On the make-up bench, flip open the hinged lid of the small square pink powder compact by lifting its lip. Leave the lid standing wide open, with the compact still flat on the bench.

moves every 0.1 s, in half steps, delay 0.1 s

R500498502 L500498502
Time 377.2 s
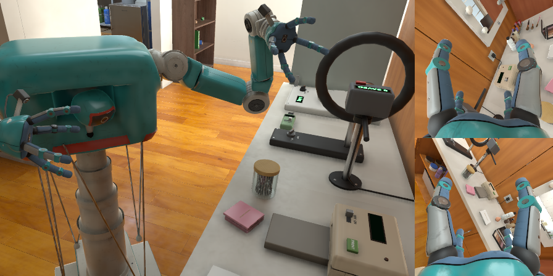C528 R434582392595524522524494403126t500427623i572500623m500572623r428500623e337623390 L558544445536518409407495463126t500573623i573500623m500427623r427500623e547600521

Li502500499r498500499
Li508500496r492500496
Li514500492r486500492
Li519500488r481500488
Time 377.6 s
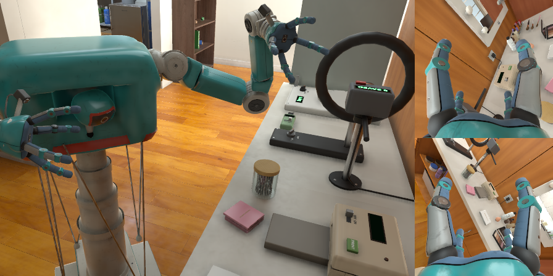C528 R435582392595524522524494403126t500427623i572500623m500572623r428500623e337623390 L558544445536518409407495463126t500573623i576500621m500427623r424500621e547600521

Li516500489r484500489
Li512500492r488500492
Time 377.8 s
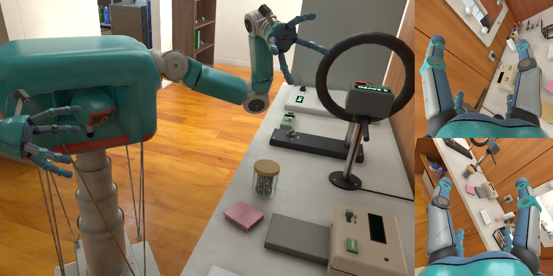C528 R435582392595524522524494403126t500427623i572500623m500572623r428500623e337623390 L558544445536518409407495463126t500573623i587500615m500427623r413500615e547600521

Li507500495r493500495
Li503500498r497500498
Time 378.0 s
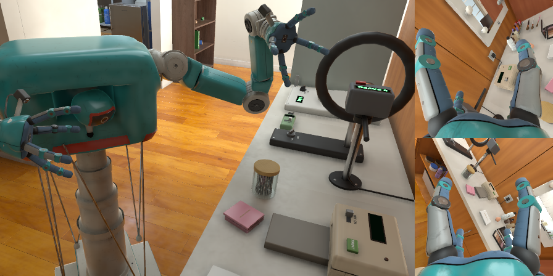C528 R435582392595524522524494403126t500427623i572500623m500572623r428500623e337623390 L558544445536518409407495463126t500573623i595500610m500427623r405500610e547600521

hold
Rt500506503i497500501m500497501r503500501
Rt500526508i483500506m500483506r517500506
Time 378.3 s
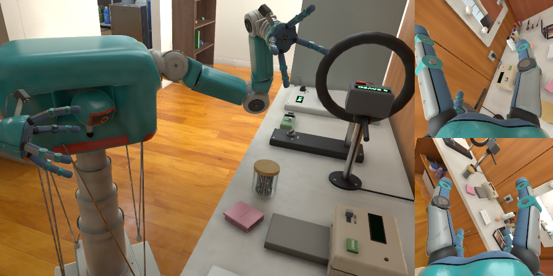C528 R435582392595524522524494403126t500428623i572500623m500572623r428500623e337623390 L558544445536518409407495463126t500573623i596500609m500427623r404500609e547600521

Rt500554507i465500509m500465509r535500509
Rt500575494i454500507m500454507r546500507
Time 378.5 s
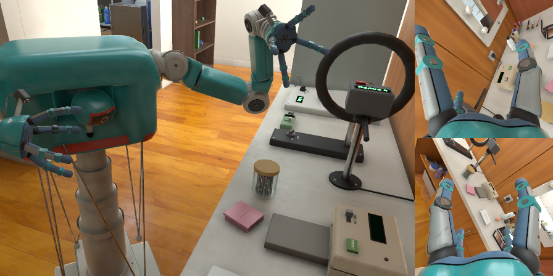C528 R435582392595524522524494403112t500441629i566500626m500566626r434500626e337623390 L558544445536518409407495463126t500573623i596500609m500427623r404500609e547600521

Rt500573480i457500502m500457502r543500502
Rt500548480i471500499m500471499r529500499
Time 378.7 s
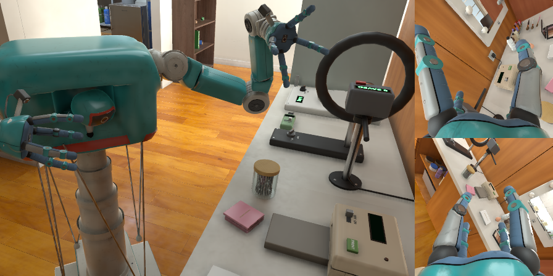C528 R435582392595524522524494403039t500488629i540500632m500540632r460500632e337623390 L558544445536518409407495463126t500573623i596500609m500427623r404500609e547600521

Ri492500500m500492500r508500500
Rt500508494i496500499m500498499r504500499
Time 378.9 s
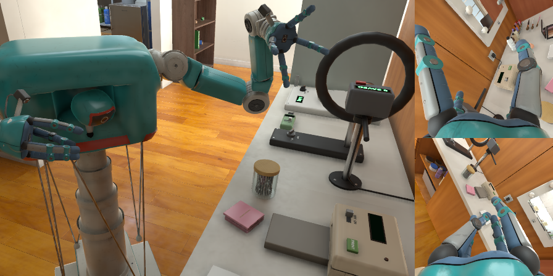C528 R435582392595524522524494403000t500517615i522500631m500523631r478500631e337623390 L558544445536518409407495463126t500573623i596500609m500427623r404500609e547600521

Rt500499500i494500493m500488492r506500493
Rt500491505i491500478m500489477r509500478
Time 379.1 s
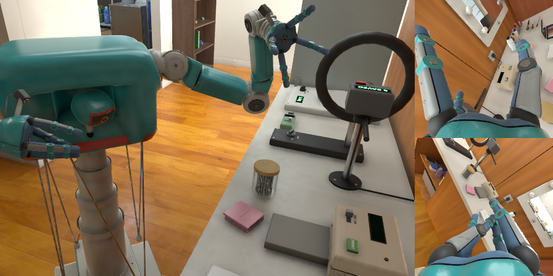C528 R435582392595524522524494403000t500519614i522500631m500525632r478500631e337623390 L558544445536518409407495463126t500573623i596500609m500427623r404500609e547600521

Rt500483509i498500465m500495463r502500465
Rt500483509i504500468m500499465r496500468
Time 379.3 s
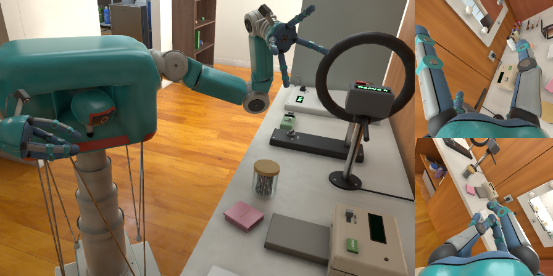C528 R435582392595524522524494403000t500516615i511500613m500523620r489500613e337623390 L558544445536518409407495463126t500573623i596500609m500427623r404500609e547600521

Rt500485507i508500479m500495474r492500479
Rt500494502i506500491m500502490r494500491
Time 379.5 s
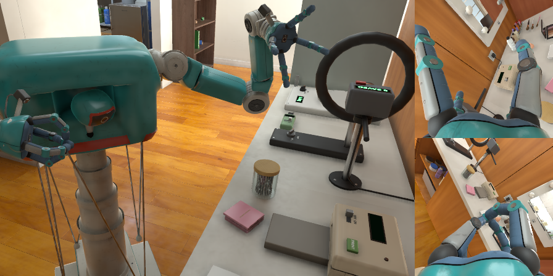C528 R435582392595524522524494403000t500504622i514500597m500518598r486500597e337623390 L558544445536518409407495463126t500573623i596500609m500427623r404500609e547600521

Rt500497501i504500496m500502497r496500496
Rm500501497 Lt500499500m500501500
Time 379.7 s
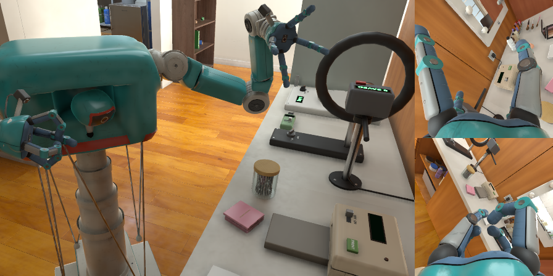C528 R435582392595524522524494403004t500502622i518500592m500518594r482500592e337623390 L558544445536518409407495463126t500573623i596500609m500427623r404500609e547600521

R507502505494498501500 L497504492504498502500t500491500m500509500
R522508514486494502500 L493516479511496507500t500488500m500512500
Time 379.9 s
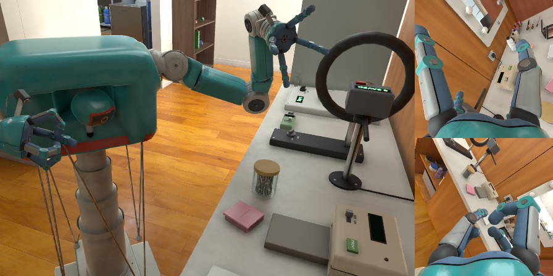C528 R435582392594525522524493403006t500500623i519500591m500519592r481500591e337622390 L558544445536519409408494462126t500572623i596500609m500428623r404500609e547600521

R537516522478488503500 L490530463518496512500t500489500m500511500
R546522529472486505500 L486544453522494514500t500491500m500511500
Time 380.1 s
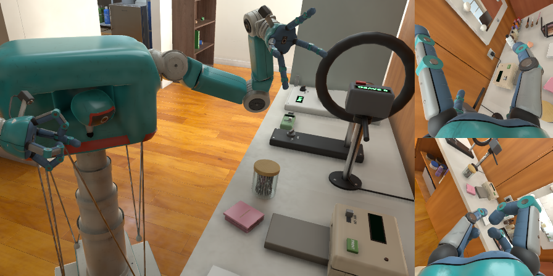C528 R438584394594527523527487405006t500500624i519500591m500519591r481500591e340622388 L557547442537525410408493460113t500563624i596500609m500437624r404500609e548597520

R550526530468484506500 L484554452524492515500t500493500m500504500
R552528530468484506500 L482560454524492515500m500504500
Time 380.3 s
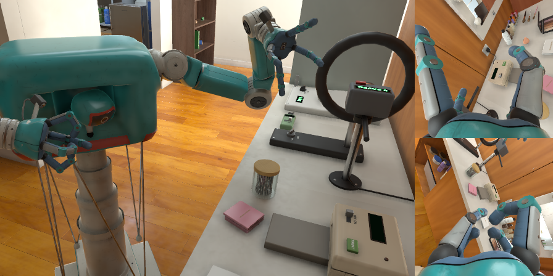C528 R445588398591533526535475410006t500500624i519500591m500519591r481500591e344620387 L555555435538537415410492456101t500557624i596500609m500443624r404500609e549593520

R552530528468484506500 L483564458524492515500t500496500m500504500e508480479
R551530526468484506500 L481568460526492517500t500501500e507484473
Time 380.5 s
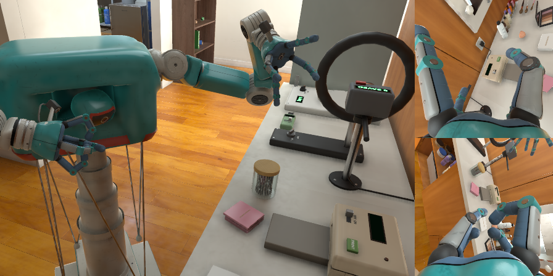C528 R449591401589536527539467414006t500500624i519500591m500519591r481500591e349619385 L554560431538545419412491454098t500555624i596500609m500443623r404500609e550591518

R551532524468484506500 L480570464526492517500t500500499e507486471
R549534522468484504500 L478572468524492517500t500502500m500501500e504494469
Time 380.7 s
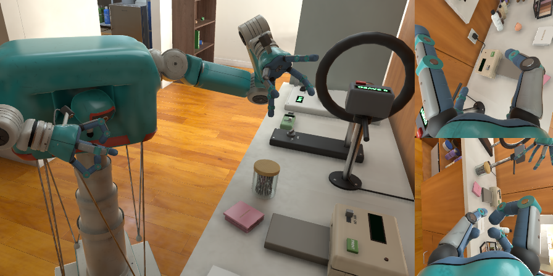C528 R455594403587542528545458421006t500500624i519500591m500519591r481500591e354617384 L552568427537555425414490450096t500555624i596500609m500446623r404500609e551589514

R549534520466484504500 L477574473524492517500t500494500i499500501m500511500r501500501e502502466
R549534518466484506500 L475574475526494515500t500498500i500500499m500501500r500500499e500506464
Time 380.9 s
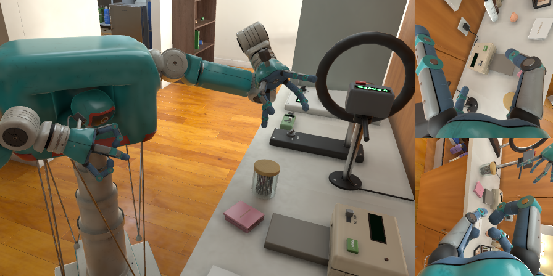C528 R460599406584546527550450430006t500500624i519500591m500519591r481500591e359615384 L550577424536564432416489446096t500555623i596500609m500446623r404500609e551589510

R548536516468484506500 L473574479526494515500t500492500i499500501m500510500r501500501e498506464
R548536514468484506500 L472576481524492517500t500501500i501500499m500496500r499500499e501494474
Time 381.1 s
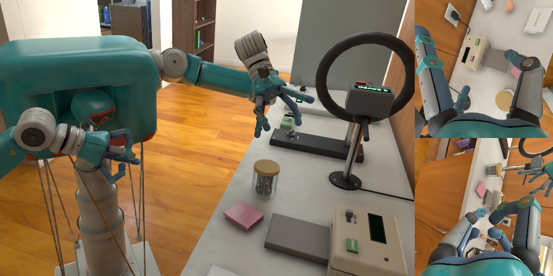C528 R466603408581552526556443440006t500500624i519500591m500519591r481500591e363613383 L547586421534572440418490443088t500552623i595500610m500451624r405500610e551590506

R548536514468484506500 L470576485524492517500e501494478
R546538513468484506500 L473574489526492515500e501496476
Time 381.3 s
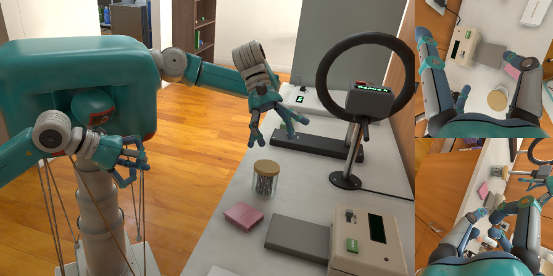C528 R471608409579556525561437451006t500500624i519500591m500519591r481500591e368611383 L543595419531580448421491439085t500550623i595500610m500452624r405500610e551589504

R546538511468484504500 L471572489526492515500e498500468
R545538507468484504500 L469570490524492517500e496502468
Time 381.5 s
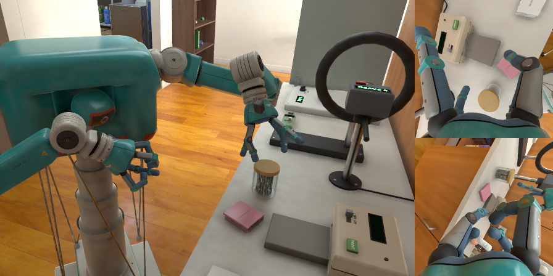C528 R476612410576561523565433463006t500500624i519500591m500519591r481500591e373609383 L540604418527586457423493436091t500553623i595500610m500448624r405500610e551589500

R547540504466484506500 L467570492524492517500e497504472
R547540506466484506500 L465570496524494517500e497498472
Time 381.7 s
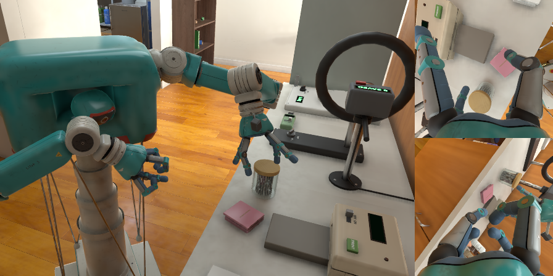C528 R481617411574565520568431475006t500500624i519500591m500519591r481500591e378607384 L537612417523591466426494433092t500553623i595500610m500448624r405500610e551589497

R545540505468484506500 L466568498524492515500e492508467
R545540503468484504500 L466564498524492515500e488520463
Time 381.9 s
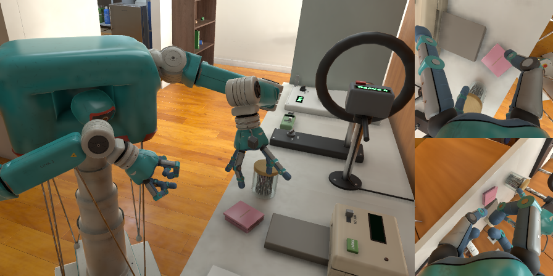C528 R487622411571569516570430489006t500500624i519500591m500519591r481500591e383604385 L533620417518595476428496431092t500553623i595500610m500448624r405500610e550589493

R538536501472488503500 L468554498522494516500e492508471
R530526500478490503500 L476540501518496512500e495500478
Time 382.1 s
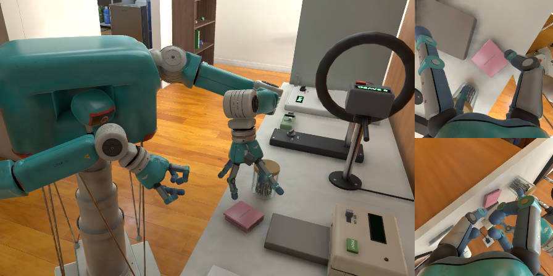C528 R492627411569571512572430501006t500500624i519500591m500519591r481500591e387603387 L529627417513598485430498428092t500553623i595500610m500448624r405500610e549591490

R516514500486494502500 L486522502509496507500
hold
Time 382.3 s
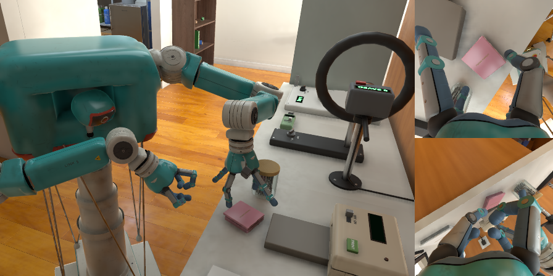C528 R494629411568573509572432508006t500500624i519500591m500519591r481500591e390602388 L527631417509599491432500427092t500553623i595500610m500448624r405500610e549591488

R500498502 L498498500500500500500
hold
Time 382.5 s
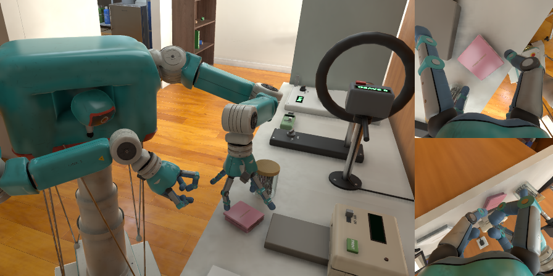C528 R495630411568573508572432510006t500500624i519500591m500519591r481500591e390602388 L527632417508599492432500427092t500553623i595500610m500448624r405500610e548591488

hold
hold
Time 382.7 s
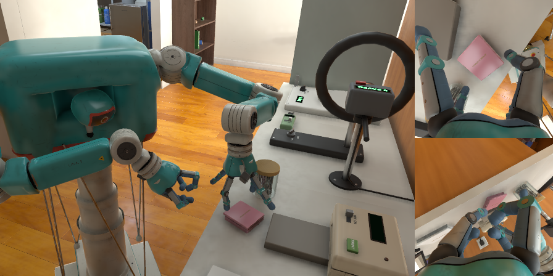C528 R495630411568573508572432509006t500500624i519500591m500519591r481500591e390602388 L527632417509599492432500427092t500553623i595500610m500448624r405500610e548591488

R498496502 L498496502
R498494504 L498494504
hold
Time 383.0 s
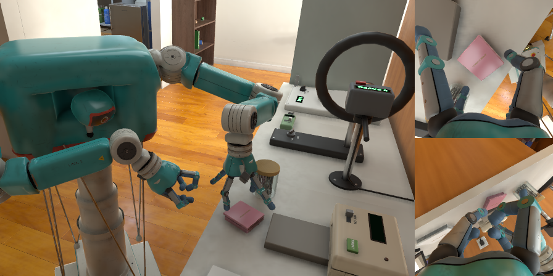C528 R495630411568573508572432509006t500500624i519500591m500519591r481500591e390602388 L526632417509599492432500427092t500553623i595500610m500448624r405500610e549591488

R498496502
hold
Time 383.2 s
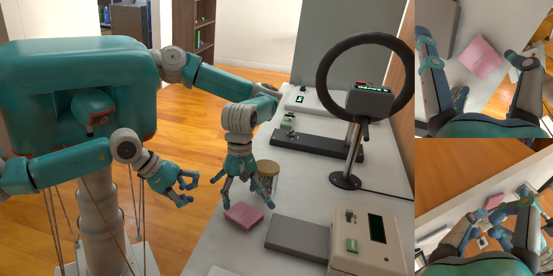C528 R495629411568573508572432509006t500500624i519500591m500519591r481500591e390602388 L526631417509599492432500427092t500553623i595500610m500448624r405500610e549591488

hold
R510512503 L498508504
R523526503500500498500 L499520508
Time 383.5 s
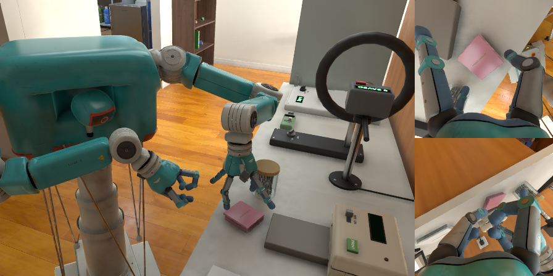C528 R495630411568573508572432509006t500500624i519500591m500519591r481500591e390602389 L526632417509599491432500427092t500553623i595500610m500448624r405500610e549591488

R531534504 L501530506
R533536504502500496500 L500532502502500500500
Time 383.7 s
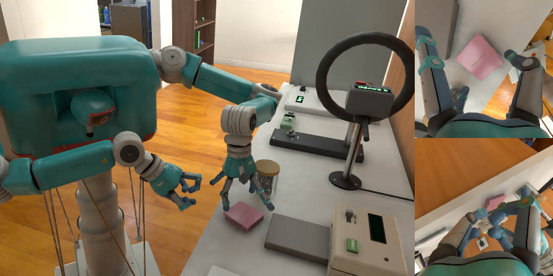C528 R498633411568573508572431509006t500500624i519500591m500519591r481500591e392603391 L526635418509599492432500427092t500553623i595500610m500448624r405500610e548593489

R533536504 L498534502502500502500
R533536504500500496500 L500532502
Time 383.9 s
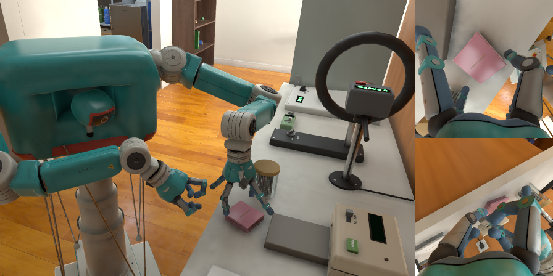C528 R502638412569572509571430509006t500500624i519500591m500519591r481500591e395605394 L526639418508599492432500427092t500553623i595500610m500448624r405500610e548594490

R529530507500500496500 L500526502
R523522505 L498520502
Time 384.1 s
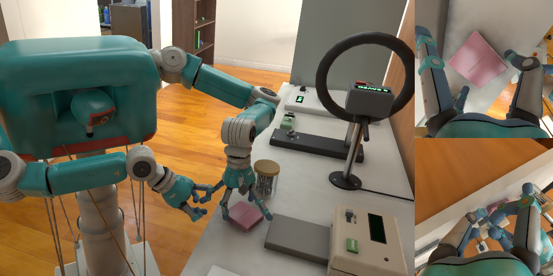C528 R505642412570571509570429509006t500500624i519500591m500519591r481500591e397606397 L527642418508599493432500427092t500553623i595500610m500448624r405500610e547596490

R516514502500500498500 L498514502
R512510503 L500510500
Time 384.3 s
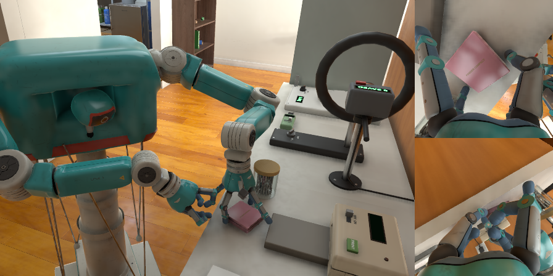C528 R508644413571570509570429509006t500500624i519500591m500519591r481500591e399606399 L526645419508599493432500427092t500553623i595500610m500448624r405500610e547597490

R506504501
Rt500499500
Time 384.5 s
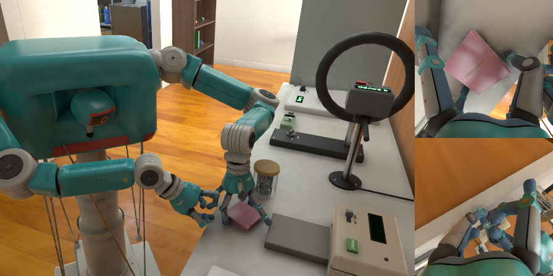C528 R509645413571570509569428509005t500501623i519500591m500519591r481500591e399606400 L526645418508599493432500427092t500553623i595500610m500447623r405500610e547597490

L500502502500502502500
hold
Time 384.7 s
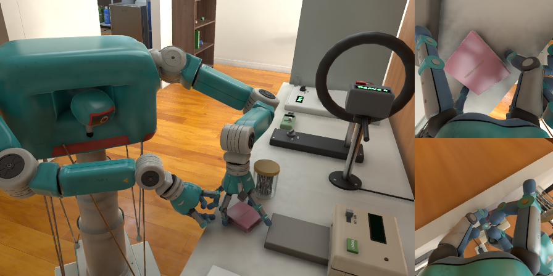C528 R509645413571570509569428509005t500501623i519500591m500519591r481500591e399606400 L526645418508599493432501427092t500553623i595500610m500447623r405500610e547597490

Rt500498501
hold
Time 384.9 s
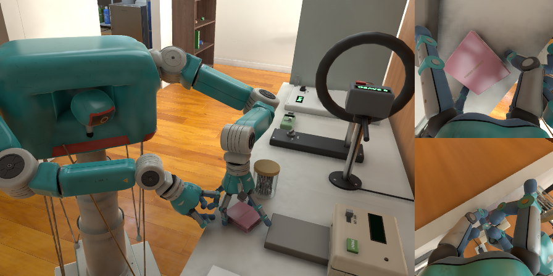C528 R509645413571570509569428509005t500501622i519500591m500519591r481500591e399606400 L526645418508599493431501427092t500553623i595500610m500447623r405500610e547597490

Rt500497501 Lm500499500
hold
R502500500t500497502
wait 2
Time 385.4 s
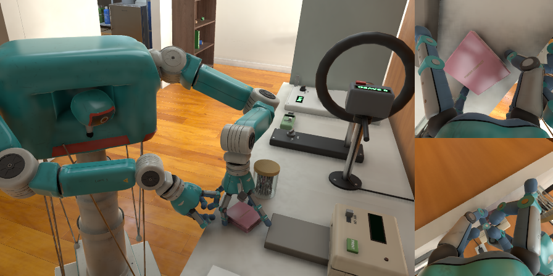C528 R509645413571570509569428509005t500501622i519500591m500519591r481500591e400606400 L526645418508599493431501427092t500553623i595500610m500447623r405500610e547597490

R502498500t500496502 L502496500t500496500m500505501
Rt500496502 L500492500t500495500
R502498502 Lm500505500
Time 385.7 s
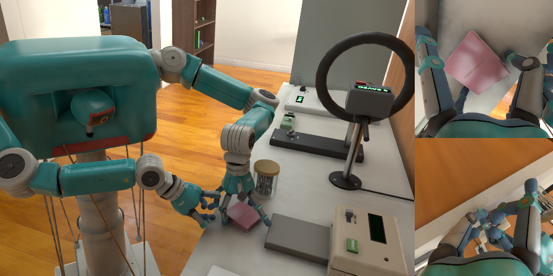C528 R509645412571570509569428509005t500501623i519500591m500519591r481500591e400606400 L526645418508599493431500427089t500551623i595500610m500448623r405500610e547597490

R502498502t500496502 L500494502m500504500
Lm500504500
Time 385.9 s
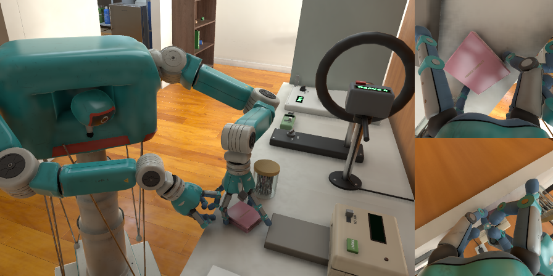C528 R509645412571570509569428509005t500501623i519500591m500519591r481500591e400606400 L526645418507599493431500427083t500548623i595500610m500452623r405500610e547596490

R502498502 Lt500499500m500505500
R502498504t500496502 Lt500498500m500505500
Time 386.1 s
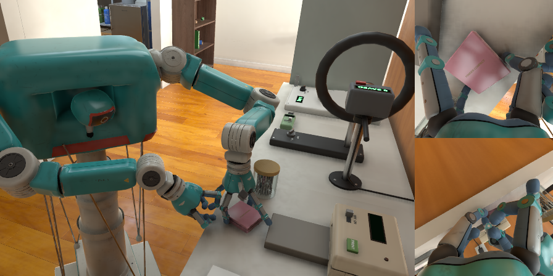C528 R510645412571570509569428509005t500501623i519500591m500519591r481500591e400606400 L526645418507599493431500427081t500548623i595500610m500453623r405500610e547596490

R504500503 Lt500497500m500505500
Lt500496500m500505500
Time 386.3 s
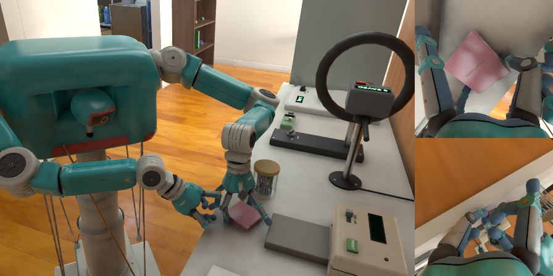C528 R510645412571570509569428509006t500500623i519500591m500519591r481500591e400606400 L526645418507599493431500427077t500547623i595500610m500456623r405500610e547596490

R502498504 L498498500t500496500m500505500
R505498505t500496503 L494498499t500495500m500505500
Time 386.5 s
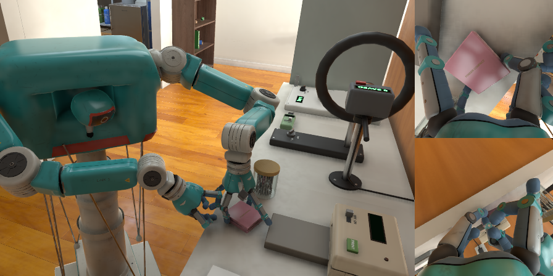C528 R510645413571570509569428509006t500500623i519500591m500519591r481500591e401606400 L526645418507599493431500427073t500545623i595500610m500458623r405500610e547596490

R507500505t500496503 L489498495502500502500t500494499i501500499m500510498r499500499
R507500505 L485498494505500505500t500482496i499500501m500527492r501500501
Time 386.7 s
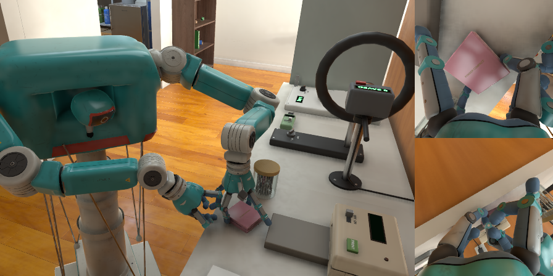C528 R511645413571570509569428509006t500500623i519500591m500519591r481500591e401605401 L526645418507600493431500427072t500544624i595500610m500459624r405500610e547597489

R506500503t500495502 L485498492507500507500t500472491i496500503m500541482r504500503
R508500503 L487496493507500509500t500469489i494500505m500543480r506500505
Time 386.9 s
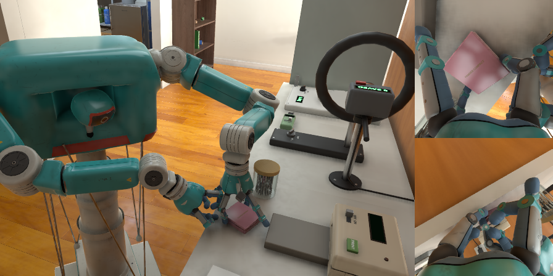C528 R511645413571570509569428509005t500501623i519500591m500519591r481500591e402605401 L524645417504600496431500427069t500543623i594500611m500460623r406500611e546597487

L492496497507500509500t500468489i494500505m500544479r506500505
R506500501 L496496498505500505500i495500504r505500504
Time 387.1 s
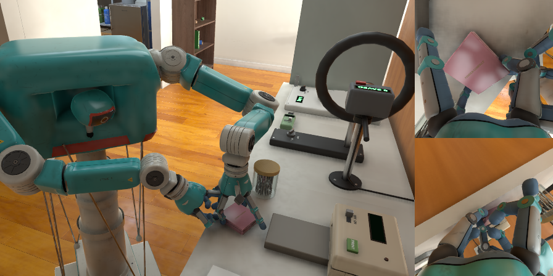C528 R512645413571570509569428509006t500500623i519500591m500519591r481500591e402605402 L523645417501600498431500427068t500542623i591500613m500460623r409500613e546597485

R506500499t500495502 L498498500i495500503r505500503
R506500497
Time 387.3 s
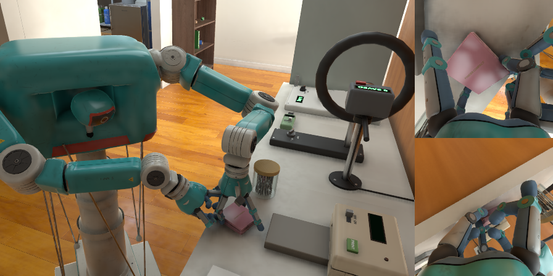C528 R513645413571570509569429509006t500500623i519500591m500519591r481500591e403604402 L522644416500600500431500427068t500542623i588500615m500460623r412500615e546597485

R506500497
R504502498500502498500 Li495500503r505500503
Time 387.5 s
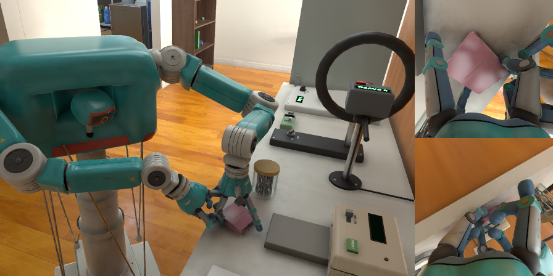C528 R513645413571570509569429509007t500499624i519500591m500519591r481500591e403604402 L522644416500600500431500427068t500542623i585500617m500460623r415500617e546597485

hold
Rt500497501 Li494500503r506500503
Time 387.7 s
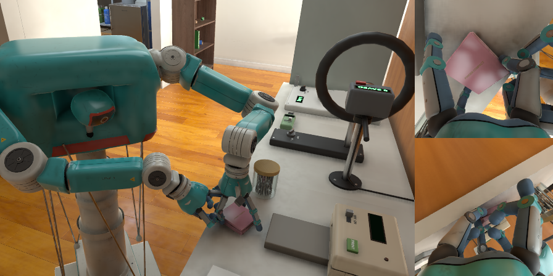C528 R513645413571570509569428508007t500499624i519500591m500519591r481500591e403604402 L522644416500600500432500427068t500542623i584500618m500460623r416500618e546597485

hold
R502502498t500498501
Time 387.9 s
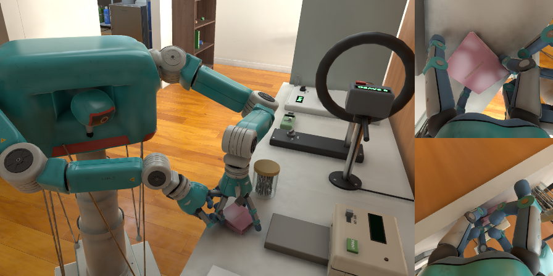C528 R513645413571569509569428508007t500499624i519500591m500519591r481500591e403604402 L522644416500600499432500427068t500542623i580500620m500460623r420500620e546597485

R500494498501500492500 L500508502i496500502r504500502
R498484498502500484500 L500516502
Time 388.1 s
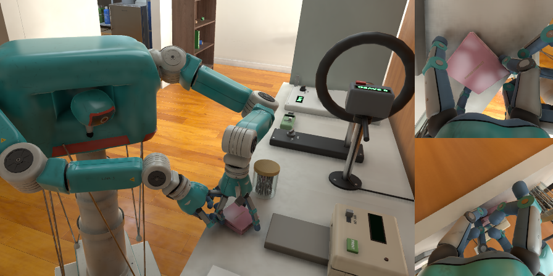C528 R513645413572569509569428508008t500498624i519500591m500519591r481500591e402605402 L522645416500600499432499427068t500542623i578500620m500460623r422500620e546597485

R498480496501500478500 L498514502502500500500
R498476498503500475500
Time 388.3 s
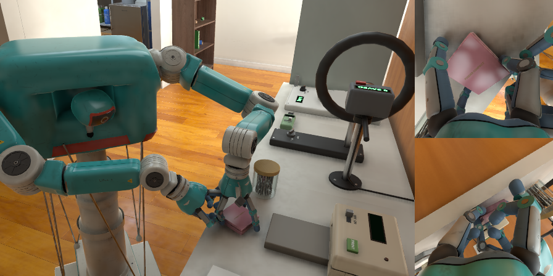C528 R513643412578562509562422507015t500491627i519500591m500519591r481500591e400608401 L522645416500600499432499427068t500541623i576500622m500460623r424500622e545598485

R500476498503500477500t500507497
R500476498502500480500
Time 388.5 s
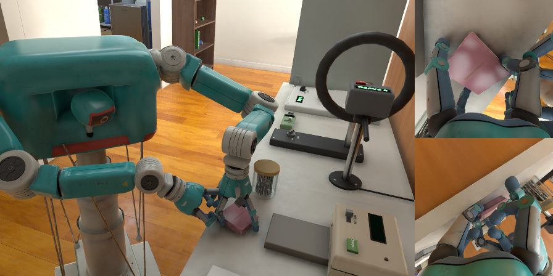C528 R513642412581557510557418506019t500487629i519500591m500519591r481500591e397610401 L522645416500600499432499427068t500541623i575500622m500460623r425500622e545598485

R500476500500500484500t500513495
R500476500500498486500t500519491
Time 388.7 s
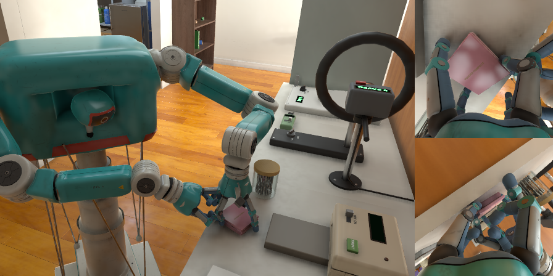C528 R513641412585552510551414506023t500483630i519500591m500519591r481500591e396612401 L522645416500600499432499427068t500542623i575500622m500460623r425500622e545598485

R500476500501498488500t500523490
R500478500501500490500t500526488
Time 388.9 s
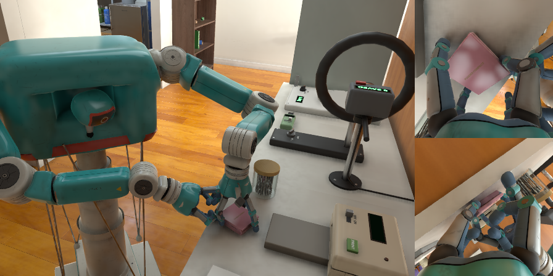C528 R513640412586549511549413506024t500482631i519500591m500519591r481500591e395613400 L522645416499600499432499427068t500542622i575500622m500460623r425500622e545598485

R502478502501500490500t500528486
R502480502501500492500t500530485
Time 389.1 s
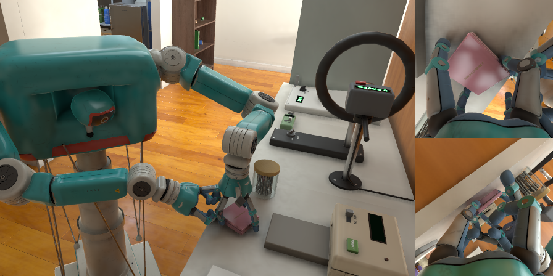C528 R513639412588546511546411505024t500482630i519500591m500519591r481500591e394613400 L522644416499600498432499427068t500542622i575500622m500460623r425500622e546597485

R500482502499500492500t500531483
R500482502499500492500t500532482
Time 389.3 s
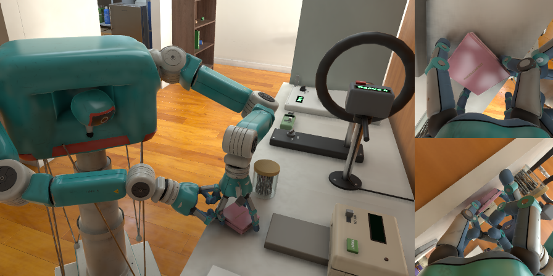C528 R513639412589545511545411505023t500483630i519500591m500519591r481500591e394614400 L523644416499600498432498427068t500542622i575500622m500460622r425500622e546597485

R502482502501500492500t500534480
R498498500502500496500t500519485 Lt500476490m500534481
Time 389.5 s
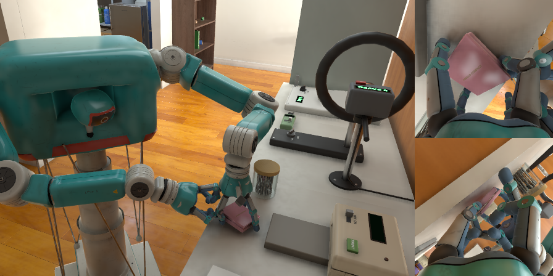C528 R513636412590542511542409505004t500502622i519500591m500519591r481500591e393614400 L523646416500600499432499427031t500522617i577500621m500478619r425500622e545598485

R500496502t500515488 Lt500489498m500533481
R500494502500500496500t500512490 Lt500493500m500534479
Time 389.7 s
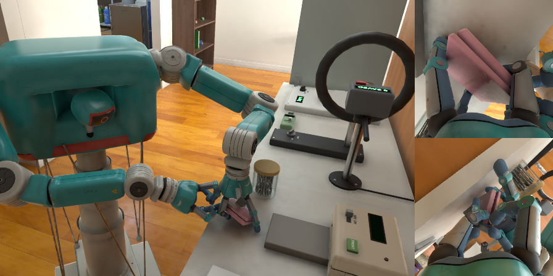C528 R513636411591540511540408504000t500508617i519500591m500519591r481500591e393615400 L523645416500600499432499427026t500515614i578500621m500477620r425500622e545598485

Rt500506496 Lt500496501m500535476
Rt500501499 Lt500493499
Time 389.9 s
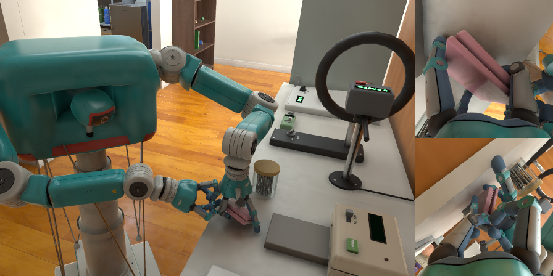C528 R513636412591539511539408505000t500513614i519500591m500519591r481500591e393615400 L523646416500600499432500427027t500518616i578500621m500477621r425500622e545598485

Rt500499500
Rt500498501
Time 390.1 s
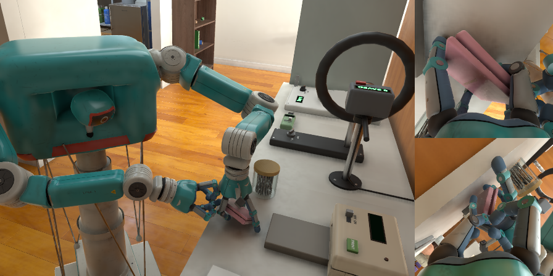C528 R513635412591539511539408505000t500511615i519500591m500519591r481500591e392615400 L523646416501600499432500427028t500519617i578500621m500477621r425500622e545598485

Rt500497502 Lt500492497i498500501m500528483
R496502500498500504500t500497503 L498502502t500498499i499500500m500511496
R490502499499500510500t500497503 L498496502t500501500i499500500m500499500
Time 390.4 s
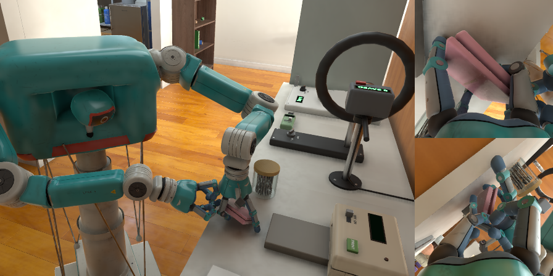C528 R513635412591539511539408505000t500510615i519500591m500519591r481500591e392615400 L522646416501600499432500427028t500518617i579500620m500477621r425500622e545598485

R483504496500500514500t500492506 L498494500t500503501i499500500m500498500
R477502497498498514500t500492506 L496496498t500504501m500497500
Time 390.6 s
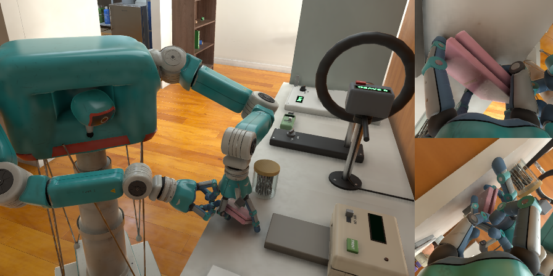C528 R512636411590543511543410505000t500508618i519500591m500519591r481500591e392614399 L522645416500600500432500427031t500520617i578500620m500475622r425500622e545598485

R475502497498498516500t500493505 L496496498t500504500i499500501m500497499
R477502497498500516500 L498496498t500517504i509500495m500487500r490500495
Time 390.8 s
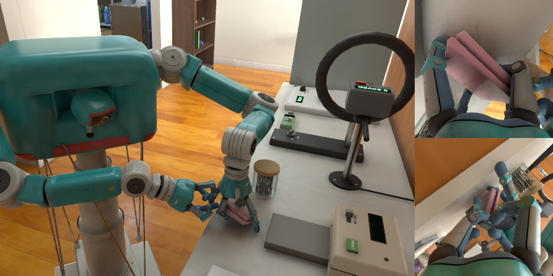C528 R509636411587548511547412506003t500503622i519500591m500519591r481500591e391613397 L522645416500600500432500427035t500522618i578500620m500473622r425500622e545598484

R477504497498500516500 L498496498t500529505i511500494m500477501r485500491
R477502497498500516500 L498496498t500527504i511500493m500476501r484500490
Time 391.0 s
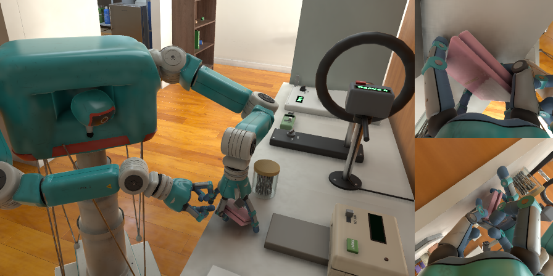C528 R506637410583554511554416507005t500501623i519500591m500519591r481500591e390612396 L522645416500600500432500427058t500535621i583500618m500464622r418500619e545598484

R478504499498500516500 L498494498t500517502i510500493m500483501r487500491
R480506498498498516500 L498496498i508500494m500489500r491500493
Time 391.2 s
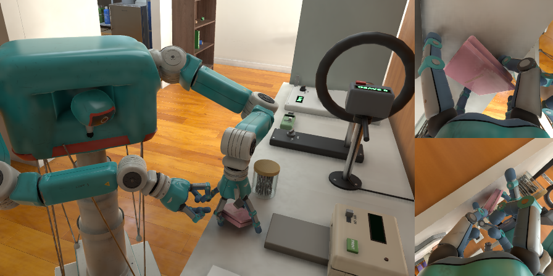C528 R504637410581558510558419507006t500500623i519500591m500519591r481500591e390611394 L522645415500600500432500427083t500549623i588500615m500453623r411500614e545598483

R484510498498498516500 L496496498m500496500
R486510498498500514500 L496498498t500501500i504500497m500499500
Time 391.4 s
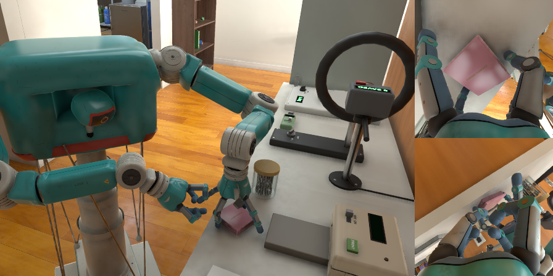C528 R502638409577563511563423509006t500500623i519500591m500519591r481500591e390609393 L521645415500600500432500427091t500552623i593500611m500447623r405500610e545598483

R492510501497500512500 L498498498i503500498r498500498
R498508500499500508500 L498498498
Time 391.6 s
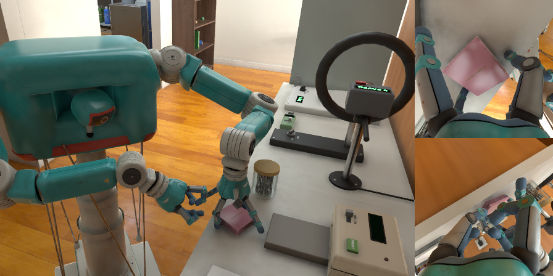C528 R501640409573567510567426509006t500500623i519500591m500519591r481500591e391608393 L521645415500600500432500427092t500552623i595500609m500447623r406500611e545598483

R500504502 L498496498
L496496498r497500497
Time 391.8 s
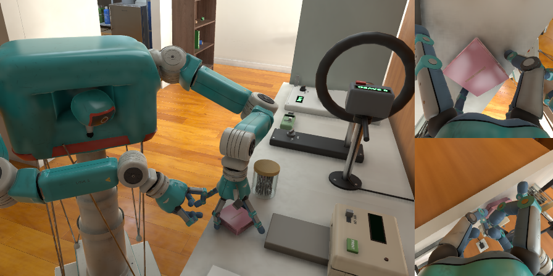C528 R501641409572569510569428509006t500500623i519500591m500519591r481500591e391608393 L521645414500600500432500427092t500553623i597500608m500447623r406500610e545598482

L496498498
L498498498
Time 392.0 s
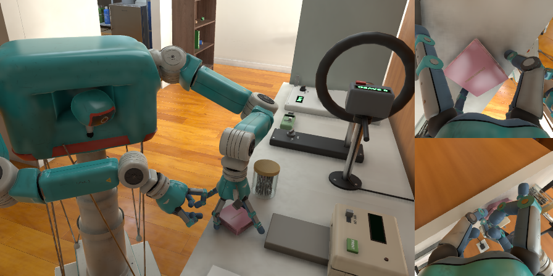C528 R501641409572569510569428509006t500500623i519500591m500519591r481500591e391608393 L521645414500600500432500427092t500553623i596500609m500447623r406500610e544598482

L498498498
hold
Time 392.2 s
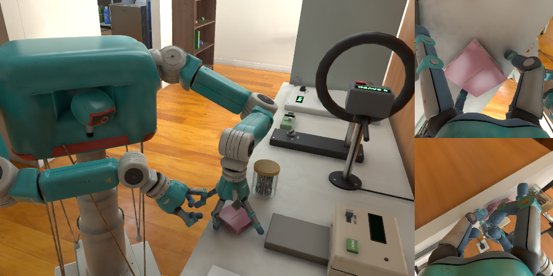C528 R501641409572569510569428509006t500500623i519500591m500519591r481500591e391608393 L521645413500600500432500427092t500553623i596500609m500447623r406500610e544598482

L498498500
hold
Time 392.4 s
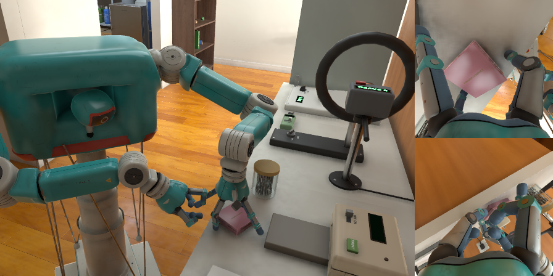C528 R501641409572569510568428509006t500500623i519500591m500519591r481500591e391608393 L520645413500600500432500427092t500553623i596500609m500447623r406500610e544598481

hold
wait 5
R521506522500506502500 L505496505500504500500t500495500m500505500r498500498
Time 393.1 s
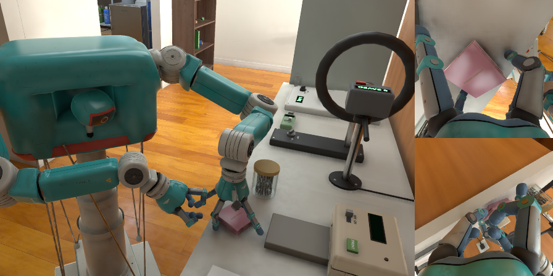C528 R501641409572569510568428509006t500500623i519500591m500519591r481500591e391608393 L520645413500600500432500427092t500553623i596500609m500447623r406500610e544598481

R541514537500514500500 L509496509500508500500
R542514531 L511496511500510500500m500505500
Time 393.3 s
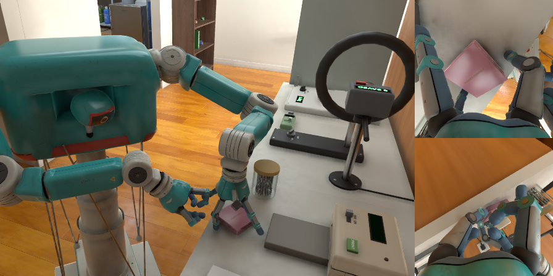C528 R505643413572569507569428506006t500500623i519500591m500519591r481500591e396609398 L521645414500600500429500429086t500549623i596500609m500450623r406500611e545597482

R529512511498504500500 L507496507500508500500m500505500
R518506502 L502498504m500505500
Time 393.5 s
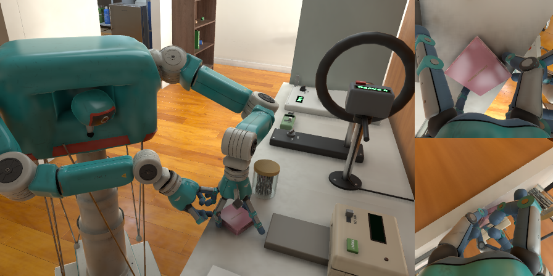C528 R509645414572569505569428505006t500500623i519500591m500519591r481500591e399608401 L522645415500600500427500431083t500548623i596500609m500452623r406500611e545597483

R514502502500500500500 L500500502500502500500t500504500m500505500
R511498505 Lm500505500
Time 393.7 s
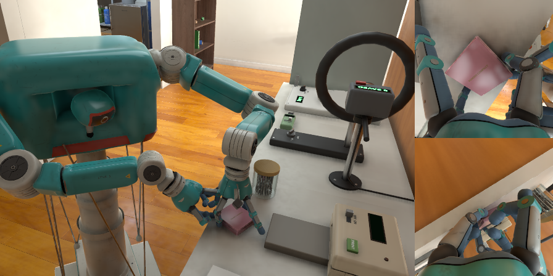C528 R510645415572570505569428505005t500501623i519500591m500519591r481500591e401608402 L522645415500600500427500432080t500548623i596500609m500455623r406500611e545597483

R506498503 L500498500m500505500
R506498501t500499500 Lm500505500
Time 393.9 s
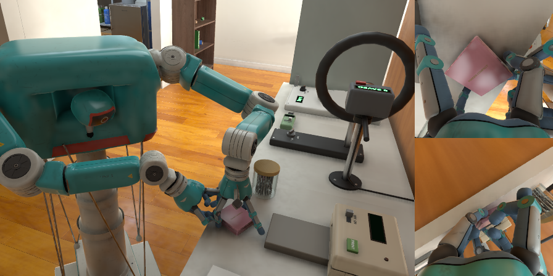C528 R511645415572570505569428505005t500501623i519500591m500519591r481500591e401607403 L522645415500600500427500432081t500551623i596500609m500457623r406500611e545597483

R506498501t500498500 Lm500505500
R506498501t500498501 Lm500505500
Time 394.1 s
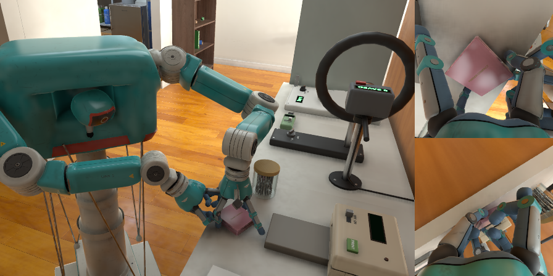C528 R512645415572570505569428505005t500501622i519500591m500519591r481500591e402607403 L522645415500600500427500432079t500552623i596500609m500459623r406500611e545597483

R504498502 Lm500505500
R504498500t500498501e506488497 Lm500505500
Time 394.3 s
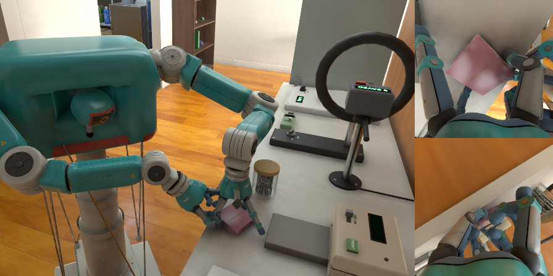C528 R512645415572570505569428505005t500501623i519500591m500519591r481500591e403607404 L522645415500600500427500432077t500552623i596500609m500461623r406500611e545597483

R506498497t500498501e505484493 Lm500505500
R505500495e505484493 Lm500505500
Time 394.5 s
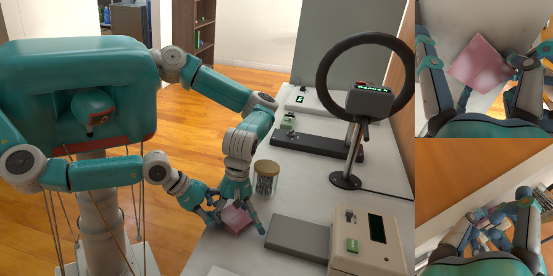C528 R513645415572569505569428505005t500501623i520500591m500519591r481500591e403605403 L523645415500600500427500432074t500552623i596500609m500464623r406500611e545597483

R503500494e505488495 Lm500505500
Rt500497502e504492500 Lt500497500m500502499
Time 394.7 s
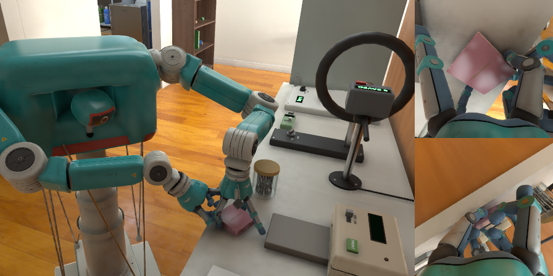C528 R513645415572569505569428505005t500501623i520500591m500519591r481500590e404603402 L523645415500600500427500432073t500552623i596500609m500465623r406500611e545597483

Lt500484499i499500501m500517495r499500499
Rr499500501 Lt500472496i497500503m500531486r501500501
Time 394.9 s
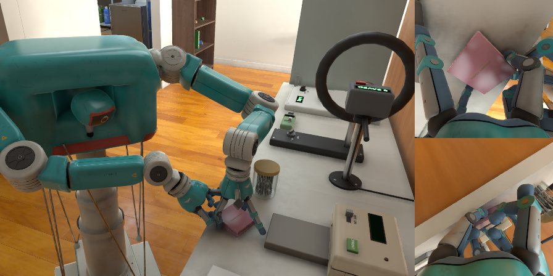C528 R513645414572569505569428505006t500500623i520500591m500519591r481500590e404603402 L523645415500600500427500432071t500550623i596500609m500466623r406500611e545597483

Rt500497501 Lt500465491i494500505m500541477r504500503
Rr499500501 L496500502t500467492i493500505r505500504
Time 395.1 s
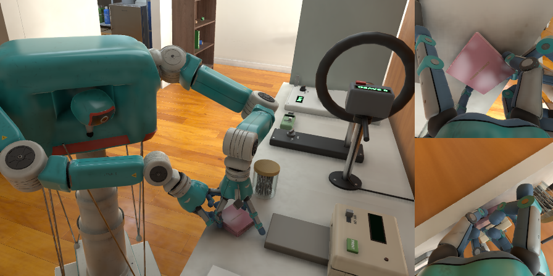C528 R513645414572569505569428505005t500500623i520500591m500519591r481500591e404603402 L523645415500600500427500432069t500548623i594500611m500466623r408500612e545597483

R497500494 L496502502t500467491i494500505m500542477r506500504
R493500491 Li495500504r505500504
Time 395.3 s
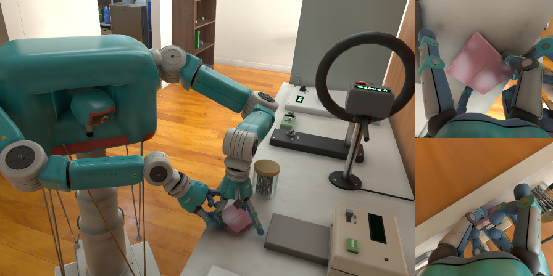C528 R513645414572569505569428505005t500500623i519500591m500519591r480500591e404603402 L523645415500600500427500432068t500548623i589500614m500466623r411500614e545597483

R497500488m500501500 L496504502i494500504r505500503
R501500490 Li496500503r505500503
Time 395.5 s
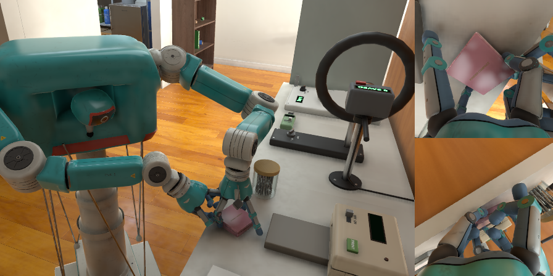C528 R513645413572569506569428505006t500500623i520500591m500519591r480500591e403603401 L523645415500600500427500432068t500547623i587500616m500466623r414500617e545597483

R503500490
Li498500501r504500502
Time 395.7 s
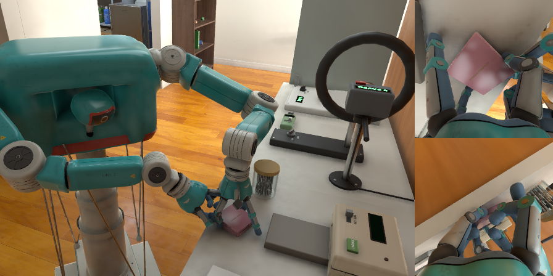C528 R513645413572569506569428505007t500500623i520500591m500519591r480500591e403603401 L523645415500600500427500432068t500547623i585500618m500466623r417500618e545597483

R501502492 Li499500500r504500502
hold
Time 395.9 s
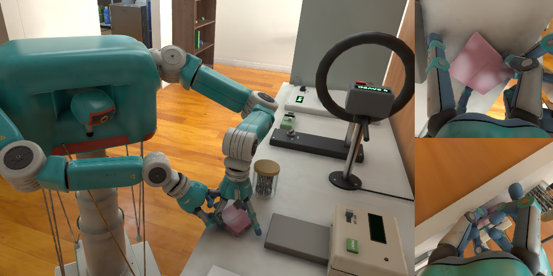C528 R513645413572569506569428505007t500500623i520500591m500519591r480500591e403603401 L523645414500600500427500432068t500547623i583500619m500466623r419500619e545597483

R501500494 Li498500501r504500502
R498494496499502492500 L497506504i495500502r504500502
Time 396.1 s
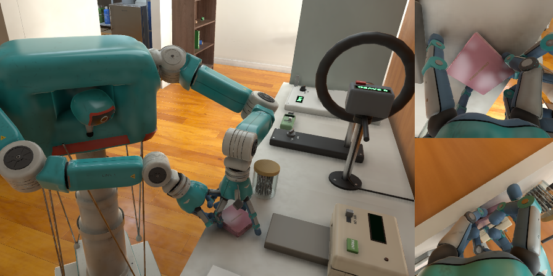C528 R513645413572570506569428505007t500500623i520500591m500520591r480500591e403603401 L523645414500600500427500432068t500547623i583500618m500466623r420500620e545597483

R494484499500502484500 L497510504
R494478499501500478500t500499501
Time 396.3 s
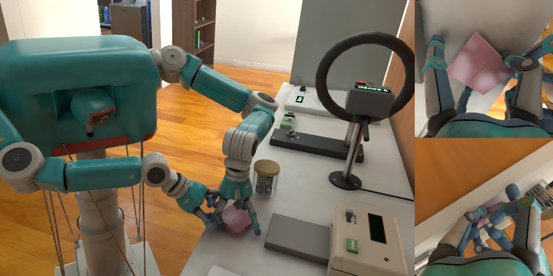C528 R512644413575566505566425504009t500497624i520500591m500519591r480500591e401605400 L523645414500600500427500432068t500547623i579500620m500466623r423500621e545597483

R498476502501500476500 Li496500502r502500501
R500474502501500476500
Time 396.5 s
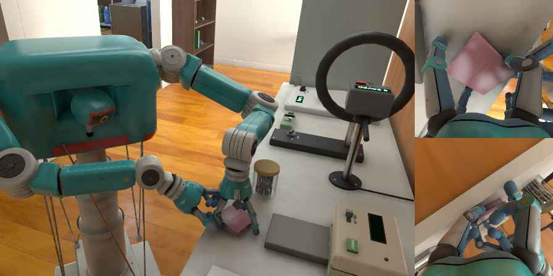C528 R512642413581559505559419504013t500492627i520500591m500518591r480500591e398608399 L523645414500600500427500432068t500547623i578500620m500466623r423500622e545597483

R500476502502498480500t500504498
R500480500500498484500t500509496
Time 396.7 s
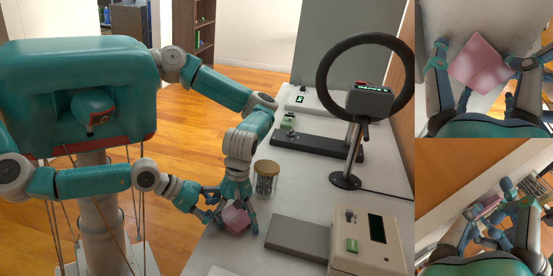C528 R512640413585553506553415503020t500486629i520500591m500519591r480500591e396610399 L522645414500600499427500432068t500547623i576500622m500466623r424500622e545597483

R500482500499500488500t500513495
R500484502501500490500t500516494
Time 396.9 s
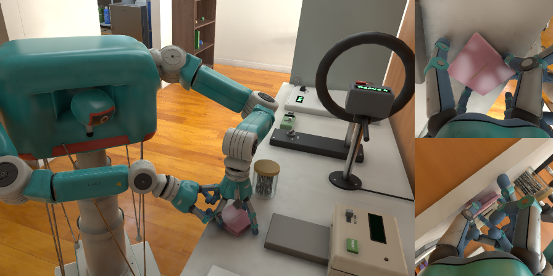C528 R512639413587549506549413503023t500483630i520500591m500520591r480500591e394612399 L523645414500600499427499432068t500547623i575500622m500466623r424500622e545597483

R502486502501500492500t500521491
Rt500523490
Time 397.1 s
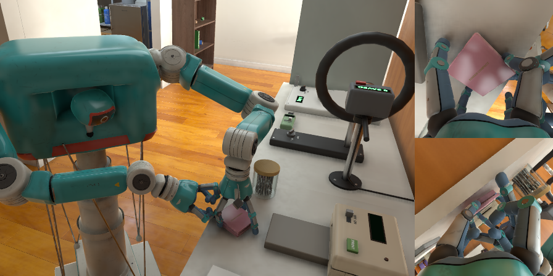C528 R512639412588546506546411503025t500482630i520500591m500520591r480500591e394612399 L523645414500600499427499432068t500547623i575500622m500466623r424500622e545597483

Rt500525489
Rt500516491
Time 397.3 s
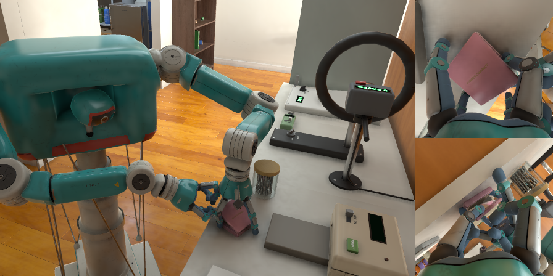C528 R513637413589545506545411503005t500502622i520500591m500520591r480500591e394612399 L523645415500600500427500432068t500548623i575500622m500466622r424500622e545597483

R498502500t500501499
Rt500495503r501500500
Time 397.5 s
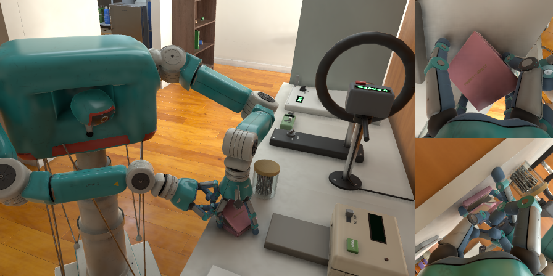C528 R513637413589545506545411503000t500507619i520500591m500520591r480500591e394613399 L523645415500600500427500432068t500548623i575500622m500466622r424500622e545597483

Lt500474495m500533486
R496504500 L497502504t500491499m500512497
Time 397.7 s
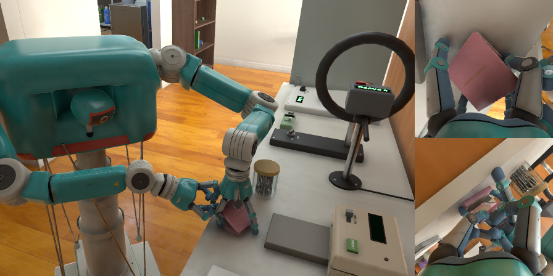C528 R512637413589545506545411503005t500502622i520500591m500520591r481500591e394613399 L523645415500600500427500432068t500548623i575500622m500466622r424500622e545597483

R492504501498498502500t500498501 L497496504500500500500t500501500m500500501
R492506501 L496494500t500502500m500498500
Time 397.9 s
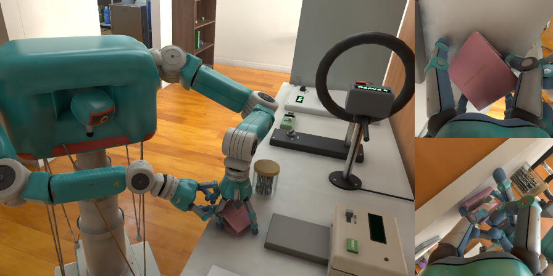C528 R512638413589546507546411503006t500501623i520500591m500520591r481500591e393613399 L522645415500600500427500432071t500549623i575500622m500465623r424500622e545597483

R494508503500498504500 L496494498500498500500t500503500m500497500
R498510502501500506500r499500500 L496494497t500503500m500496500
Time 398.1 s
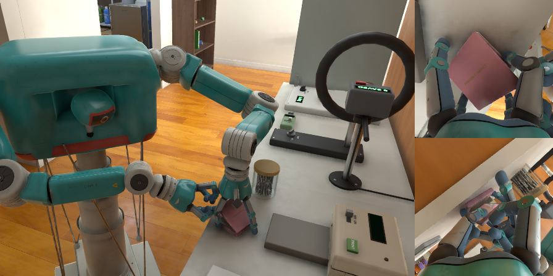C528 R511639413588547507547412504007t500500623i520500591m500520591r481500591e393613399 L522645415500600500427500432074t500551623i575500622m500463623r424500622e545597483

R500508498499500506500 L498488496500498500500t500510500i510500495m500482500r490500495
R502506498499500506500 L498472498500498500500t500507500i514500492m500484500r488500493
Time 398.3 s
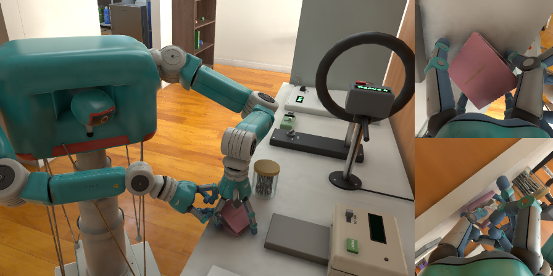C528 R511640413587549507549413504007t500500623i520500591m500520591r481500591e394612399 L522644414500600500428500431081t500554623i577500621m500460623r423500622e545597482

R505504495499500506500 L498452500t500502500i514500492r488500493
R507502495501500506500 L498426500t500496500i511500492m500495499r491500494e513456494
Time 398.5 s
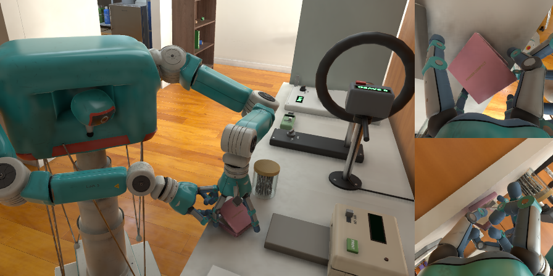C528 R512641412586551507551414504007t500500623i520500591m500520591r480500591e395611399 L522639414500600500428500431096t500558623i587500616m500449623r415500617e545595482

R511498493500500504500 L498406502498500498500t500495500i509500493r491500493e520428496
R513498488 L498400504489500491500r492500494e518422502
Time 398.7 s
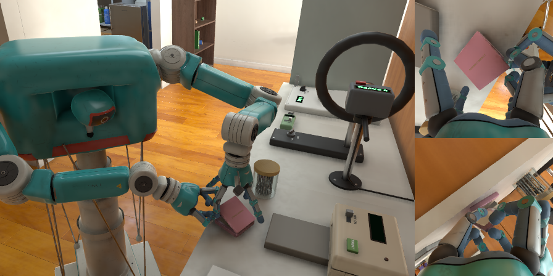C528 R513641411585553507552415504007t500500623i520500591m500520591r480500591e396609399 L522630414501600499428500431094t500555623i592500612m500447623r409500613e547587481

R514492486 L501404508482500482500r496500496
R513474488 L511416509477500477500i502500498
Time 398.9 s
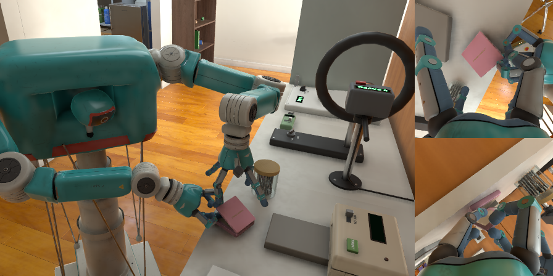C528 R515640409585553507552415504007t500500623i520500591m500520591r480500591e398607399 L522617414509599490428500431093t500553623i595500610m500447623r407500612e549580482

R513452488500500498500 L521430508475500475500r497500497
R516446486500500496500 L529450505473500475500i501500499
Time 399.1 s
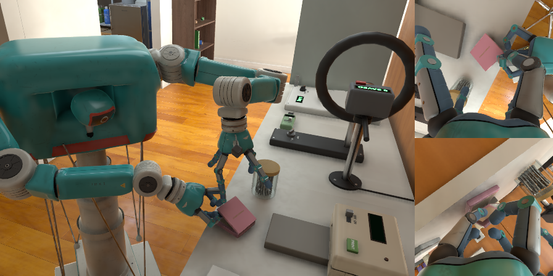C528 R516636408585552507552415504007t500500623i520500591m500520591r480500591e399605398 L524612415517597483428500431093t500553623i595500609m500447623r408500612e551575485

R516452486500500496500 L530470500473500475500r497500497
R502480498 L527492493475500475500
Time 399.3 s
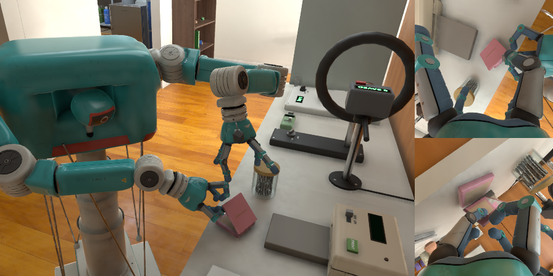C528 R518631406586551507551414504007t500500623i520500591m500520591r480500591e400602397 L528608414526593473428500431093t500553623i596500609m500447623r408500612e552574489

R485512512500500502500 L520508485475498475500
R478540517499500506500 L514520482475500477500
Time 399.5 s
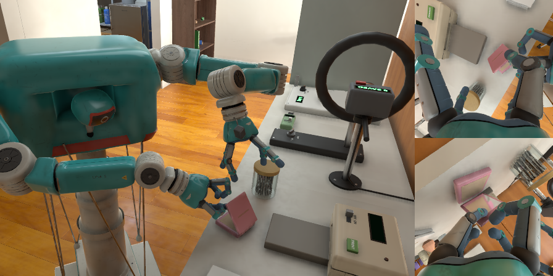C528 R517632407585551507551414504007t500500623i520500591m500520591r480500591e399603397 L531609412534587465428500430093t500553623i596500608m500447623r409500613e552574491

R482554516499500508500 L512526480477500479500
R491548509499500506500e499512508 L510526479480500480500
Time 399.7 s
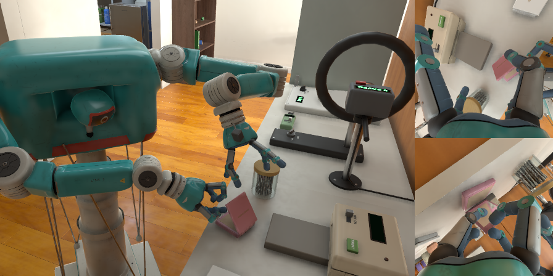C528 R515638409584554507554416504007t500500623i520500591m500520591r480500591e398606398 L532612410541581457428500430093t500553623i596500608m500447623r409500613e552577492

R498532502498500504500 L509524475482500482500
R500516500 L513518474486500488500
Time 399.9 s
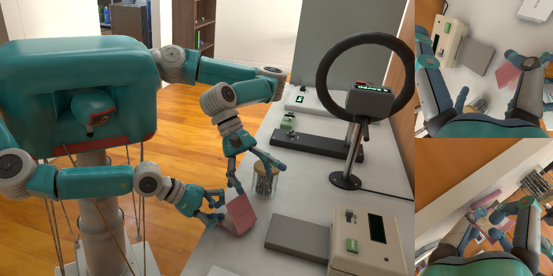C528 R515642409583555507555417505005t500502622i520500591m500520591r480500591e399606399 L533615407546574452428500431093t500553623i596500608m500447623r409500613e551580491

R500510500500500502500 L513512476493500493500
Rt500496502 L508504485496500497500
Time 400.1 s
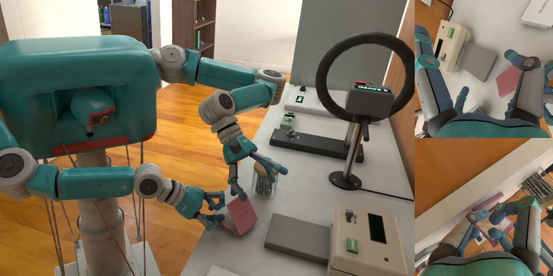C528 R515643409583555507555417505002t500505621i520500591m500520591r480500591e399606399 L535616404548572450428500431093t500553623i596500608m500447623r409500613e551582490

L503500494498500498500
hold
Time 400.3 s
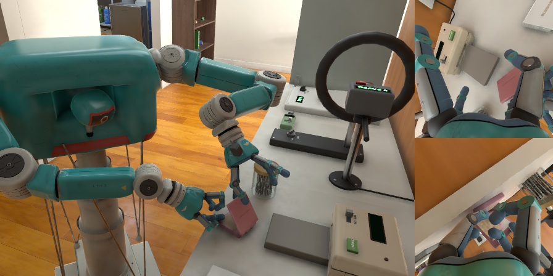C528 R515643409583556507555417505002t500505620i520500591m500520591r480500591e399606399 L535616403549571449428500431093t500553623i596500608m500447623r409500613e551582490

Rt500493504
L500496498
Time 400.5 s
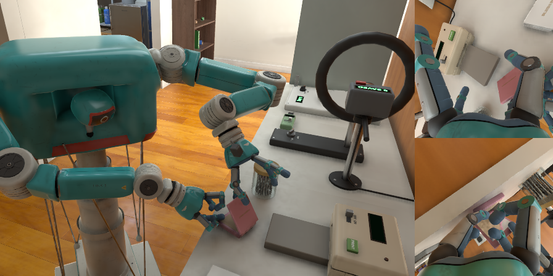C528 R515643409583556507555417505002t500505620i520500591m500520591r480500591e399606399 L535617403549571449428500431093t500553623i596500608m500447623r409500613e551582490

Rt500492504 L506488483500498498500
Rt500491504 L514482466498498498500
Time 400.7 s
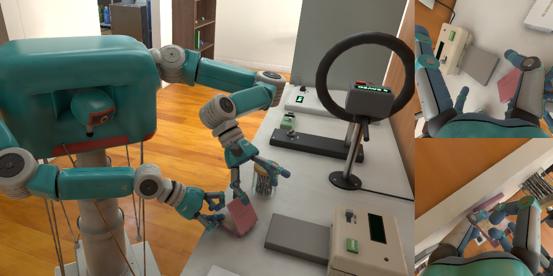C528 R515643409583556507555417505002t500505621i520500591m500520591r480500591e399606399 L536616402550570449428500430093t500553623i596500608m500447623r409500613e551582488

Rt500490505 L523478459496498498500
Rt500489506 L532478462496498497500
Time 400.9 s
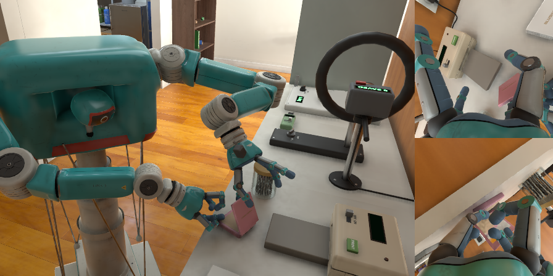C528 R515643409583556507555417505003t500504621i520500591m500520591r480500591e399606399 L540613396551569448429500429093t500553623i596500608m500447623r409500613e550581486

Rt500489506 L534482466496500497500
Rt500488506 L533488470498500496500
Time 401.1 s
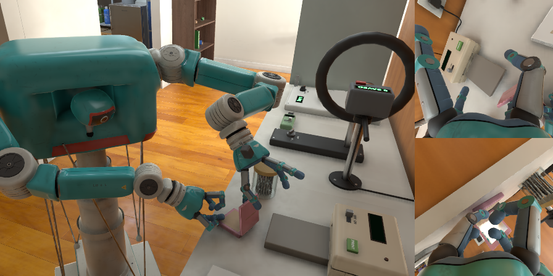C528 R515643409583555507555417505004t500503621i520500591m500520591r480500591e399606399 L543612392552568448429500429093t500553623i596500608m500447623r409500613e550581484

Rt500487506 L527494475
L522498479
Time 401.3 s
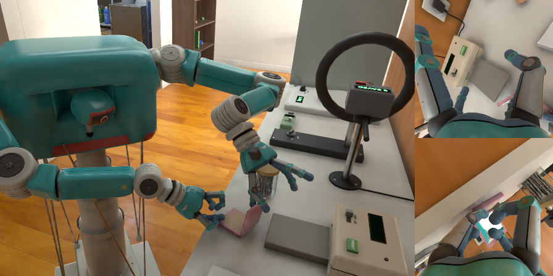C528 R515643409583555507555417505004t500503622i520500591m500520591r480500591e399606399 L545611390553567448429500429093t500553623i596500608m500447623r409500613e549581483

Rt500486506 L516500486
L511500491
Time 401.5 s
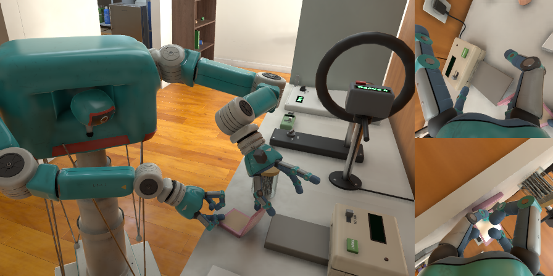C528 R515642409583555507555417505004t500502622i520500591m500520591r480500591e399606399 L547611388552567448429500429093t500553623i596500608m500447623r408500612e549581482

Rt500486506 L505500495r496500497
Rt500486506 Lr497500497
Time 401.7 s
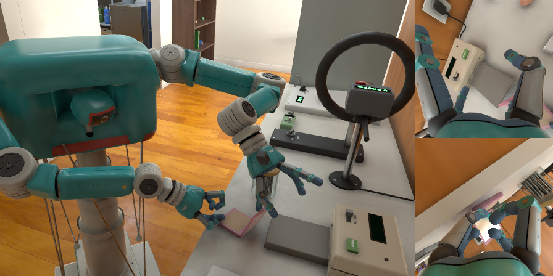C528 R515642409583555507555417505005t500502622i520500591m500520591r480500591e399606399 L548612388552567448429500429093t500553623i596500608m500447623r407500611e549581482

Rt500486506 Lr496500497
hold
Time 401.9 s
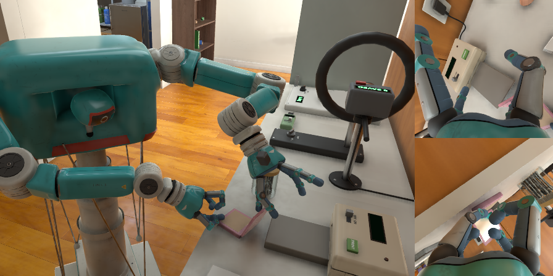C528 R515642409583555507555417505005t500501622i520500591m500520591r480500591e399606399 L548612388552567448429500429093t500553623i596500608m500447623r406500611e549581482

Rt500485507 Lr497500497
hold
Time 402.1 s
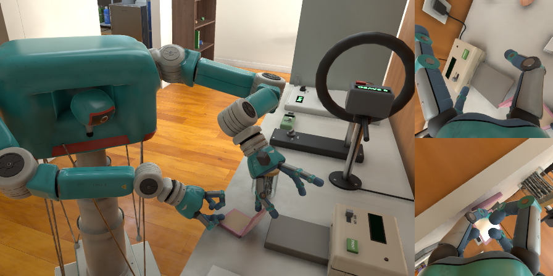C528 R515642409583555507555417505006t500501622i520500591m500520591r480500591e399606399 L548612388553567448429500429093t500553623i596500608m500447623r404500609e549581482

L500498500r499500499
L500500500
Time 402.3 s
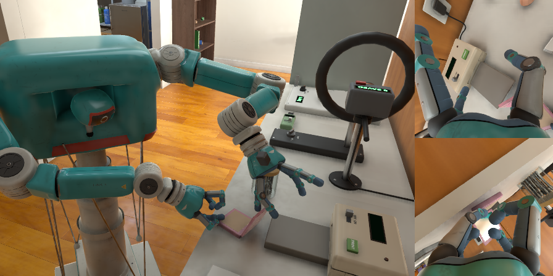C528 R515642409583555507555417505006t500501623i520500591m500520591r480500591e399606399 L548612388553567448429500429093t500553623i596500608m500447623r403500608e549581482

Rt500485506
Lr501500501
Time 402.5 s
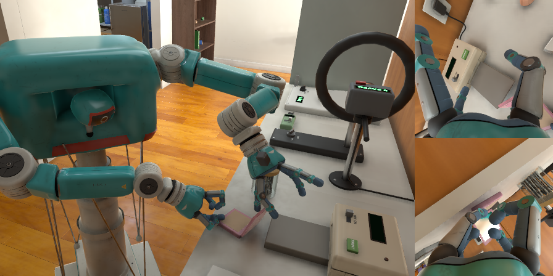C528 R515642409583555507555417505006t500501623i520500591m500520591r480500591e399606399 L548612388553567448429500429093t500553623i596500608m500447623r403500608e549581482

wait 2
R494502499500502504500 L490480517500502502500t500508500m500492500
R486490500501506508500 L478462537503502506500t500516500m500483500
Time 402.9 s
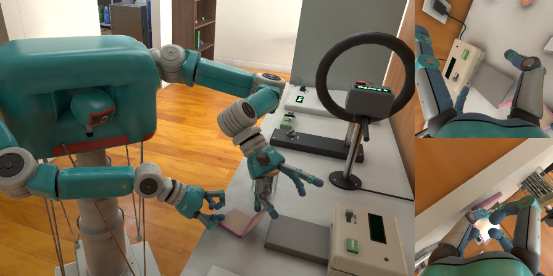C528 R515642409583555507555417505006t500500623i520500591m500520591r480500591e399606399 L548612388552567448429500429093t500553623i596500608m500447623r404500609e549580483

R468468504501510512500t500486506 L477444557507500507500
R453450508500512514500t500489505 L480434571509500507500t500510500m500490500
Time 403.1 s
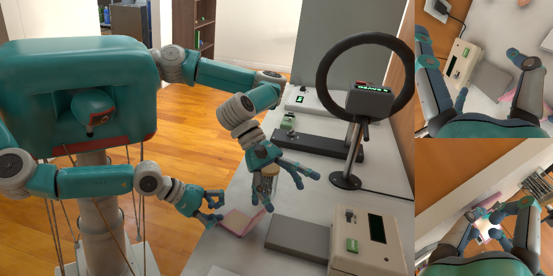C528 R513640409581558505558419503014t500493626i520500591m500520591r480500591e397605397 L545607393550569448429499430113t500563623i596500608m500437623r404500609e551577486

R441442513500514514500t500503499 L487430580509502507500
R438444517500516514500t500511495 L496434581509502507500
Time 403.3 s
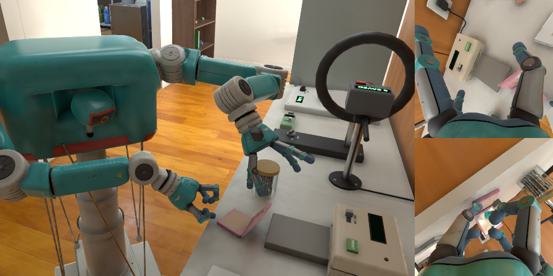C528 R505633411577564500564423499020t500486629i520500591m500520591r480500591e394604393 L543598403548573451428500430125t500570623i596500608m500431623r404500609e552571492

R436450520500516516500t500513494 L500446566507500507500
R438454517500514516500t500509496 L501460546505500505500
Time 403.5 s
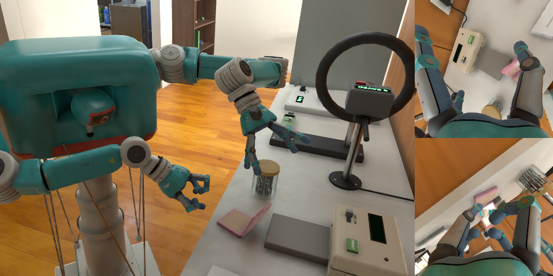C528 R500629412574567496567426496013t500493626i520500591m500520591r480500591e392603391 L543593410546575452428500430126t500570623i596500608m500431623r404500609e553566498

R448466516501510512500 L501478524
R461476513501508510500 L501492508
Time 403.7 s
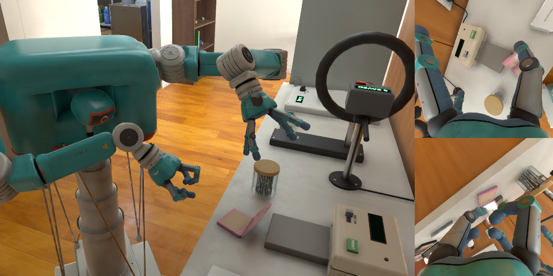C528 R493625414570571493571429493008t500499624i520500591m500520591r480500591e391602389 L543590414545576454428500430126t500570623i596500608m500431623r404500609e553564501

R481486506
R494494503
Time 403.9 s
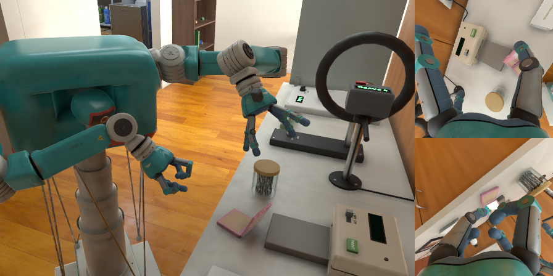C528 R489623415568573491572432490007t500500623i520500591m500520591r480500591e390601389 L543589414545577454428500430126t500570623i596500608m500431623r404500609e553564501

hold
hold
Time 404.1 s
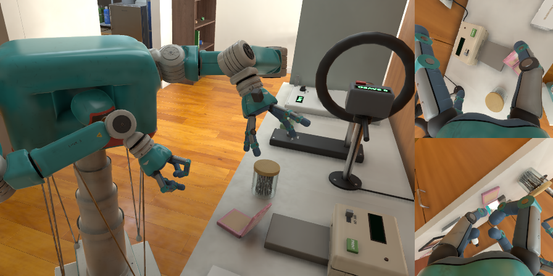C528 R489623415568573491573432490007t500500623i520500591m500520591r480500591e390601389 L543589414545577454428500430126t500570623i596500608m500431623r404500609e553564501

hold
hold
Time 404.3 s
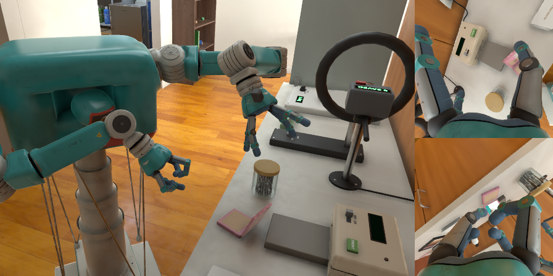C528 R489623415568573491573432490007t500500623i520500591m500520591r480500591e390601389 L543590414545577454428500430126t500570623i596500608m500431623r404500609e553564501

hold
hold
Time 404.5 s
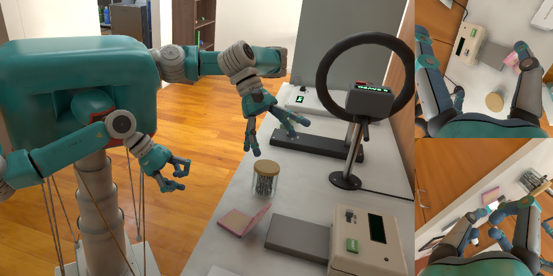C528 R489623415567573491573432490007t500500623i520500591m500520591r480500591e390601389 L543590414545577454428500430126t500570623i596500608m500431623r404500609e553564501

hold
hold
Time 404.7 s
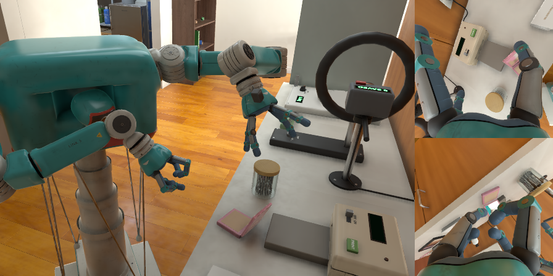C528 R489623415567573491573432490007t500500623i520500591m500520591r480500591e390601389 L543590414545577454428500430126t500570623i596500608m500431623r404500609e553564501

done
